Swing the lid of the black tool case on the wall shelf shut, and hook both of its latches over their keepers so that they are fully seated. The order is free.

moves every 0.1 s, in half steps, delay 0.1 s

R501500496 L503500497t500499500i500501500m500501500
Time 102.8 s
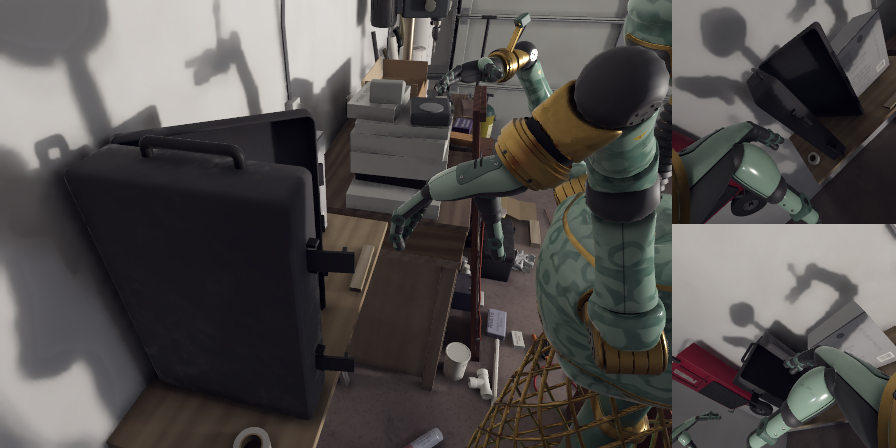C537 R561561441470496405407525528081t513490603i518589604m503590605e629603481 L528570333500600500596500471081t513510603i518411604m503411605e580563347

R489508497509502503500 L500504497501502504500t500495501i500505501m500505500
R467520499518506507500 L494510500506504511500t500496501i500506501
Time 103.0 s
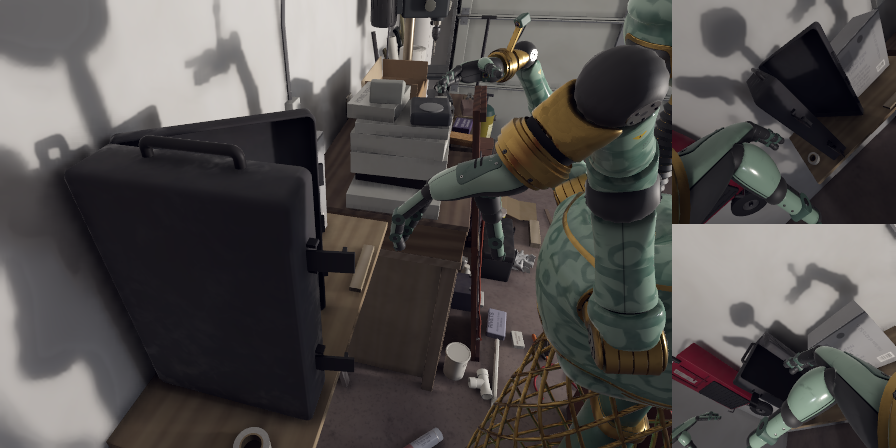C537 R561561441470496405407524528081t513490603i518589604m503590605e629603481 L528570333500600500596500471081t513510604i518412605m503411605e580563347

R452532498527510510500 L490516502510506515500t500492501i500507501m500505500
R443538498531512511500 L487518502511508520500i500506500m500505500
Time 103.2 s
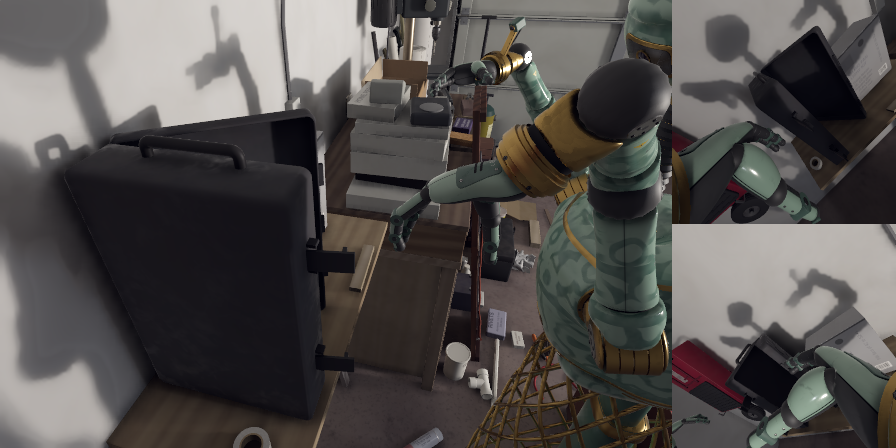C537 R556564441467503406407519533081t513490603i518589604m503590605e627603481 L527571334495600503595506469078t513506604i518417605m503415605e581563348

R441540495534512511500 L487520502513510521500t500495500m500505500
R442540493535512512500 L487520502511510520500t500496500i500504500m500505500
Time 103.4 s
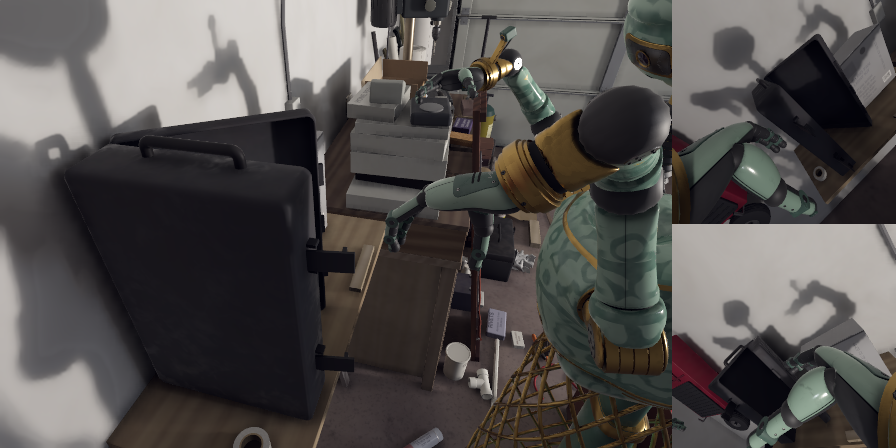C537 R549569441463513408408511539081t513490603i518589604m503590605e626602481 L525573335487599508593515466070t513501605i518421605m503418605e583563350

R443542492535512512500 L489518503510510521500t500496500i500505500m500505500
R443544489534514511500 L487518504512510523500t500495500i500505500m500505500
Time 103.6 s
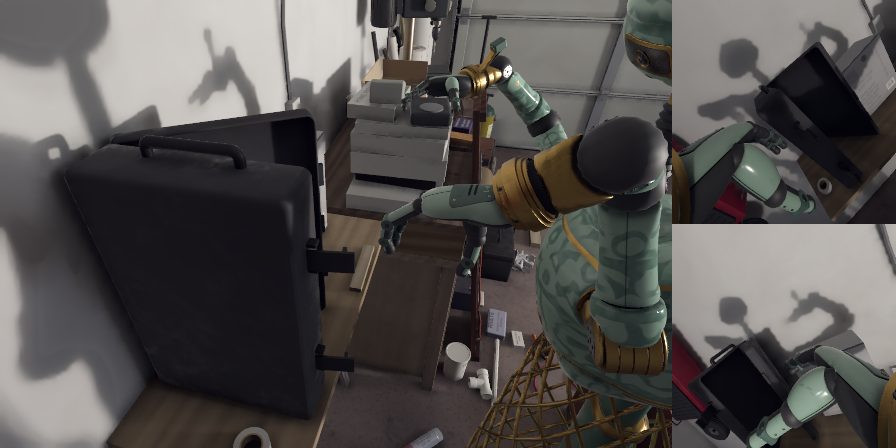C537 R543574441458523412410501543081t513490603i518589604m503590605e623601481 L523575335480597512590523464066t513500605i518423605m504421605e585563351

R445546488533514512500 L487520504513510521500i500504500m500505500e499504510
R446546486533512512500 L489520503511510520500t500496500i500505500m500505500e489506511
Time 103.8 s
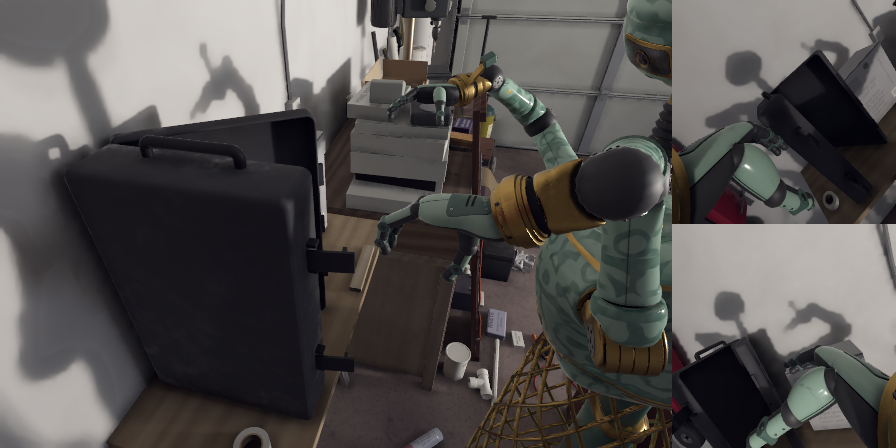C537 R536579440453532418412491547081t513490603i518589604m503590605e621600480 L521577336473595518586532461059t513497605i518426605m504424605e586563352

R445548485534512511500 L486520503511510520500t500496500i500505500m500505500e489504509
R443548484534514511500 L486520503513508521500t500496500i500505500m500505500e489504506
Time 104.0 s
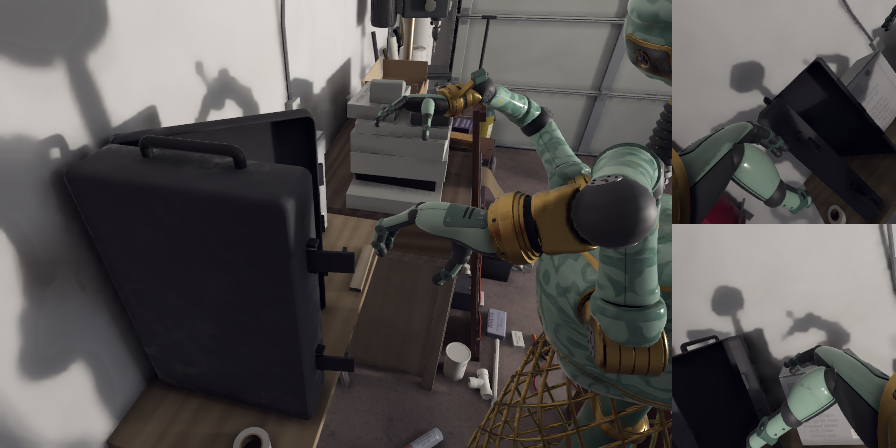C537 R530585440448540425415481549081t513490603i518589604m503590605e618599480 L520579337466591523582540460055t513495605i518429605m504427605e586564354

R446550481534514511500 L486522503513508521500t500496500i500505500m500505500e484506504
R449552481535512512500 L487520502510510521500t500496500i500505500m500505500e483504500
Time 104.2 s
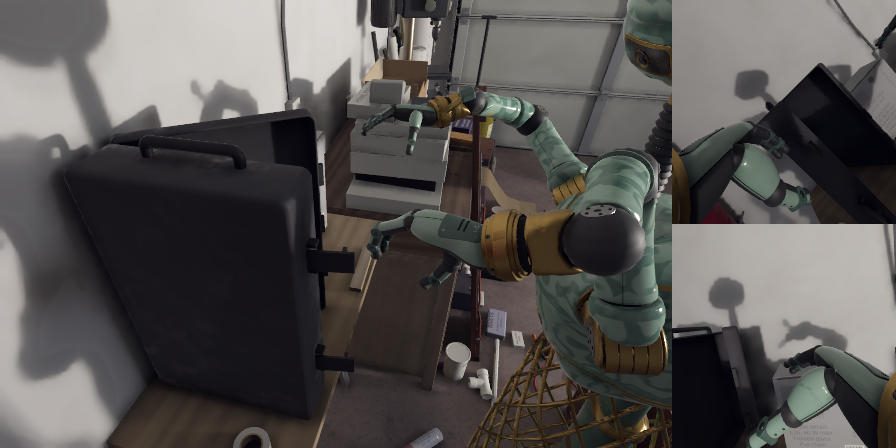C537 R523590438443547433418472550081t513490603i518589604m503590605e615598479 L517581338460587528577549460049t513493605i518432605m504430605e585564354

R449552478535512512500 L487520502510510521500t500496500i500505500m500505500e484502493
R449554475535512512500 L487520502513510521500t500496500i500505500m500505500e486500489
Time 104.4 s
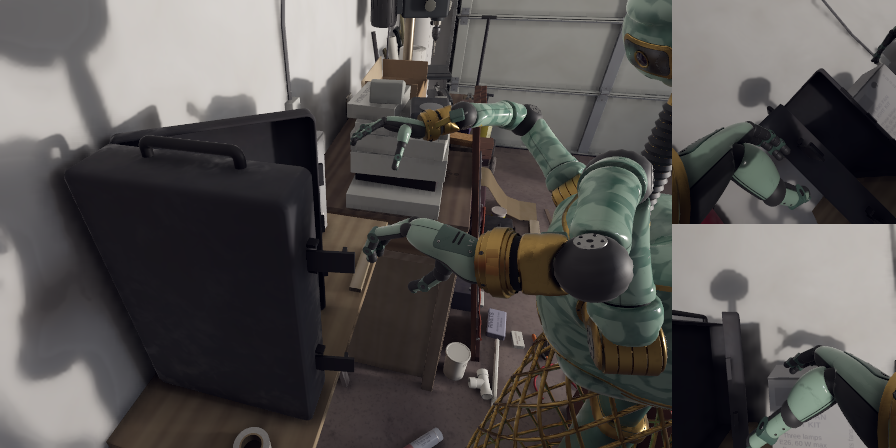C537 R517596437438553442422462549081t513490603i518589604m503590605e610597478 L515583339454582533572556459044t513490605i518435605m504433605e583564354

R449554475534512514500 L486520503513510521500t500496500i500505500m500505500
R449554475534512514500 L487520504511510520500t500496500i500505500m500505500
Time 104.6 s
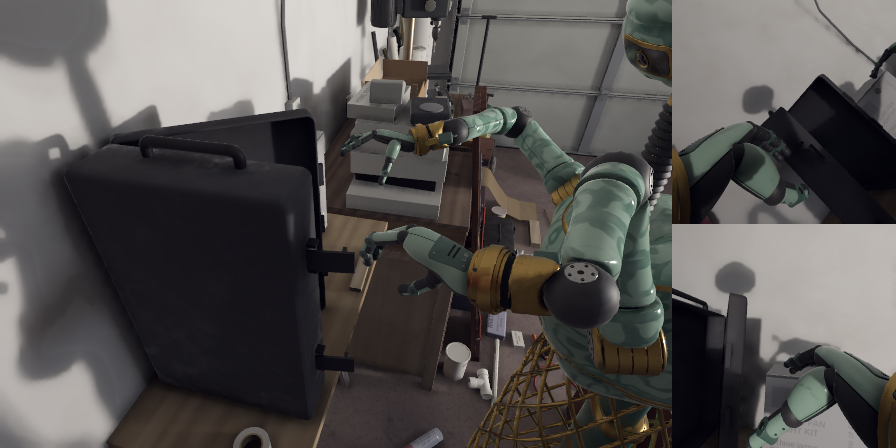C537 R511603434433557452426452547081t513490603i518589604m503590605e604598476 L514585340449577539565564459039t513488605i518438605m504436605e582564353

R449556472535512512500 L487522504511510520500t500496500i500505500m500505500
R452558469535512512500 L487522504511510520500t500495500i500505500m500505500
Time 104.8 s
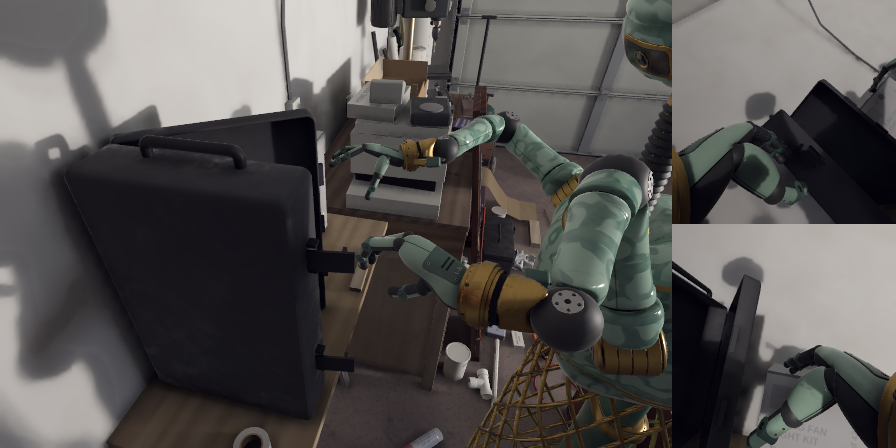C537 R505609432428559462430443543081t513490603i518589604m503590605e598600474 L512587341445571544558570460034t513486605i518441605m504439605e581564351

R454558469533512512500 L487518504511508520500t500495500i500505500m500505500
R454558469531512511500e436540457 L489516503509508517500t500495500i500505500m500505500
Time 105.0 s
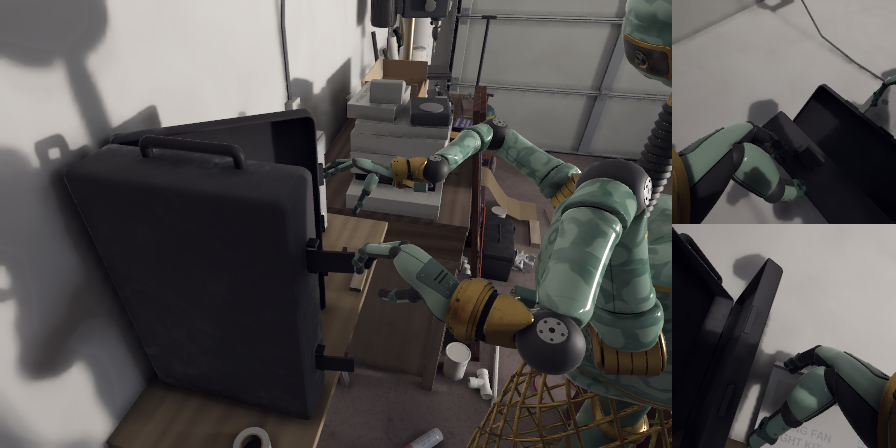C537 R499616429424560473435435539081t513490603i518589604m503590605e591602470 L510590341442565549552576461028t513483605i518444605m504442605e579564348

R462552471528510511500e444540457 L493514504509508514500t500495500i500506500m500505500
R470544476524508510500 L494512506507506513500t500495500i500506500m500505500
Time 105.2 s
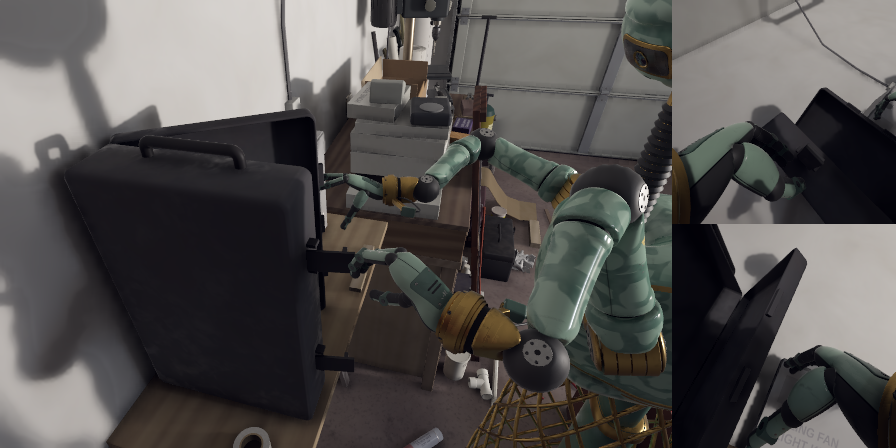C537 R493622426421559483439428533081t513490603i518589604m503590605e584606466 L508591342439559553546581462022t513481605i518447606m504445605e577564346

R483528486516506507500 L499508504504504510500t500495500i500506500m500505500
Lt500495500i500506500m500505500
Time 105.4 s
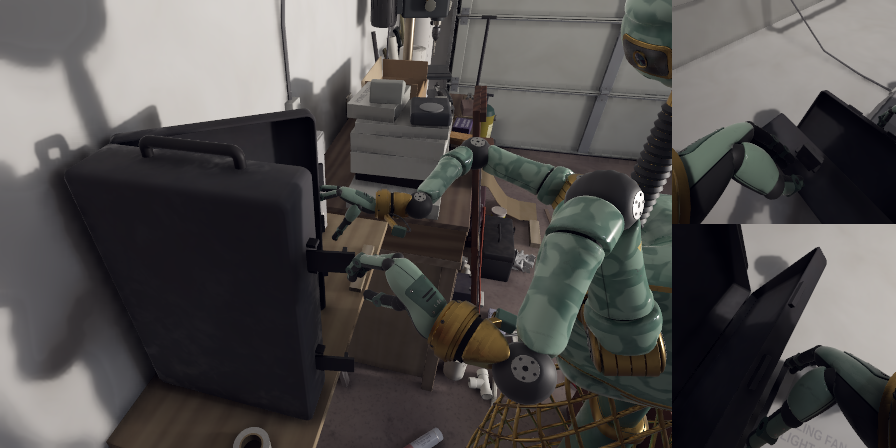C537 R490626424419558490442424529081t513490603i518589604m503590605e579609461 L507592342438555556541584464016t513478605i518450606m504448605e574565344

L506500503500500500500t500494500i500506500m500505500
L506498503t500494500i500506500m500505500
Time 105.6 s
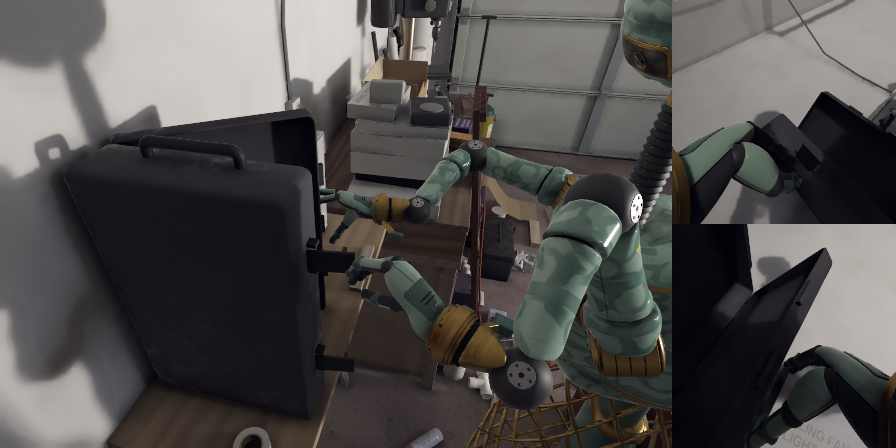C537 R489627423418557492443423528081t513490603i518589604m503590605e578610460 L507592342437554556540584464010t513475605i518454606m504451605e574565343

Lt499494500m500505500
Lt499494500m500505500
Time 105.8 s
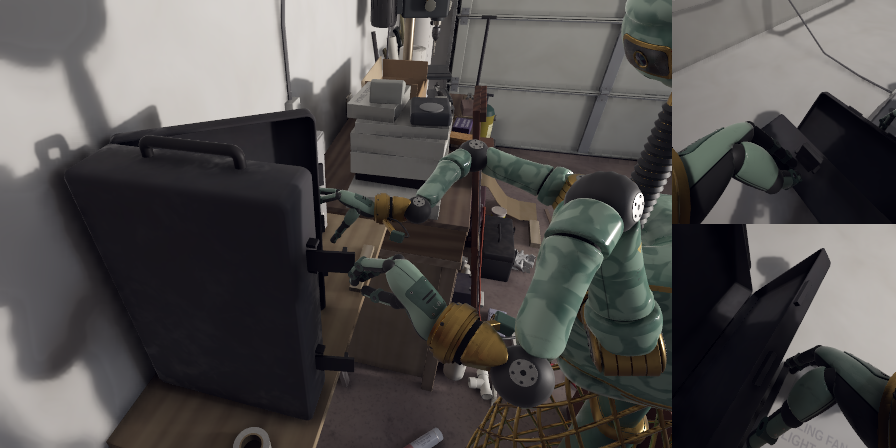C537 R490627424418557492443423528081t513490603i518589604m503590605e578610460 L507592342437554556540584464004t513471605i518457606m504454606e574565343

Lt500494500
R504500499 L503502500m500501499
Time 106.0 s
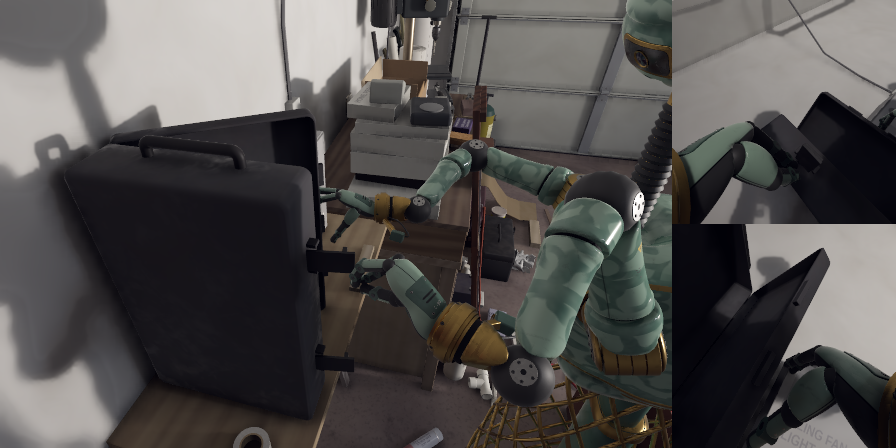C537 R490627424418557492443423528081t513490603i518589604m503590605e578610460 L507592342437554556541584464000t512469605i517459605m504457606e574565343

R506500500 Lt501490496i500505498m500503498
Lt501495498i500501499m500502499
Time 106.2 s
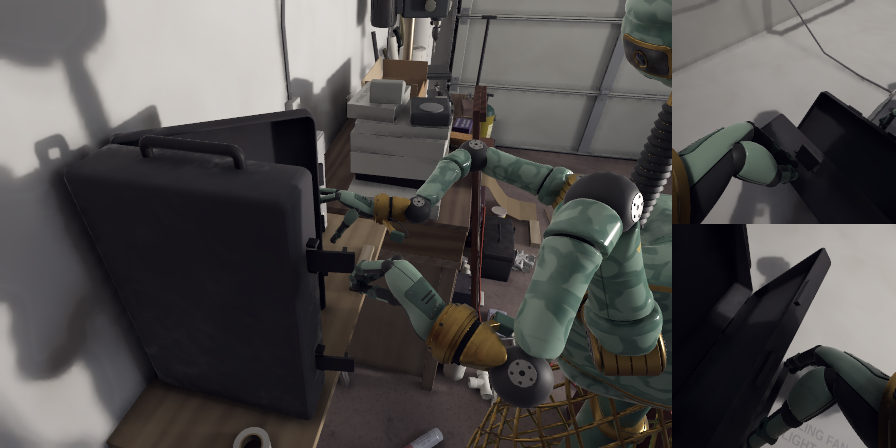C537 R490627423418557491443423528081t513490603i518589604m503590605e578610460 L507593342438554556541584464000t512467605i518459605m504458605e574565343

Li500502499
L506498503t501495498
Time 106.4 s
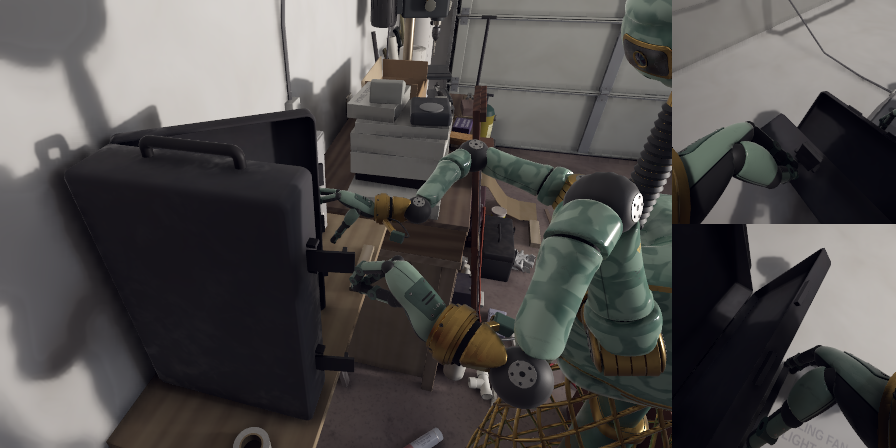C537 R490627423418557491443423528081t513490603i518589604m503590605e578610460 L507593342438554556541584464000t512467605i518460605m504459604e574565343

R503500497
R498504479500496500500 L500500503
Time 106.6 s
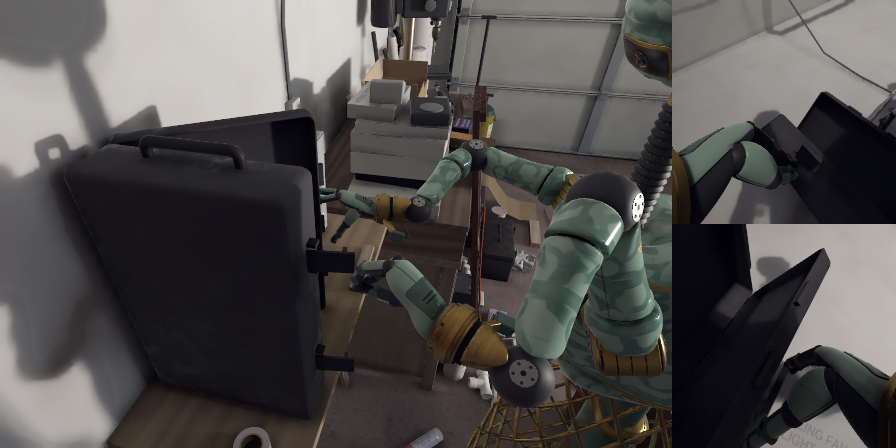C537 R490627423418557492443423528081t513490603i518589604m503590605e578610460 L507592342437554556541584464000t512467605i518460605m504459604e574565343

R497508458500490500500 L499500504t501495499
R505508443500486500500 L497502506
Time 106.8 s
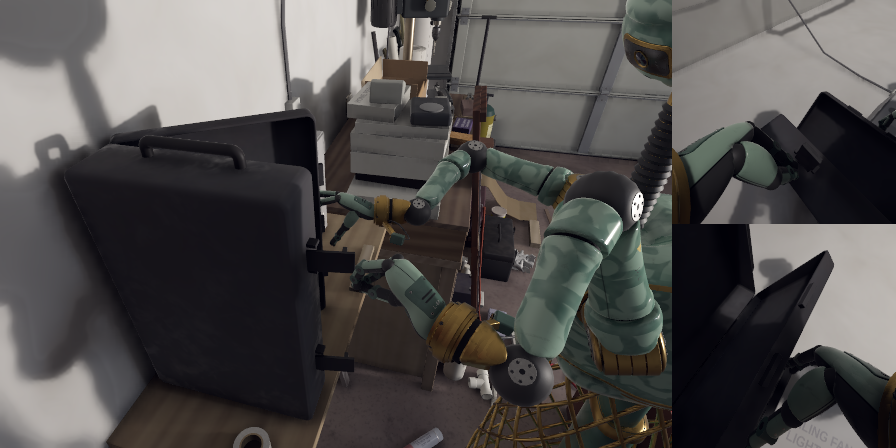C537 R489627420419557490442423527081t513490603i518589604m503590605e577610459 L507592343437554556541584464000t512467604i518460605m504459604e574565343

R516504438500486500500 L496502504i500499500
R525500435500486500500 L499500504t501495498
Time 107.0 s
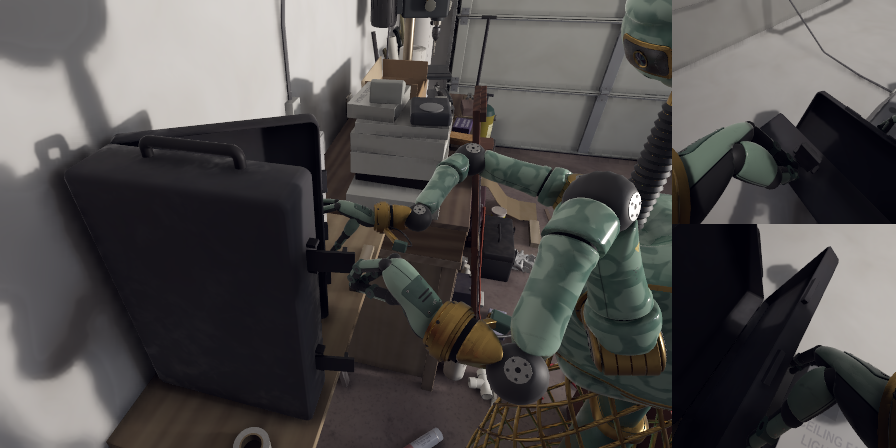C537 R490628414419557485441423524081t513490603i518589604m503590605e575610457 L506593343437554556541584464000t512467605i518461605m504459604e573565344

R528498435500484500500 L500500506t501496498
R523498436500484500500 L499500507t501496498
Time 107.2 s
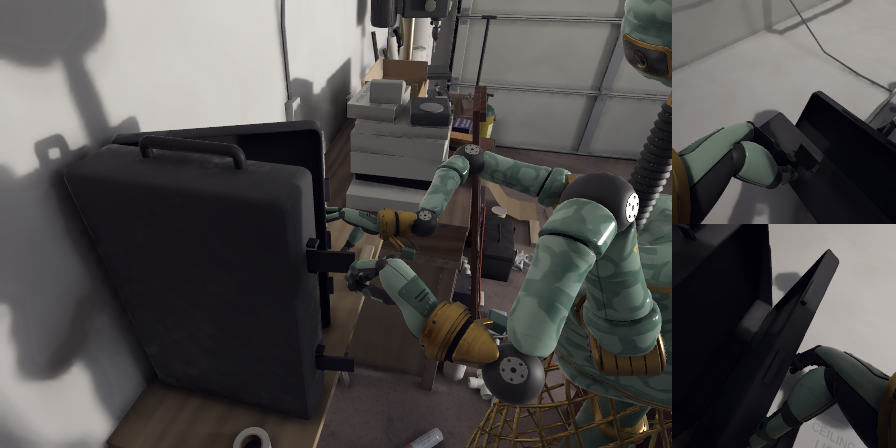C537 R492628406420557481440423521081t513490603i518589604m503590605e574610454 L505593343438554556541584464000t512467605i518460605m504459605e573565344

R518500436500484500500e486510475 L497500509
R512500439500486500500 L496500507
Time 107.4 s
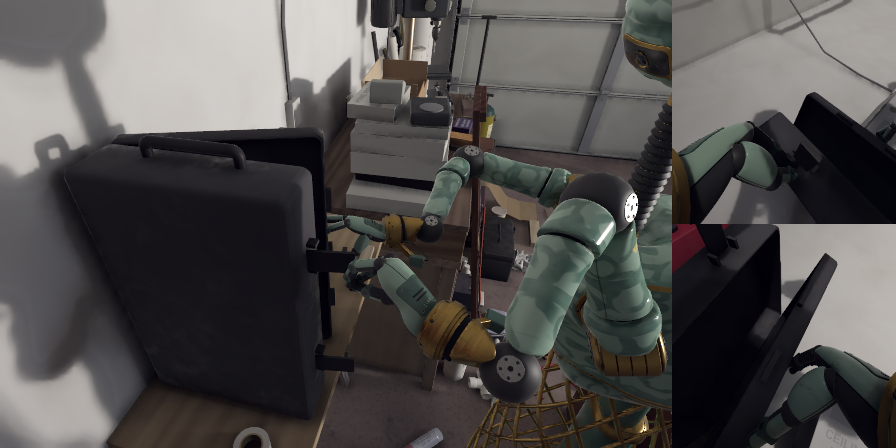C537 R494628399421557477439423517081t513490603i518589604m503590605e573610452 L505593344438554556541584464000t512467604i518460605m504459604e573565344

R508500443500488500500 L496502507
R504498450500488500500 L496502507
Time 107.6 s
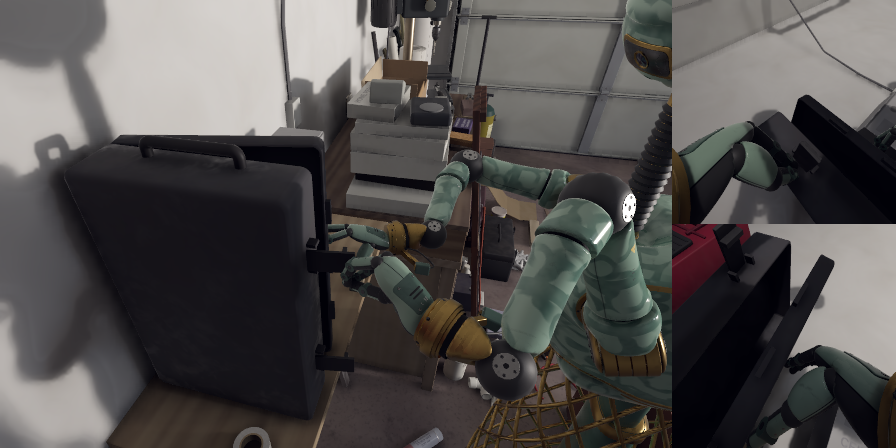C537 R495628392423558473438423514081t513490603i518589604m503590605e571611449 L504593345437554556541584464000t512467604i518460605m504459604e573566344

R504498456499490501500 L497502506
R502498463499492501500 L499500507
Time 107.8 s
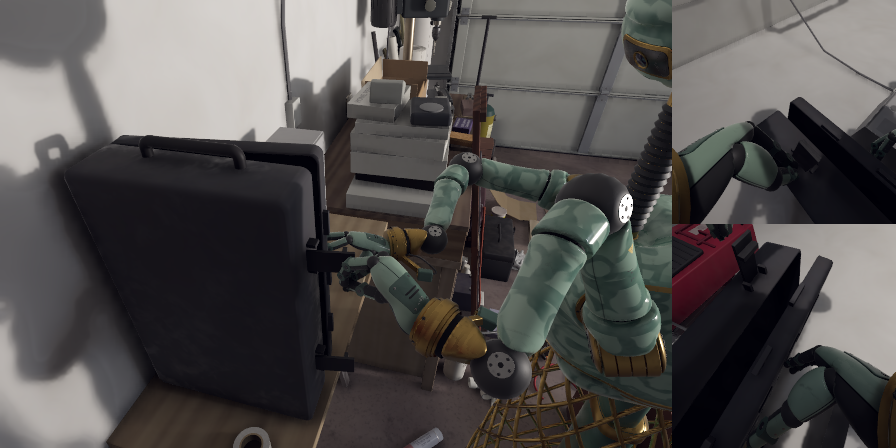C537 R495628386424558470437423511081t513490603i518589604m503590605e570610446 L503593345438554556541584464000t512467604i518460605m504459604e572566345

R503498469500492500500 L499500507
R501500473500492500500 L499500507
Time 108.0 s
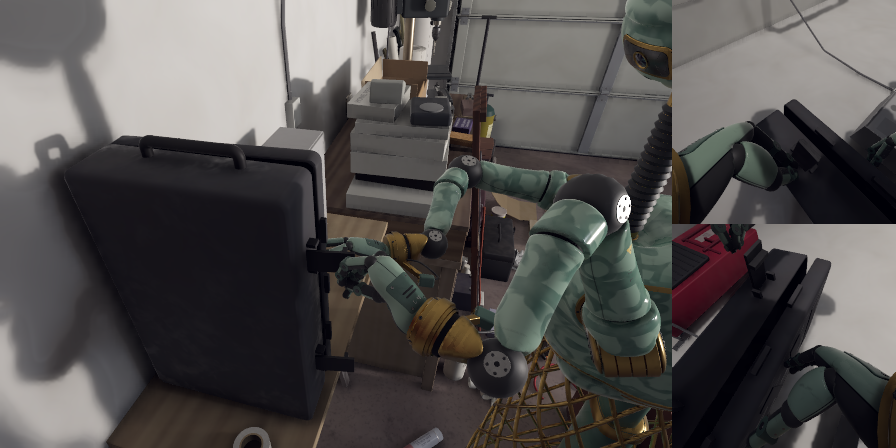C537 R495628382425557467437423510081t513490603i518589604m503590605e569611443 L502594346438554556541584464000t512467604i518460605m504459604e572566345

R501500479 L499500507
R503500489500498500500 Lt500496499
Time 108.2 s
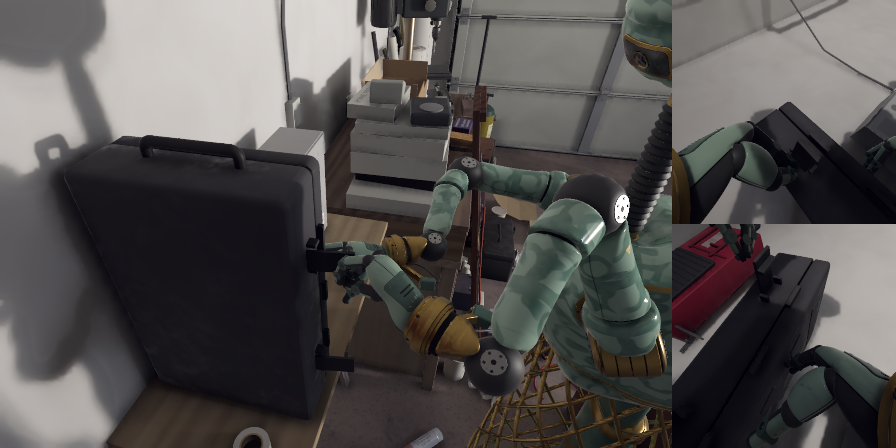C537 R494628379426557466437423508081t513490603i518589604m503590605e568611441 L502594346437554556541584464000t512467604i518460605m504459604e572566345

hold
hold
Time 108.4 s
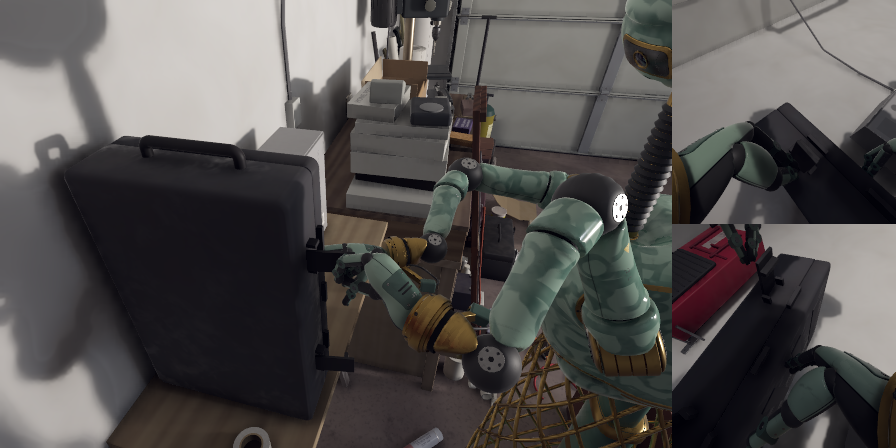C537 R494628378426557465437423508081t513490603i516589604m503590605e568611440 L501594347438554556541584464000t512467604i518460605m504459604e571566345

Ri502500500
hold
hold
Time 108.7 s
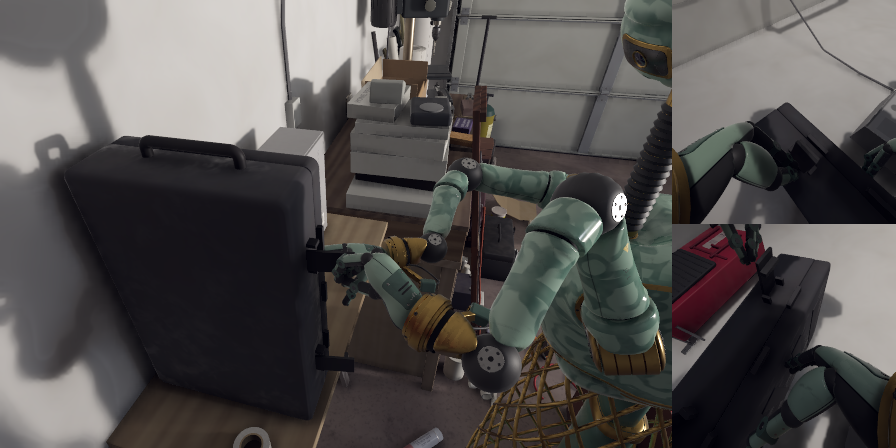C537 R494628378426557465437423508081t513490603i516589604m503590605e568611440 L501594347438554556541584464000t511467604i518460605m504459604e571566345

L506500497
Ri503499501
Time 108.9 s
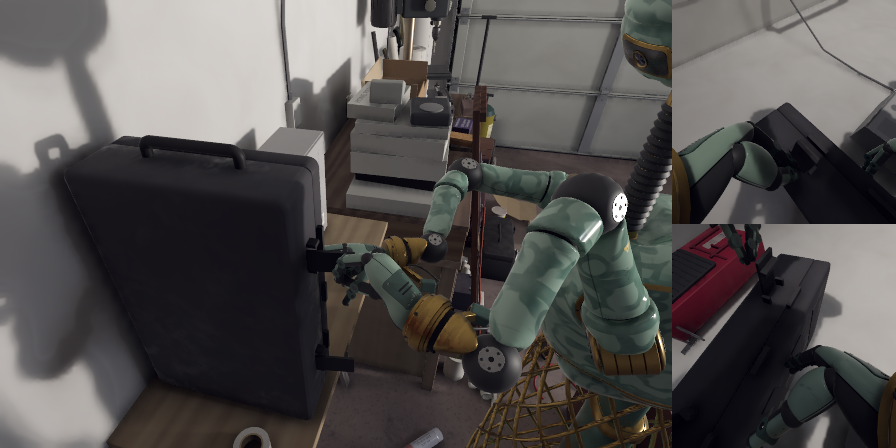C537 R494628378426557465437423508081t513490603i516590604m503590605e568611440 L501594347438554556541584464000t511467604i518460605m504459604e571566345

Li501499500
hold
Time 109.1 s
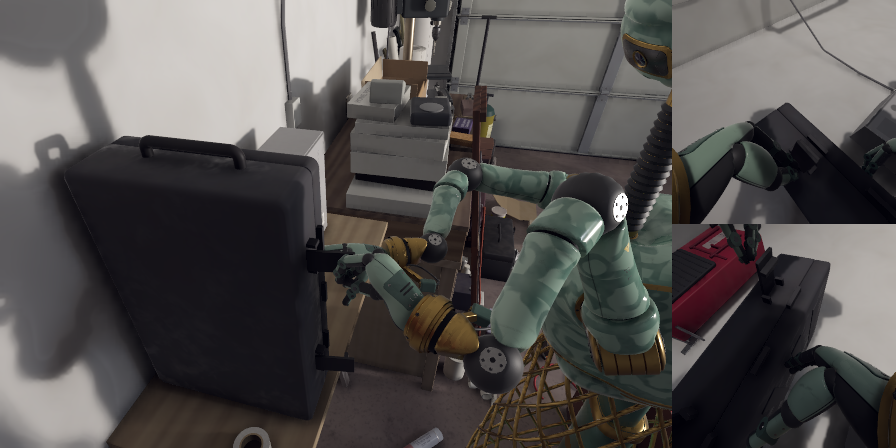C537 R494628378426557465437423508081t513490603i516590604m503590605e568611440 L502594347437554556541584464000t511467604i518460605m504459604e571566345

Ri504499500
hold
R501500499 L504500510
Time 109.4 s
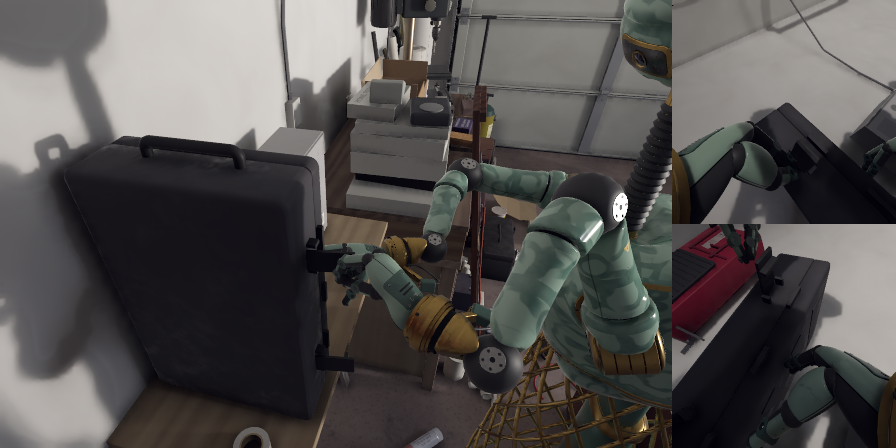C537 R494628379426557465437423508081t513490603i517589604m503590605e568611440 L502594347437554556541584464000t511467604i518460605m504459604e571566345

R503500500 L507500530i500499500
R503500503 L506500545e505508541
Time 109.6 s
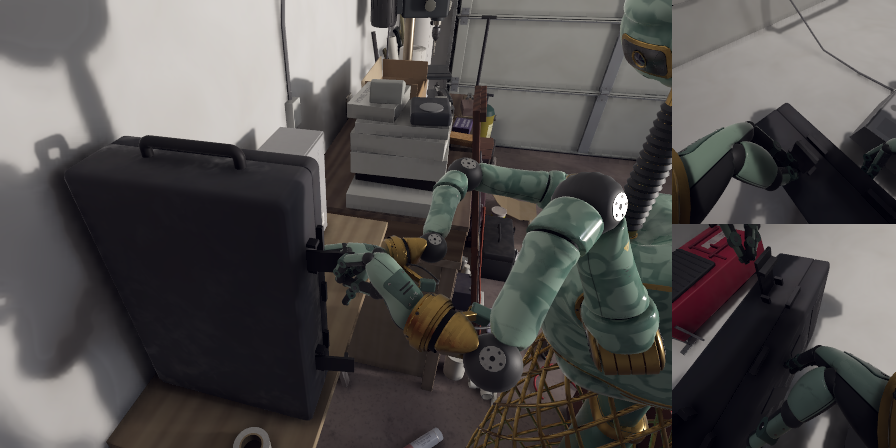C537 R494628379426557465437423508081t513490603i518587605m503590605e568611440 L502594348437554556541584464000t511467604i518460605m504459604e572566346

R501500504i502502499 L505500555
Ri502503499 L501500557
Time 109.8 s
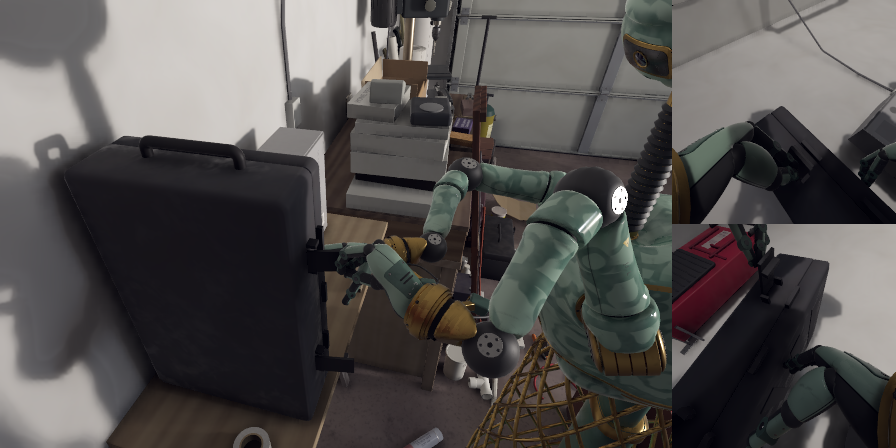C537 R494628379426557465437423508081t513490603i518587605m503590605e568611440 L502594352437554556541584464000t511467604i518461604m504459604e573567350

Ri502504499 L495500554
Ri501504499 L492500548e507502515
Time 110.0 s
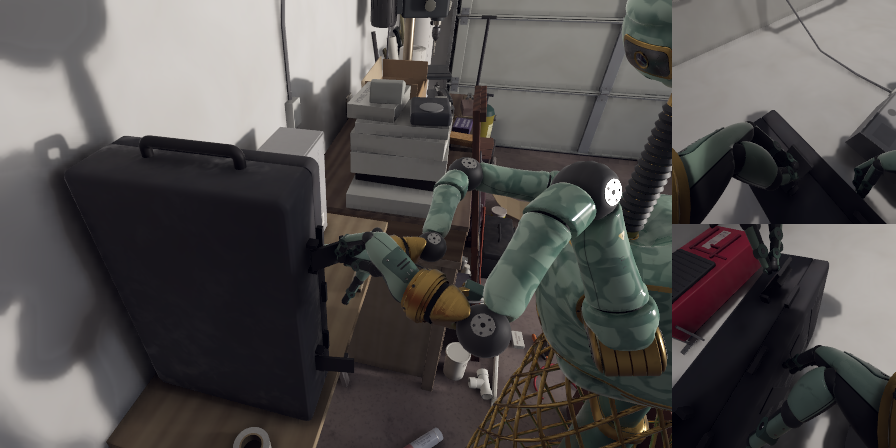C537 R494628379426557465437423508081t513490603i519586605m503590605e568611440 L502594358437554556541584464000t511467604i518461604m504459604e575567354

Ri500504499 L493500544e509498503
R500500500 L490500533e503498497
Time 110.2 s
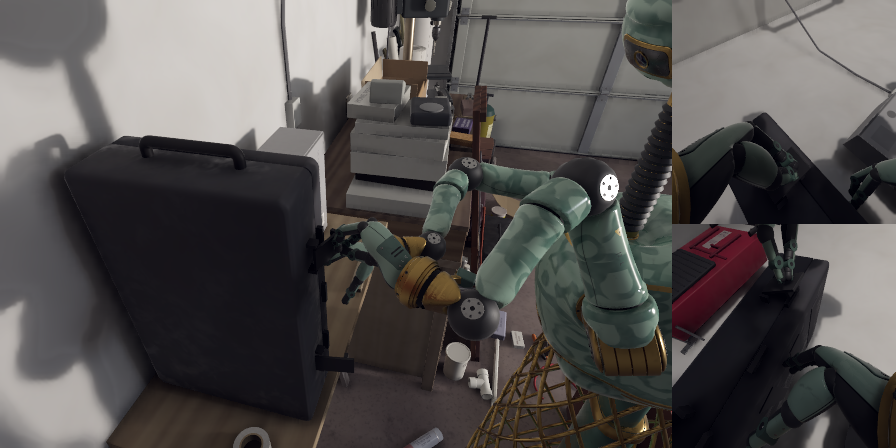C537 R494628379426557465437423508081t513490603i520589604m503590605e568611440 L501594364438555556541584464000t511467604i518461604m504459604e576568357

R494500503 L486500520e490502493
R487500504i500501500 L479498513e482504493
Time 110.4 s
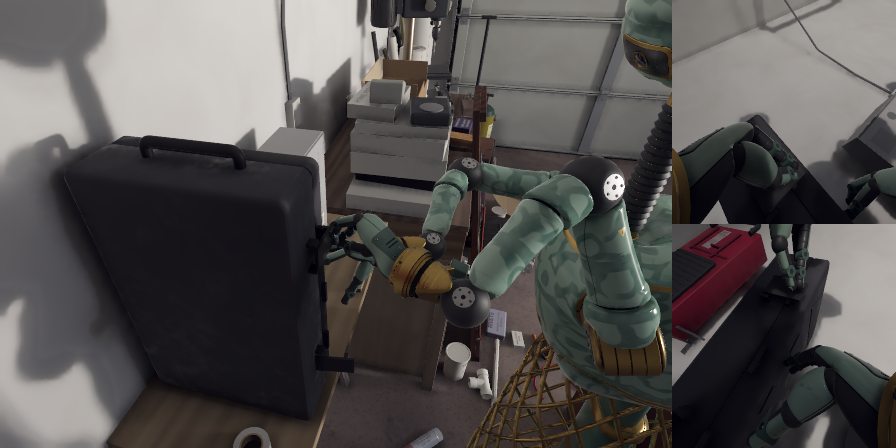C537 R494628379426557465437423508081t513490603i519590604m503590605e568611440 L500594367437554556541584464000t511467604i518461604m504461604e577567356

R479502507i500501500 L472500512
R476502510 L469502512
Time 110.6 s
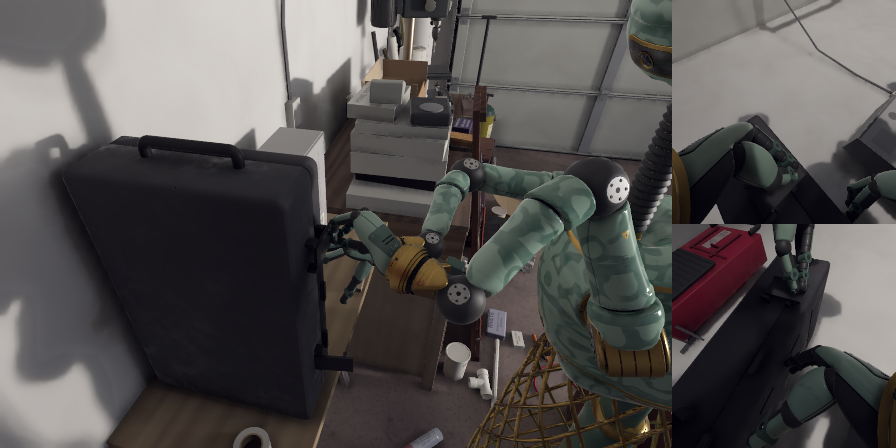C537 R493628379426557465437423508081t513490603i518590604m503590605e568611440 L498593368437554556540584464000t512468604i518461604m504463603e576567356

R480502509 L470504510
R487502504i501499500 L470504507
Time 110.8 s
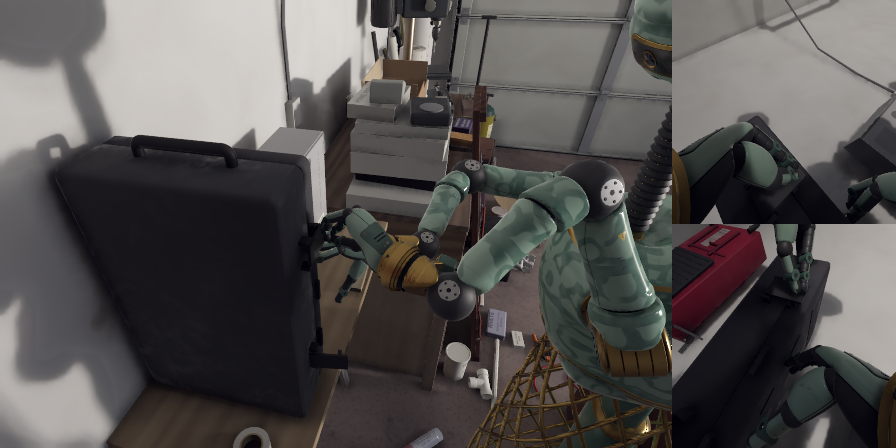C537 R491628380426557465437423508081t513490603i518591604m503590605e568612439 L496593370437554556540584464000t512468604i518461604m504463603e574568355

R492504500 L470504505
L469504503
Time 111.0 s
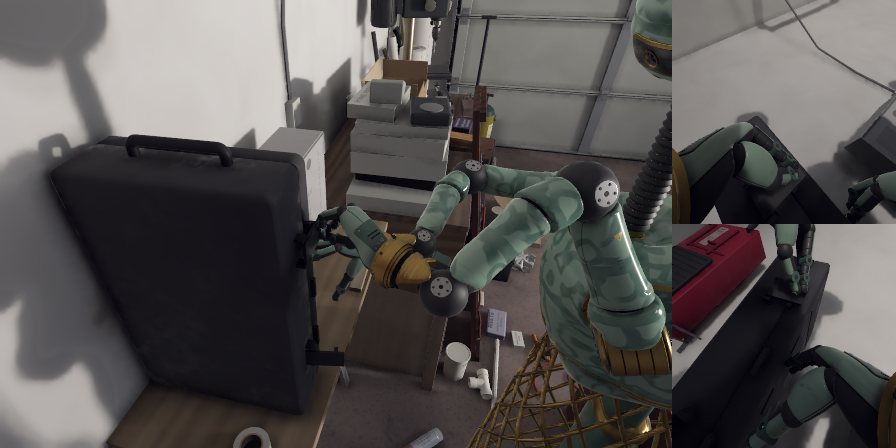C537 R490628381426557465437423508081t513490603i518591604m503590605e568612439 L494593371437554556540584464000t512468605i518461604m504464602e573569355

R492504500i500500501 L468506505t500495498
Ri499499501 L468508507
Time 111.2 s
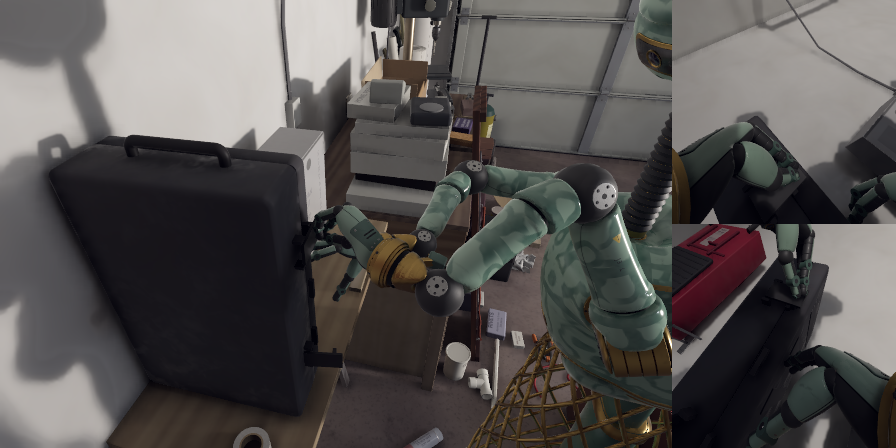C537 R490627380426557465437423508081t513490603i519590604m503590605e568612439 L493593370437554556540584464000t512469605i518461604m504466601e571569355

hold
R485508507 Lm499491505
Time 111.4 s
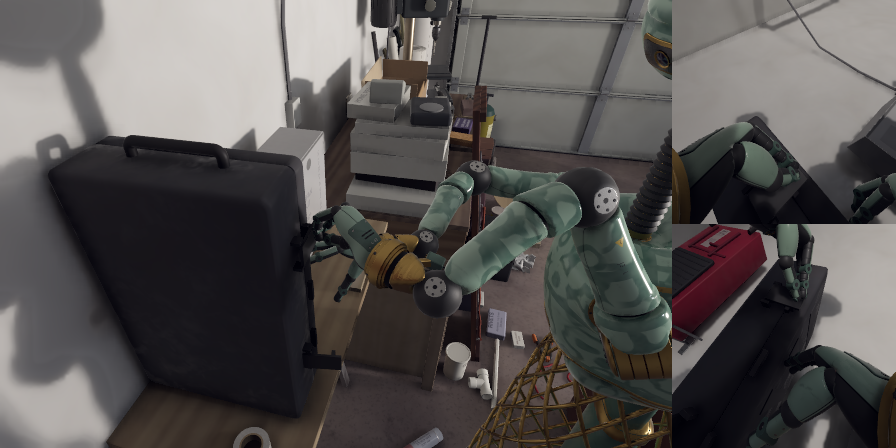C537 R491627380426557465437423507081t513490603i518590604m503590605e568612438 L492592370437553556540585464000t513469605i518461604m504468599e570570355

R485508507 L473510513
hold
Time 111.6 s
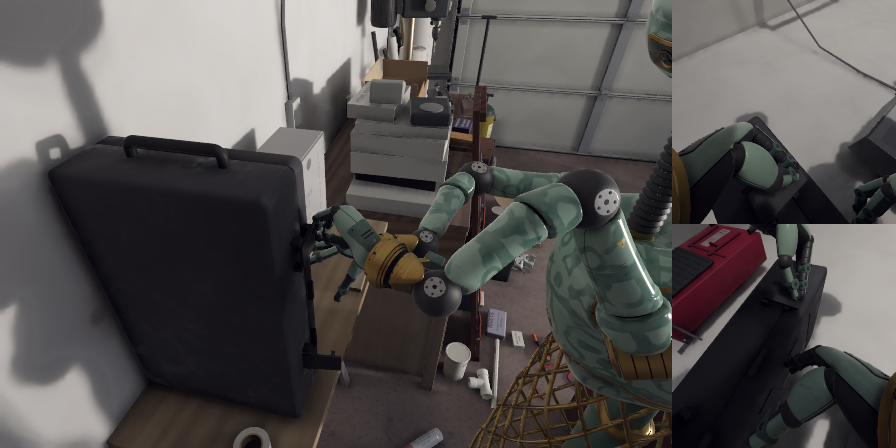C537 R491627380426557465437423508081t513490603i518589604m503590605e567612438 L492592370437553556540585464000t513470605i518462604m504469599e569570355

R494506514 L489512506t499494498
R510504524 L513514496
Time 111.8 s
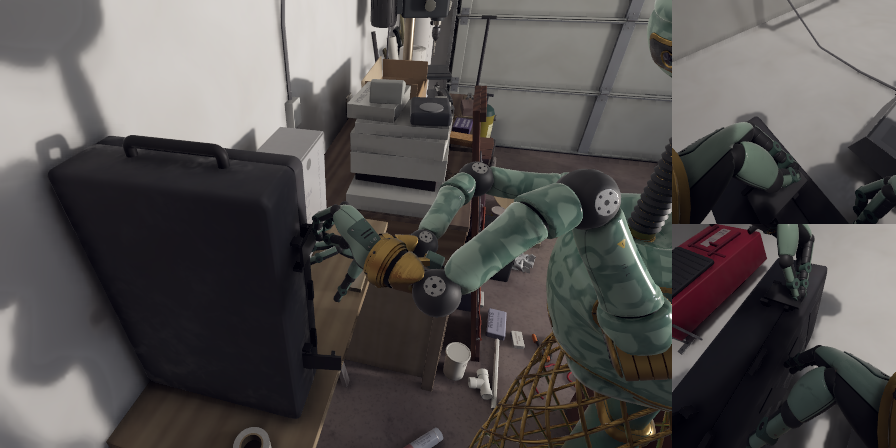C537 R491627380426557465437423508081t513490603i518589604m503590605e567613438 L492592370437553556540585464000t513470605i518463604m504470599e569570355

R530502535e517494554 L532524481i500497500m499491505
R550496543e523492562 L548532466497502497500
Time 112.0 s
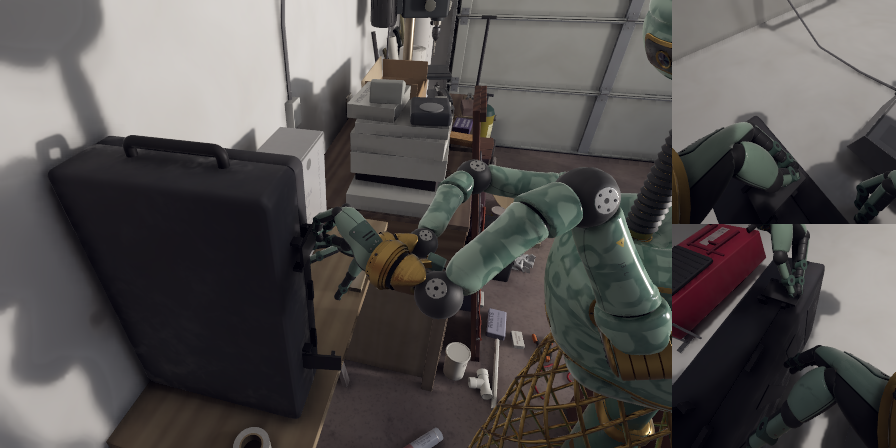C537 R491628383426558465437423508081t513490603i518589604m503590605e568612441 L493593370437554556540584464000t513469604i518461604m504465601e571569355

R567490546 L552544453t500496499
R577486547 L546560444499500499500
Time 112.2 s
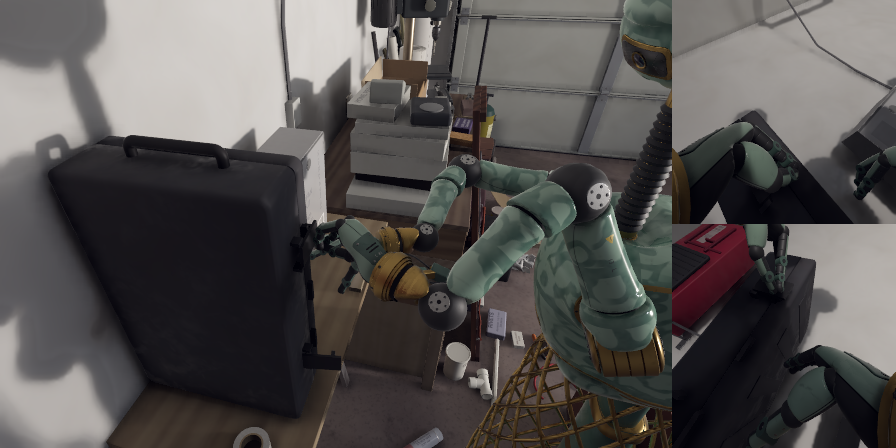C537 R493629388426558465436424508081t513490603i518589604m503590605e571611448 L495598367438555556541583463000t512468604i518461604m503460604e574568354

R574486550 L531578440497500497500
R560492556 L507590445496500496500
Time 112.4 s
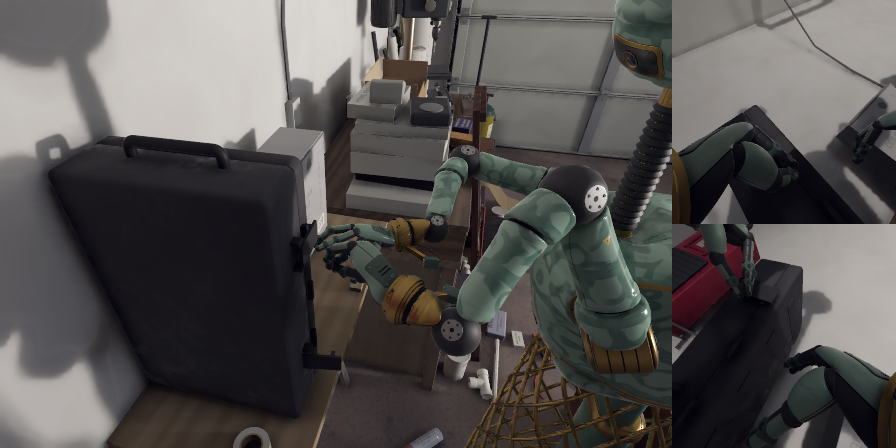C537 R501628394426558465436423508081t513490603i518589604m503590605e574610455 L499604362438556556542583463000t512468604i518461605m503459604e571567350

R546496559 L487596451496500496500e418554461
R534498559 L477596455496500496500e423562464
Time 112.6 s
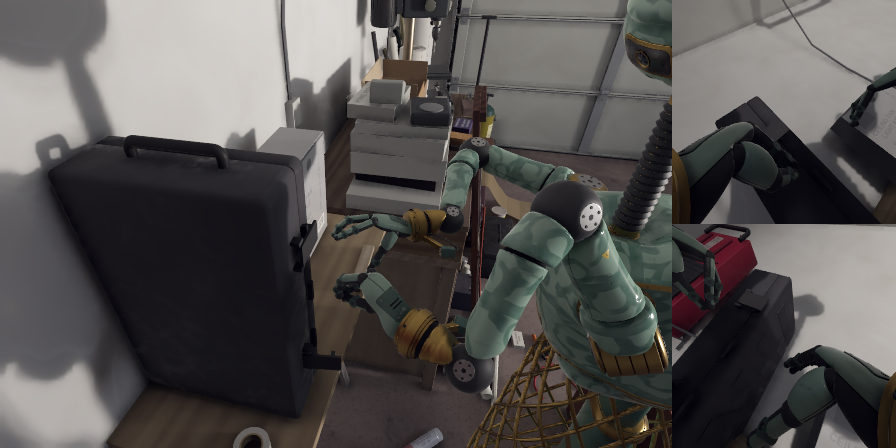C537 R508626399426557465437423508081t513490603i518589604m503590605e579609462 L501614355439557555542582462000t512468604i518460605m503459604e564571345

R530498552 L481594462496500496500
R530496544 L491592469496500496500
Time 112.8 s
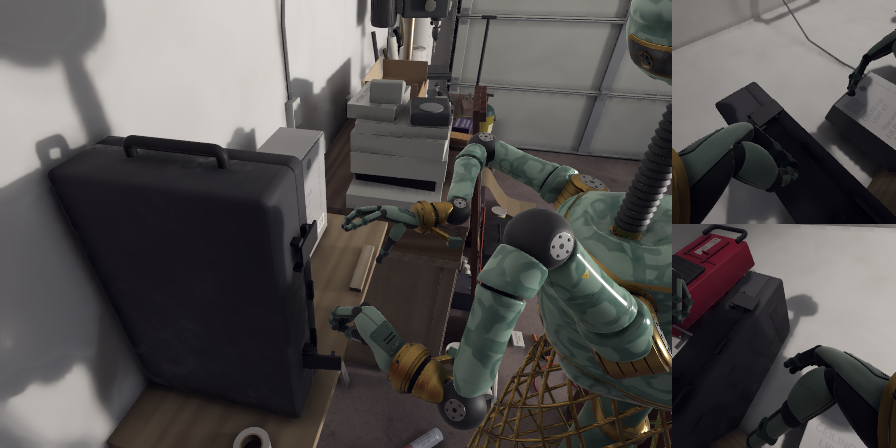C537 R512626405426557465437423508081t513490603i518589604m503590605e585608467 L498624350440558554543581461000t512468604i518460605m503459604e555577341

R527496527 L500588480
L504584496
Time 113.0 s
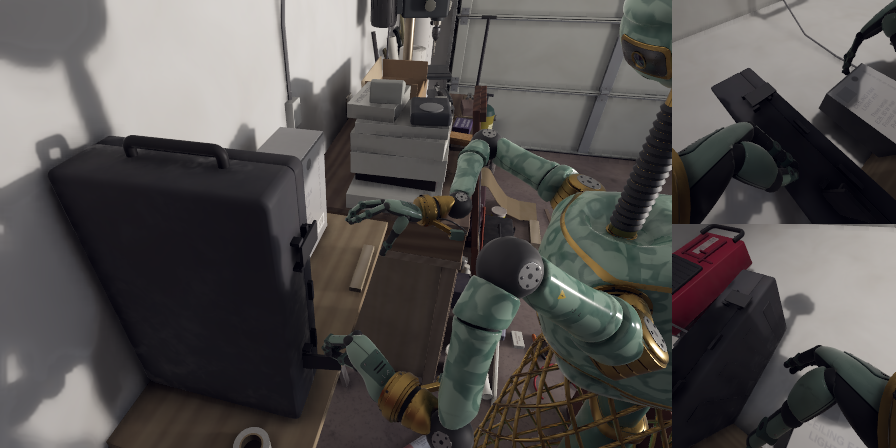C537 R514626410426558465436423508081t513490603i518589604m503590605e590608471 L496635347441560554544580460000t512468604i518460605m503459604e549584337

L504570516497498497500
L502548533
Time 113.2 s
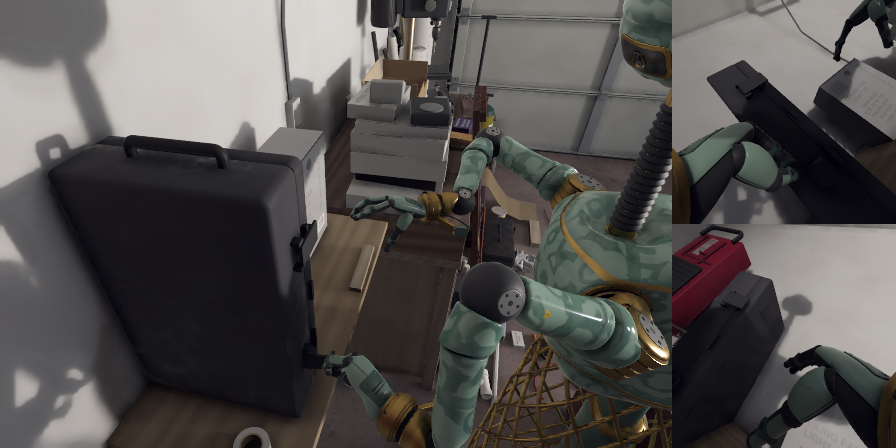C537 R516626411426557465437423508081t513490603i518589604m503590605e591608472 L497644346441560554544580460000t512468604i518460605m503459604e545591334

L503526548
L508510561e499504541
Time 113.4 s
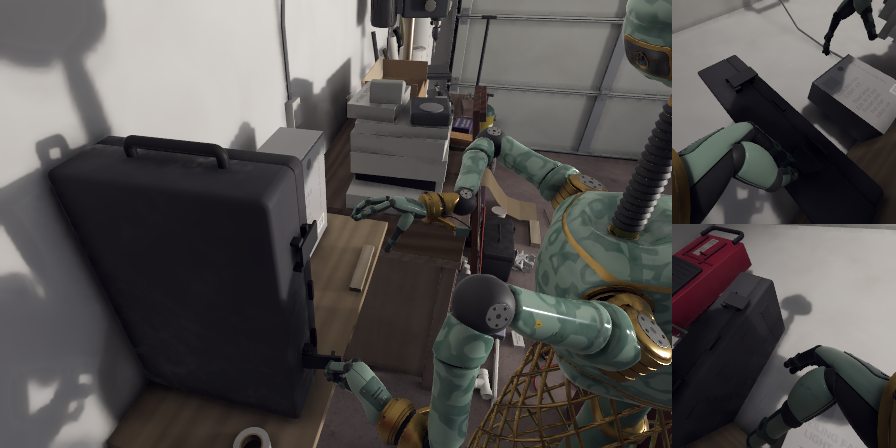C537 R516626411426558465437423508081t513490603i518589604m503590605e591608472 L496650349441561553546579460000t512468604i518460605m503459604e543595335

R504500504 L506500565
L498498562
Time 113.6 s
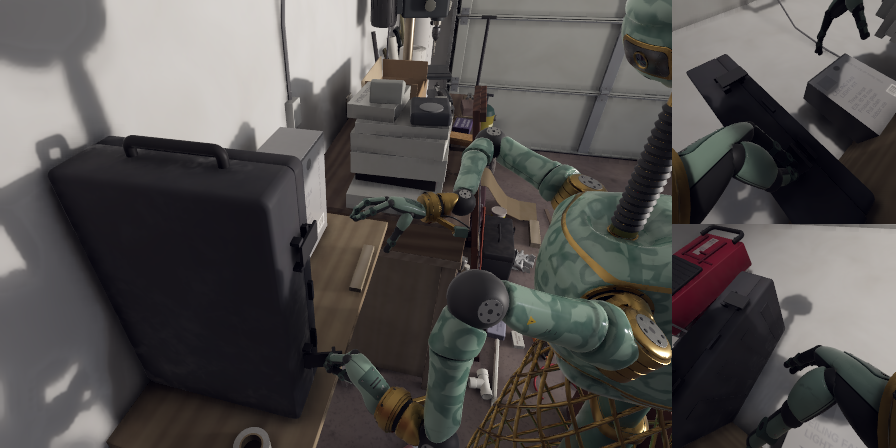C537 R516626411426558465436423508081t513490603i518589604m503590605e591608472 L497652355441561552546579459000t512468604i518460605m503459604e543595339

L493498555
L493498547
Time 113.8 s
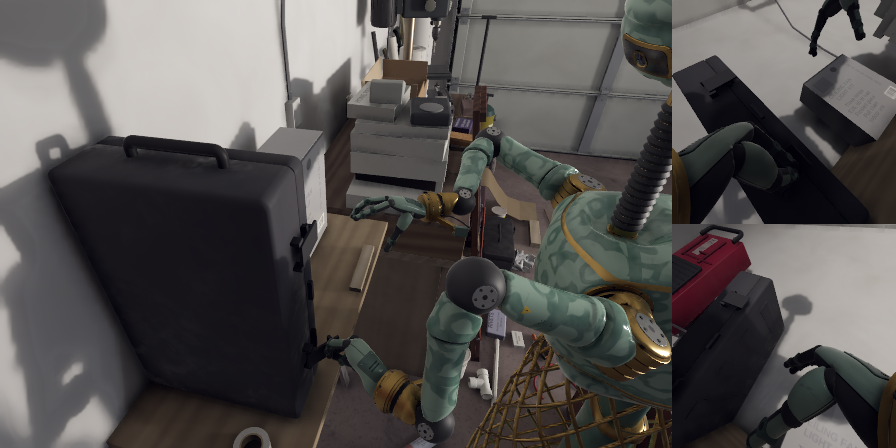C537 R516626412426558465437423508081t513490603i518589604m503590605e591608472 L496652362441561552546579459000t512468604i518460605m503459604e544594343

L489498534
L482498521
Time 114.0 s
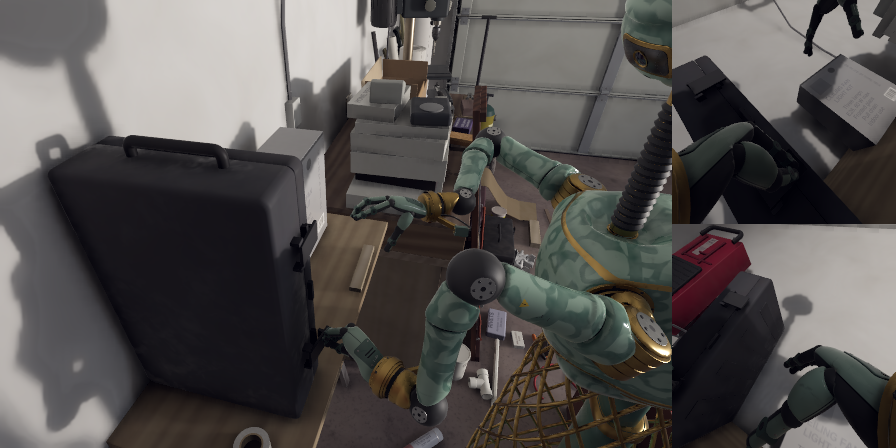C537 R516626412426558465437423508081t513490603i518589604m503590605e591608472 L495651367441562552546579459000t512468604i518460605m503460604e545594346

L479498513m500499501
L476502510
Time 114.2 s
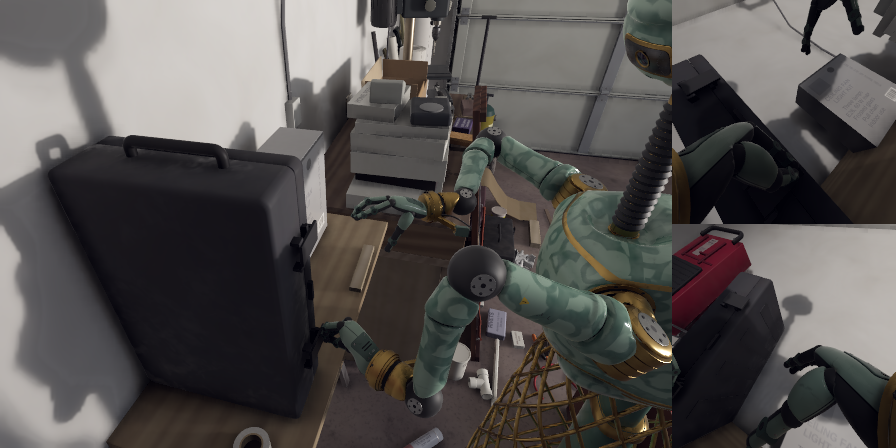C537 R517625411426557465437423508081t513490603i518589604m503590605e591608472 L494651369441561552546579459000t512468604i518460605m504464602e545594347

L476504510
hold
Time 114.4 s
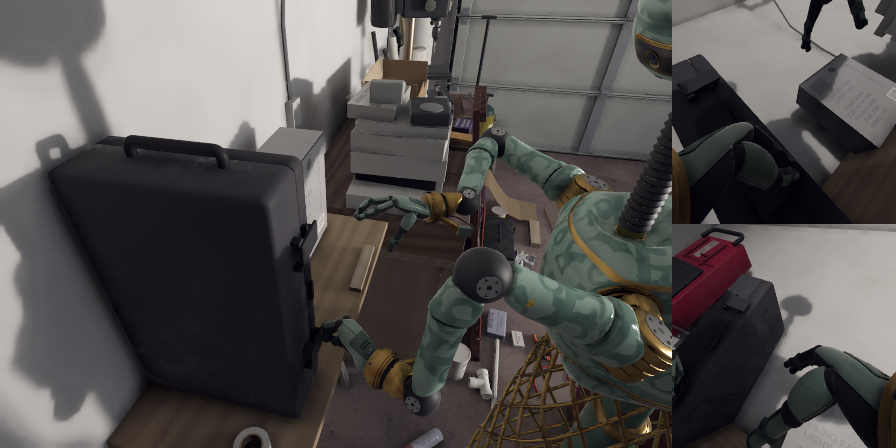C537 R518625411426557465437423508081t513490603i518589604m503590605e591608472 L493651370441561553546579459000t513469604i518460605m504466601e545595348

hold
Lm499492504
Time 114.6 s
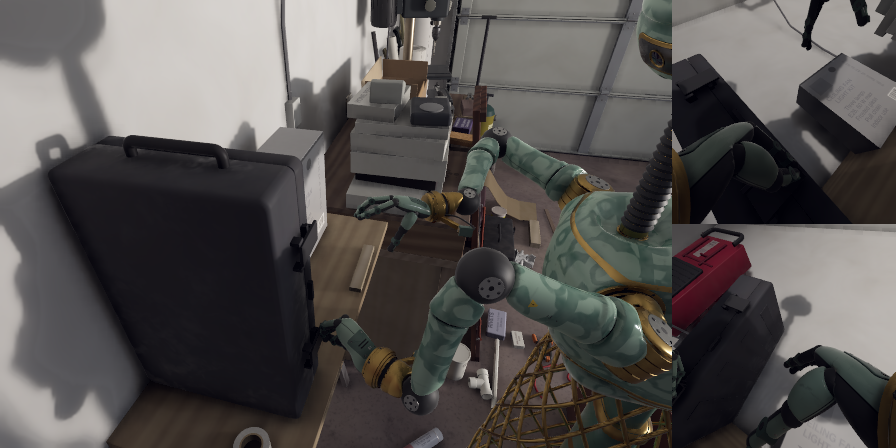C537 R518625411426557465437423508081t513490603i518589604m503590605e591608472 L493650370441561553546579460000t513469604i518460605m504468600e545595348

R492504503
hold
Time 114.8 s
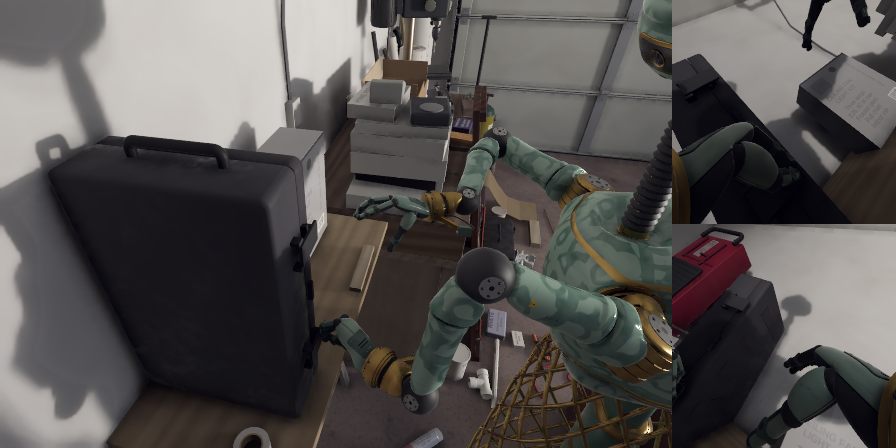C537 R518625411426557465437423508081t513490603i518589604m503590605e591608472 L493650370441561553546579460000t513469604i518460605m504468600e545595348

Li500499500m499491505
R487506504 Lt499496498
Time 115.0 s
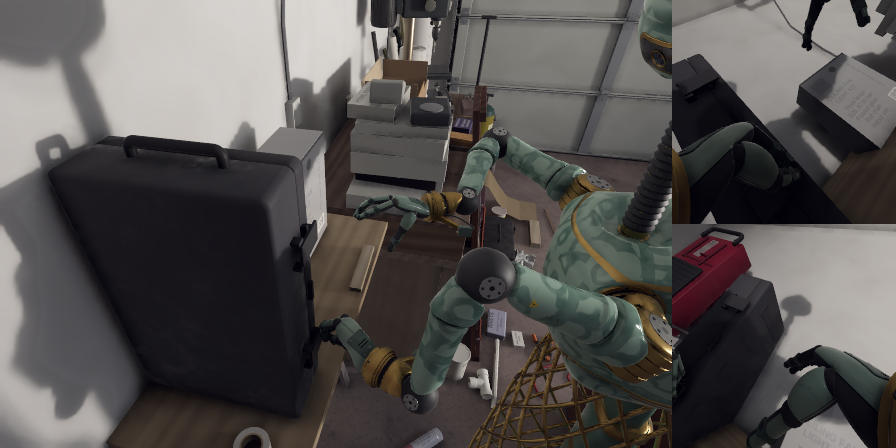C537 R518625411426557465437423508081t513490603i518589604m503590605e591609472 L493650370440561553545579460000t513469604i518460605m504469600e545595348

R483506506
R483506506
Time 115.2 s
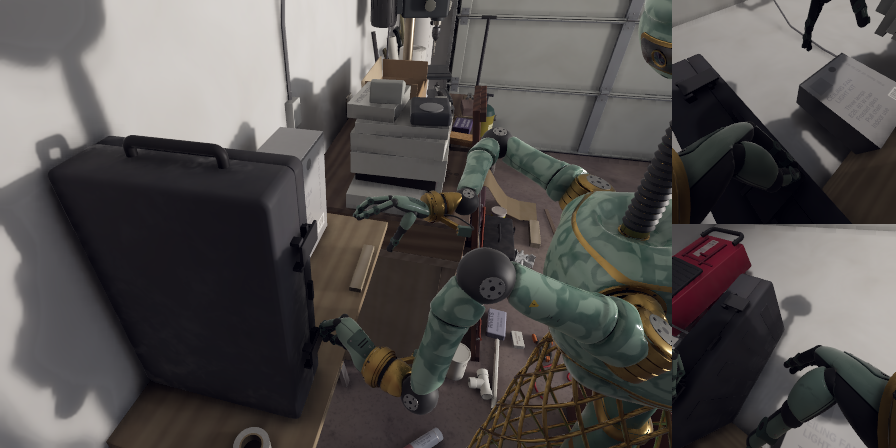C537 R517625411426557465437423508081t513490603i518589604m503590605e591609472 L493650370440561553545579460000t513469604i518461604m504469600e544595348

hold
hold
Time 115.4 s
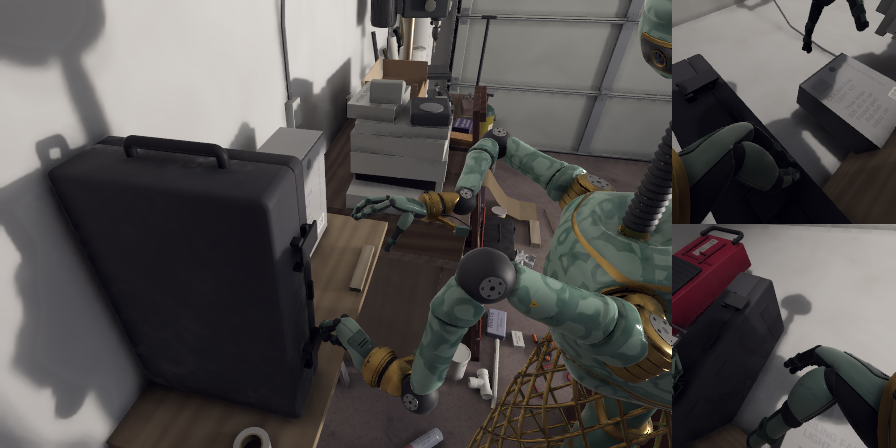C537 R516626412426557465437423508081t513490603i518589604m503590605e590609472 L493650370440561552545579460000t513470604i518461604m504469599e544595348

R492504503
hold
L486508503t499496499i501498500m499490505
L503506491t499507502i502486504m498478509
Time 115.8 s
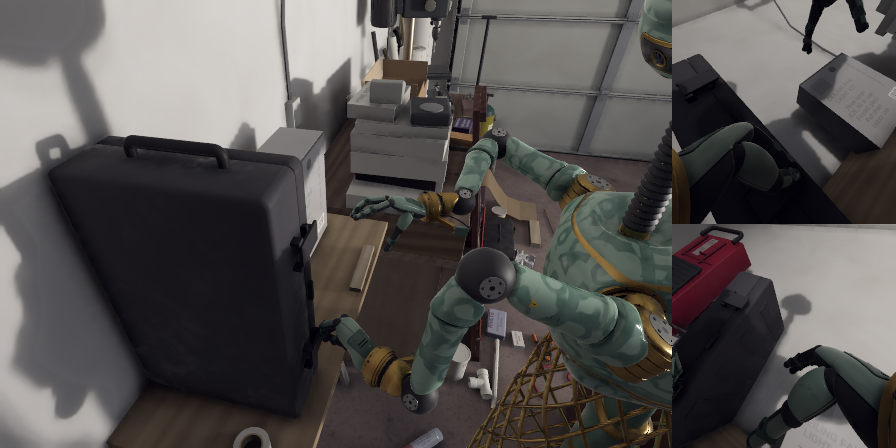C537 R516626412426557465437423508081t513490603i518589604m503590605e590609472 L493650370440561552545579460000t513470604i518461604m504469599e544595348

L525504477t499526503i504466504m497462510
L548496460t500539500i502453500m498448505
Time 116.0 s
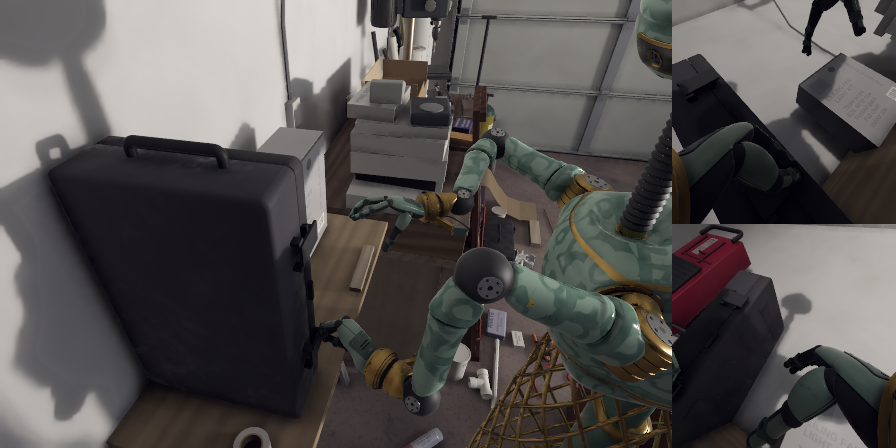C537 R515626412426558465437423508081t513490603i518589604m503590605e590609472 L494651369441561552546579459001t513472605i519455606m504462603e544595347

L566488444t500536496i500465498m499455501
L573482437i497478495m500468495
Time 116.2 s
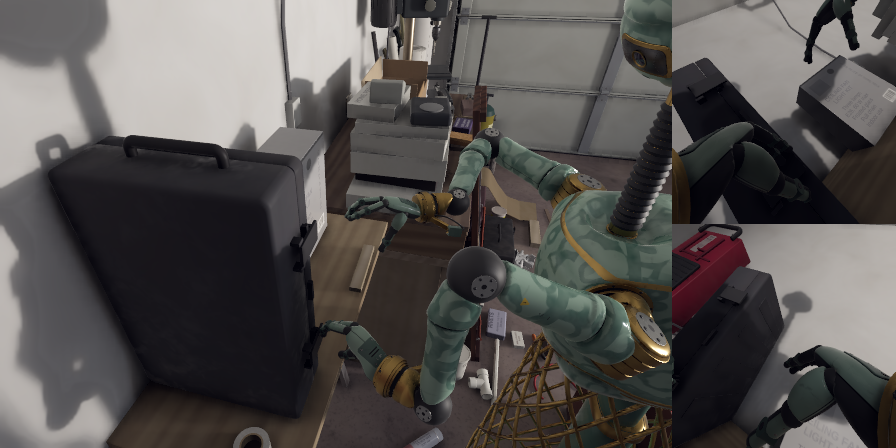C537 R513627413426558465436423508081t513490603i518589604m503590605e590609472 L498651365441562552546579459058t513497607i521425608m502429609e545593346

L574478436t500510497m502485496
L562480446m501496498
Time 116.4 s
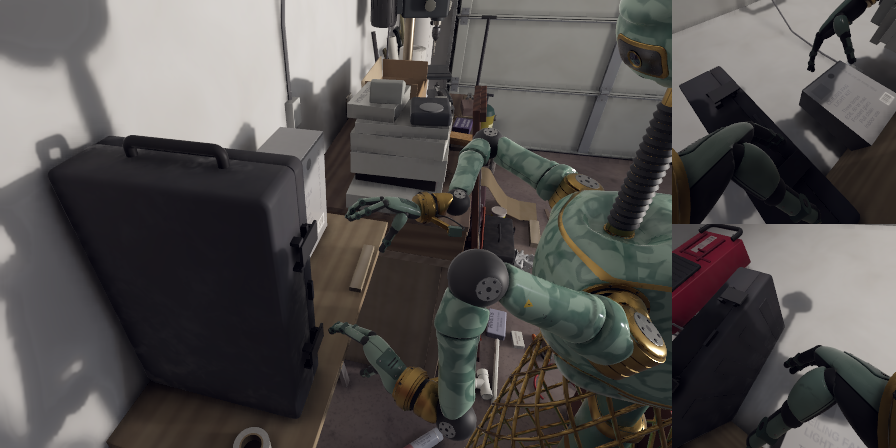C537 R514626412426558465436423508081t513490603i518589604m503590605e591608472 L506649358441562552546579459081t513510603i519413605m502411605e545591342

L543486459m501501500
L520494480t500499500m500502501
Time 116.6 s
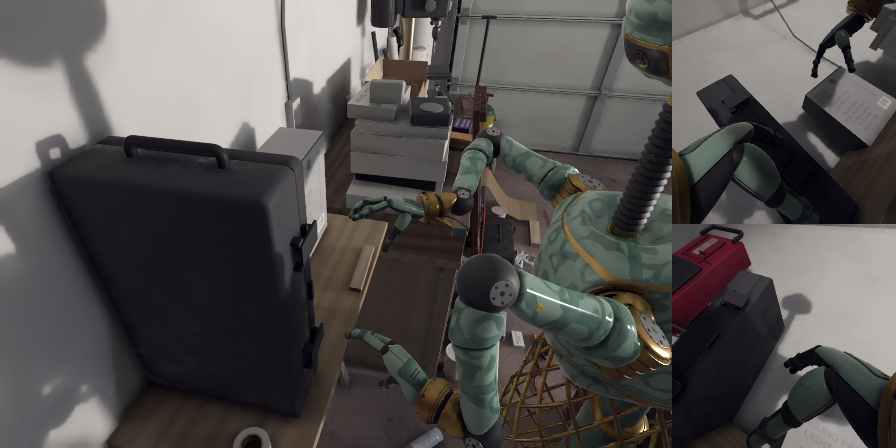C537 R515626412426557465437423508081t513490603i518589604m503590605e591608472 L512647352441561552546579459081t513512603i518410604m503408604e546590339

L504498496
hold
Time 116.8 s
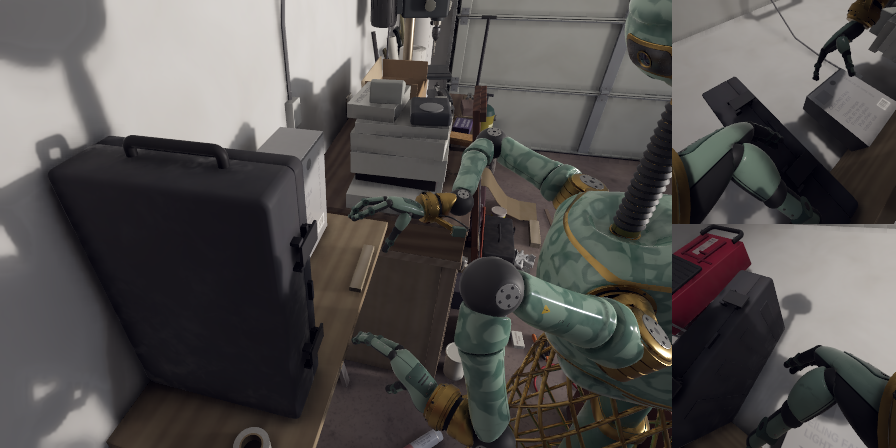C537 R515626412426558465437423508081t513490603i518589604m503590605e591608472 L513646351441561552546579459081t513511603i518410604m503410605e546590338

Li500501500
Lt500500501
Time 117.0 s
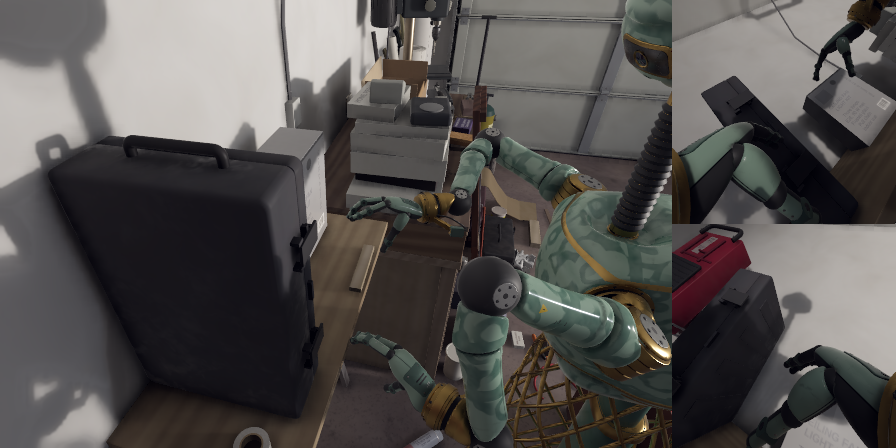C537 R514626412426558465436423508081t513490603i518589604m503590605e591609472 L513646351441562552546579459081t513511603i518410604m503410605e546590338

hold
L507500499
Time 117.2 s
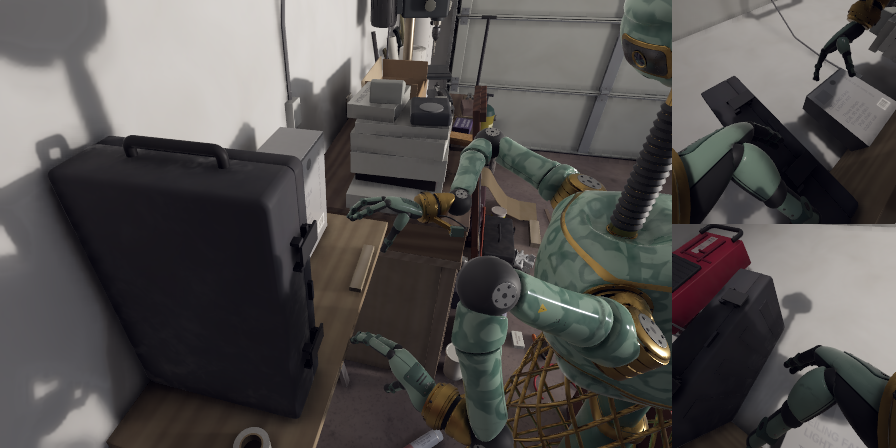C537 R515626412426558465437423508081t513490603i518589604m503590605e591608472 L513646351441562552546579459081t513511603i518411604m503410605e546590338

hold
hold
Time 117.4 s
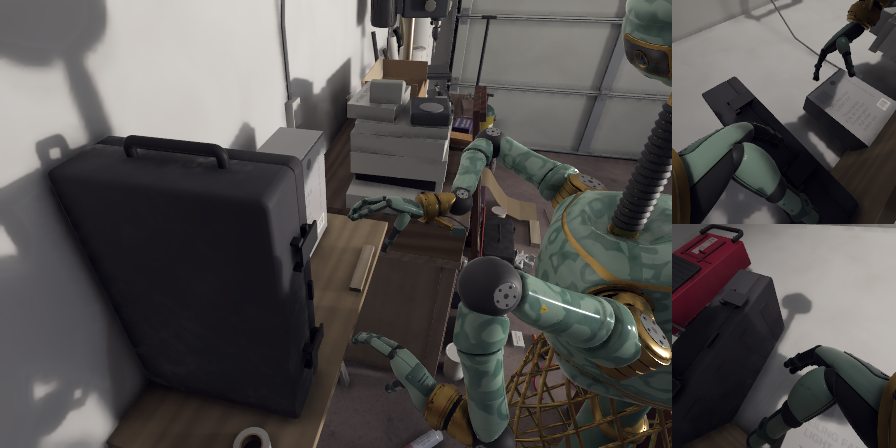C537 R515626412426558465437423508081t513490603i518589604m503590605e591608472 L513646351441561552546579459081t513511603i518411604m503410605e546590337

hold
hold
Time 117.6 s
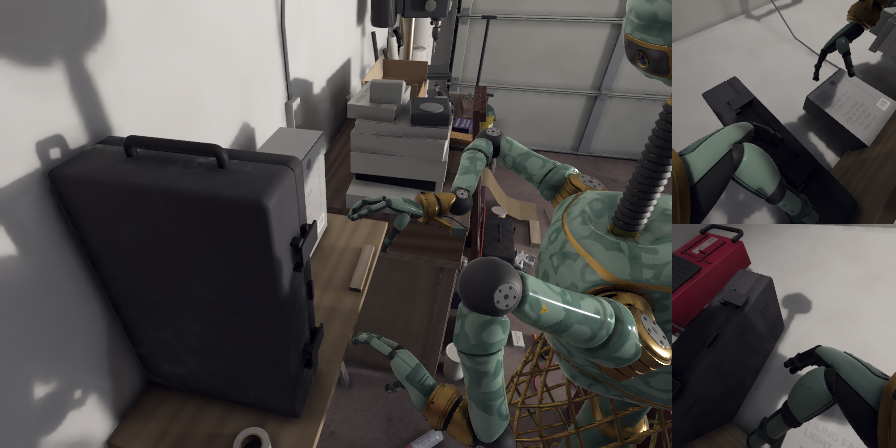C537 R515626412426558465437423508081t513490603i518589604m503590605e591608472 L513646351441561552546579459081t513511603i518411604m503410605e546590337

hold
hold
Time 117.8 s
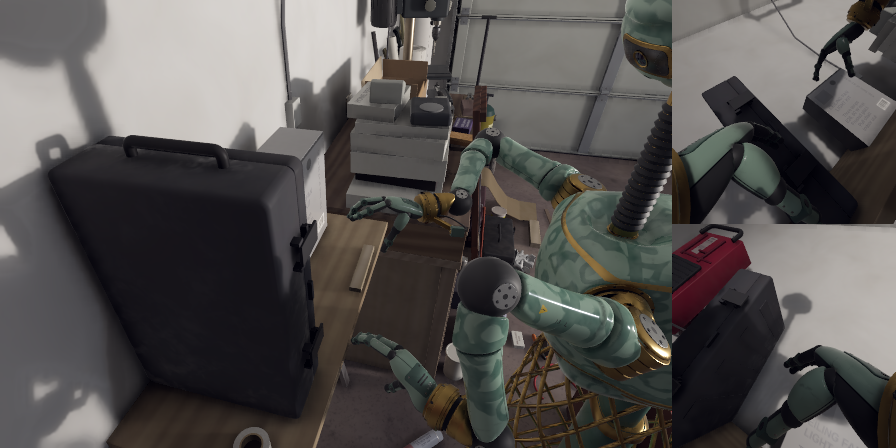C537 R514626412426558465436423508081t513490603i518589604m503590605e591608472 L513646351441562552546579459081t513511603i518411604m503410605e546590337

hold
hold
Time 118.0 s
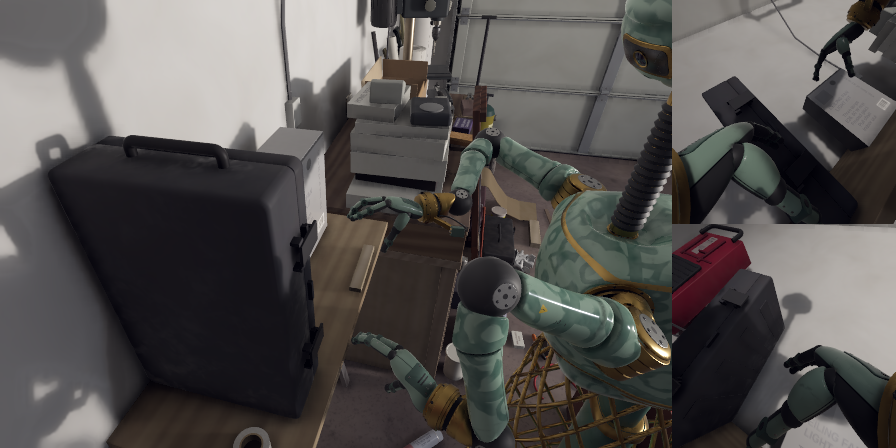C537 R515626412426558465437423508081t513490603i518589604m503590605e591608472 L513646351441561552546579459081t513511603i518411604m503410605e546590337

hold
hold
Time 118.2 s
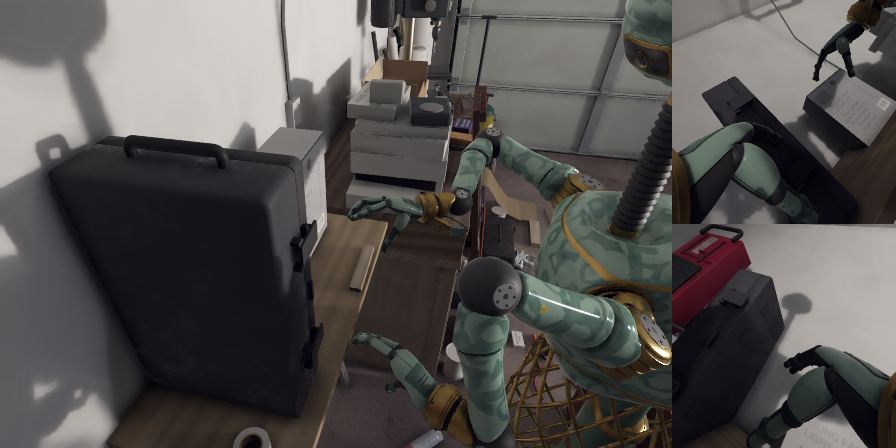C537 R515626412426558465437423508081t513490603i518589604m503590605e591608472 L513646351441561552546579459081t513511603i518411604m503410605e546590337

hold
hold
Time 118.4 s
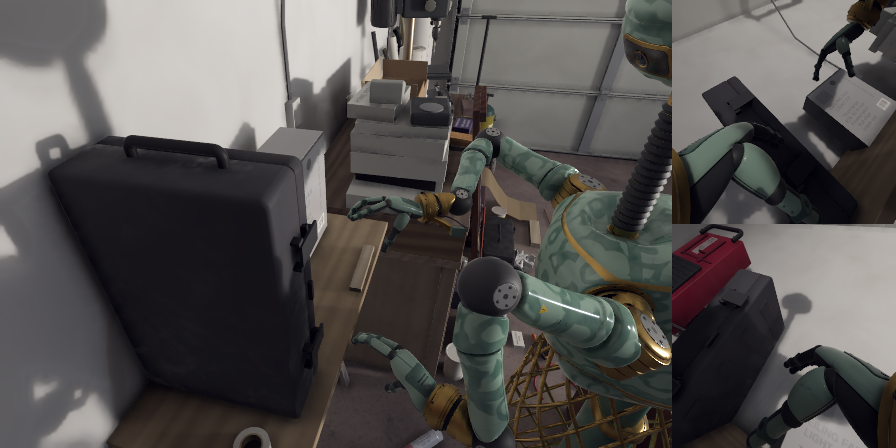C537 R515626412426558465437423508081t513490603i518589604m503590605e591608472 L513646351441561552546579459081t513511603i518411604m503410605e546590337

done
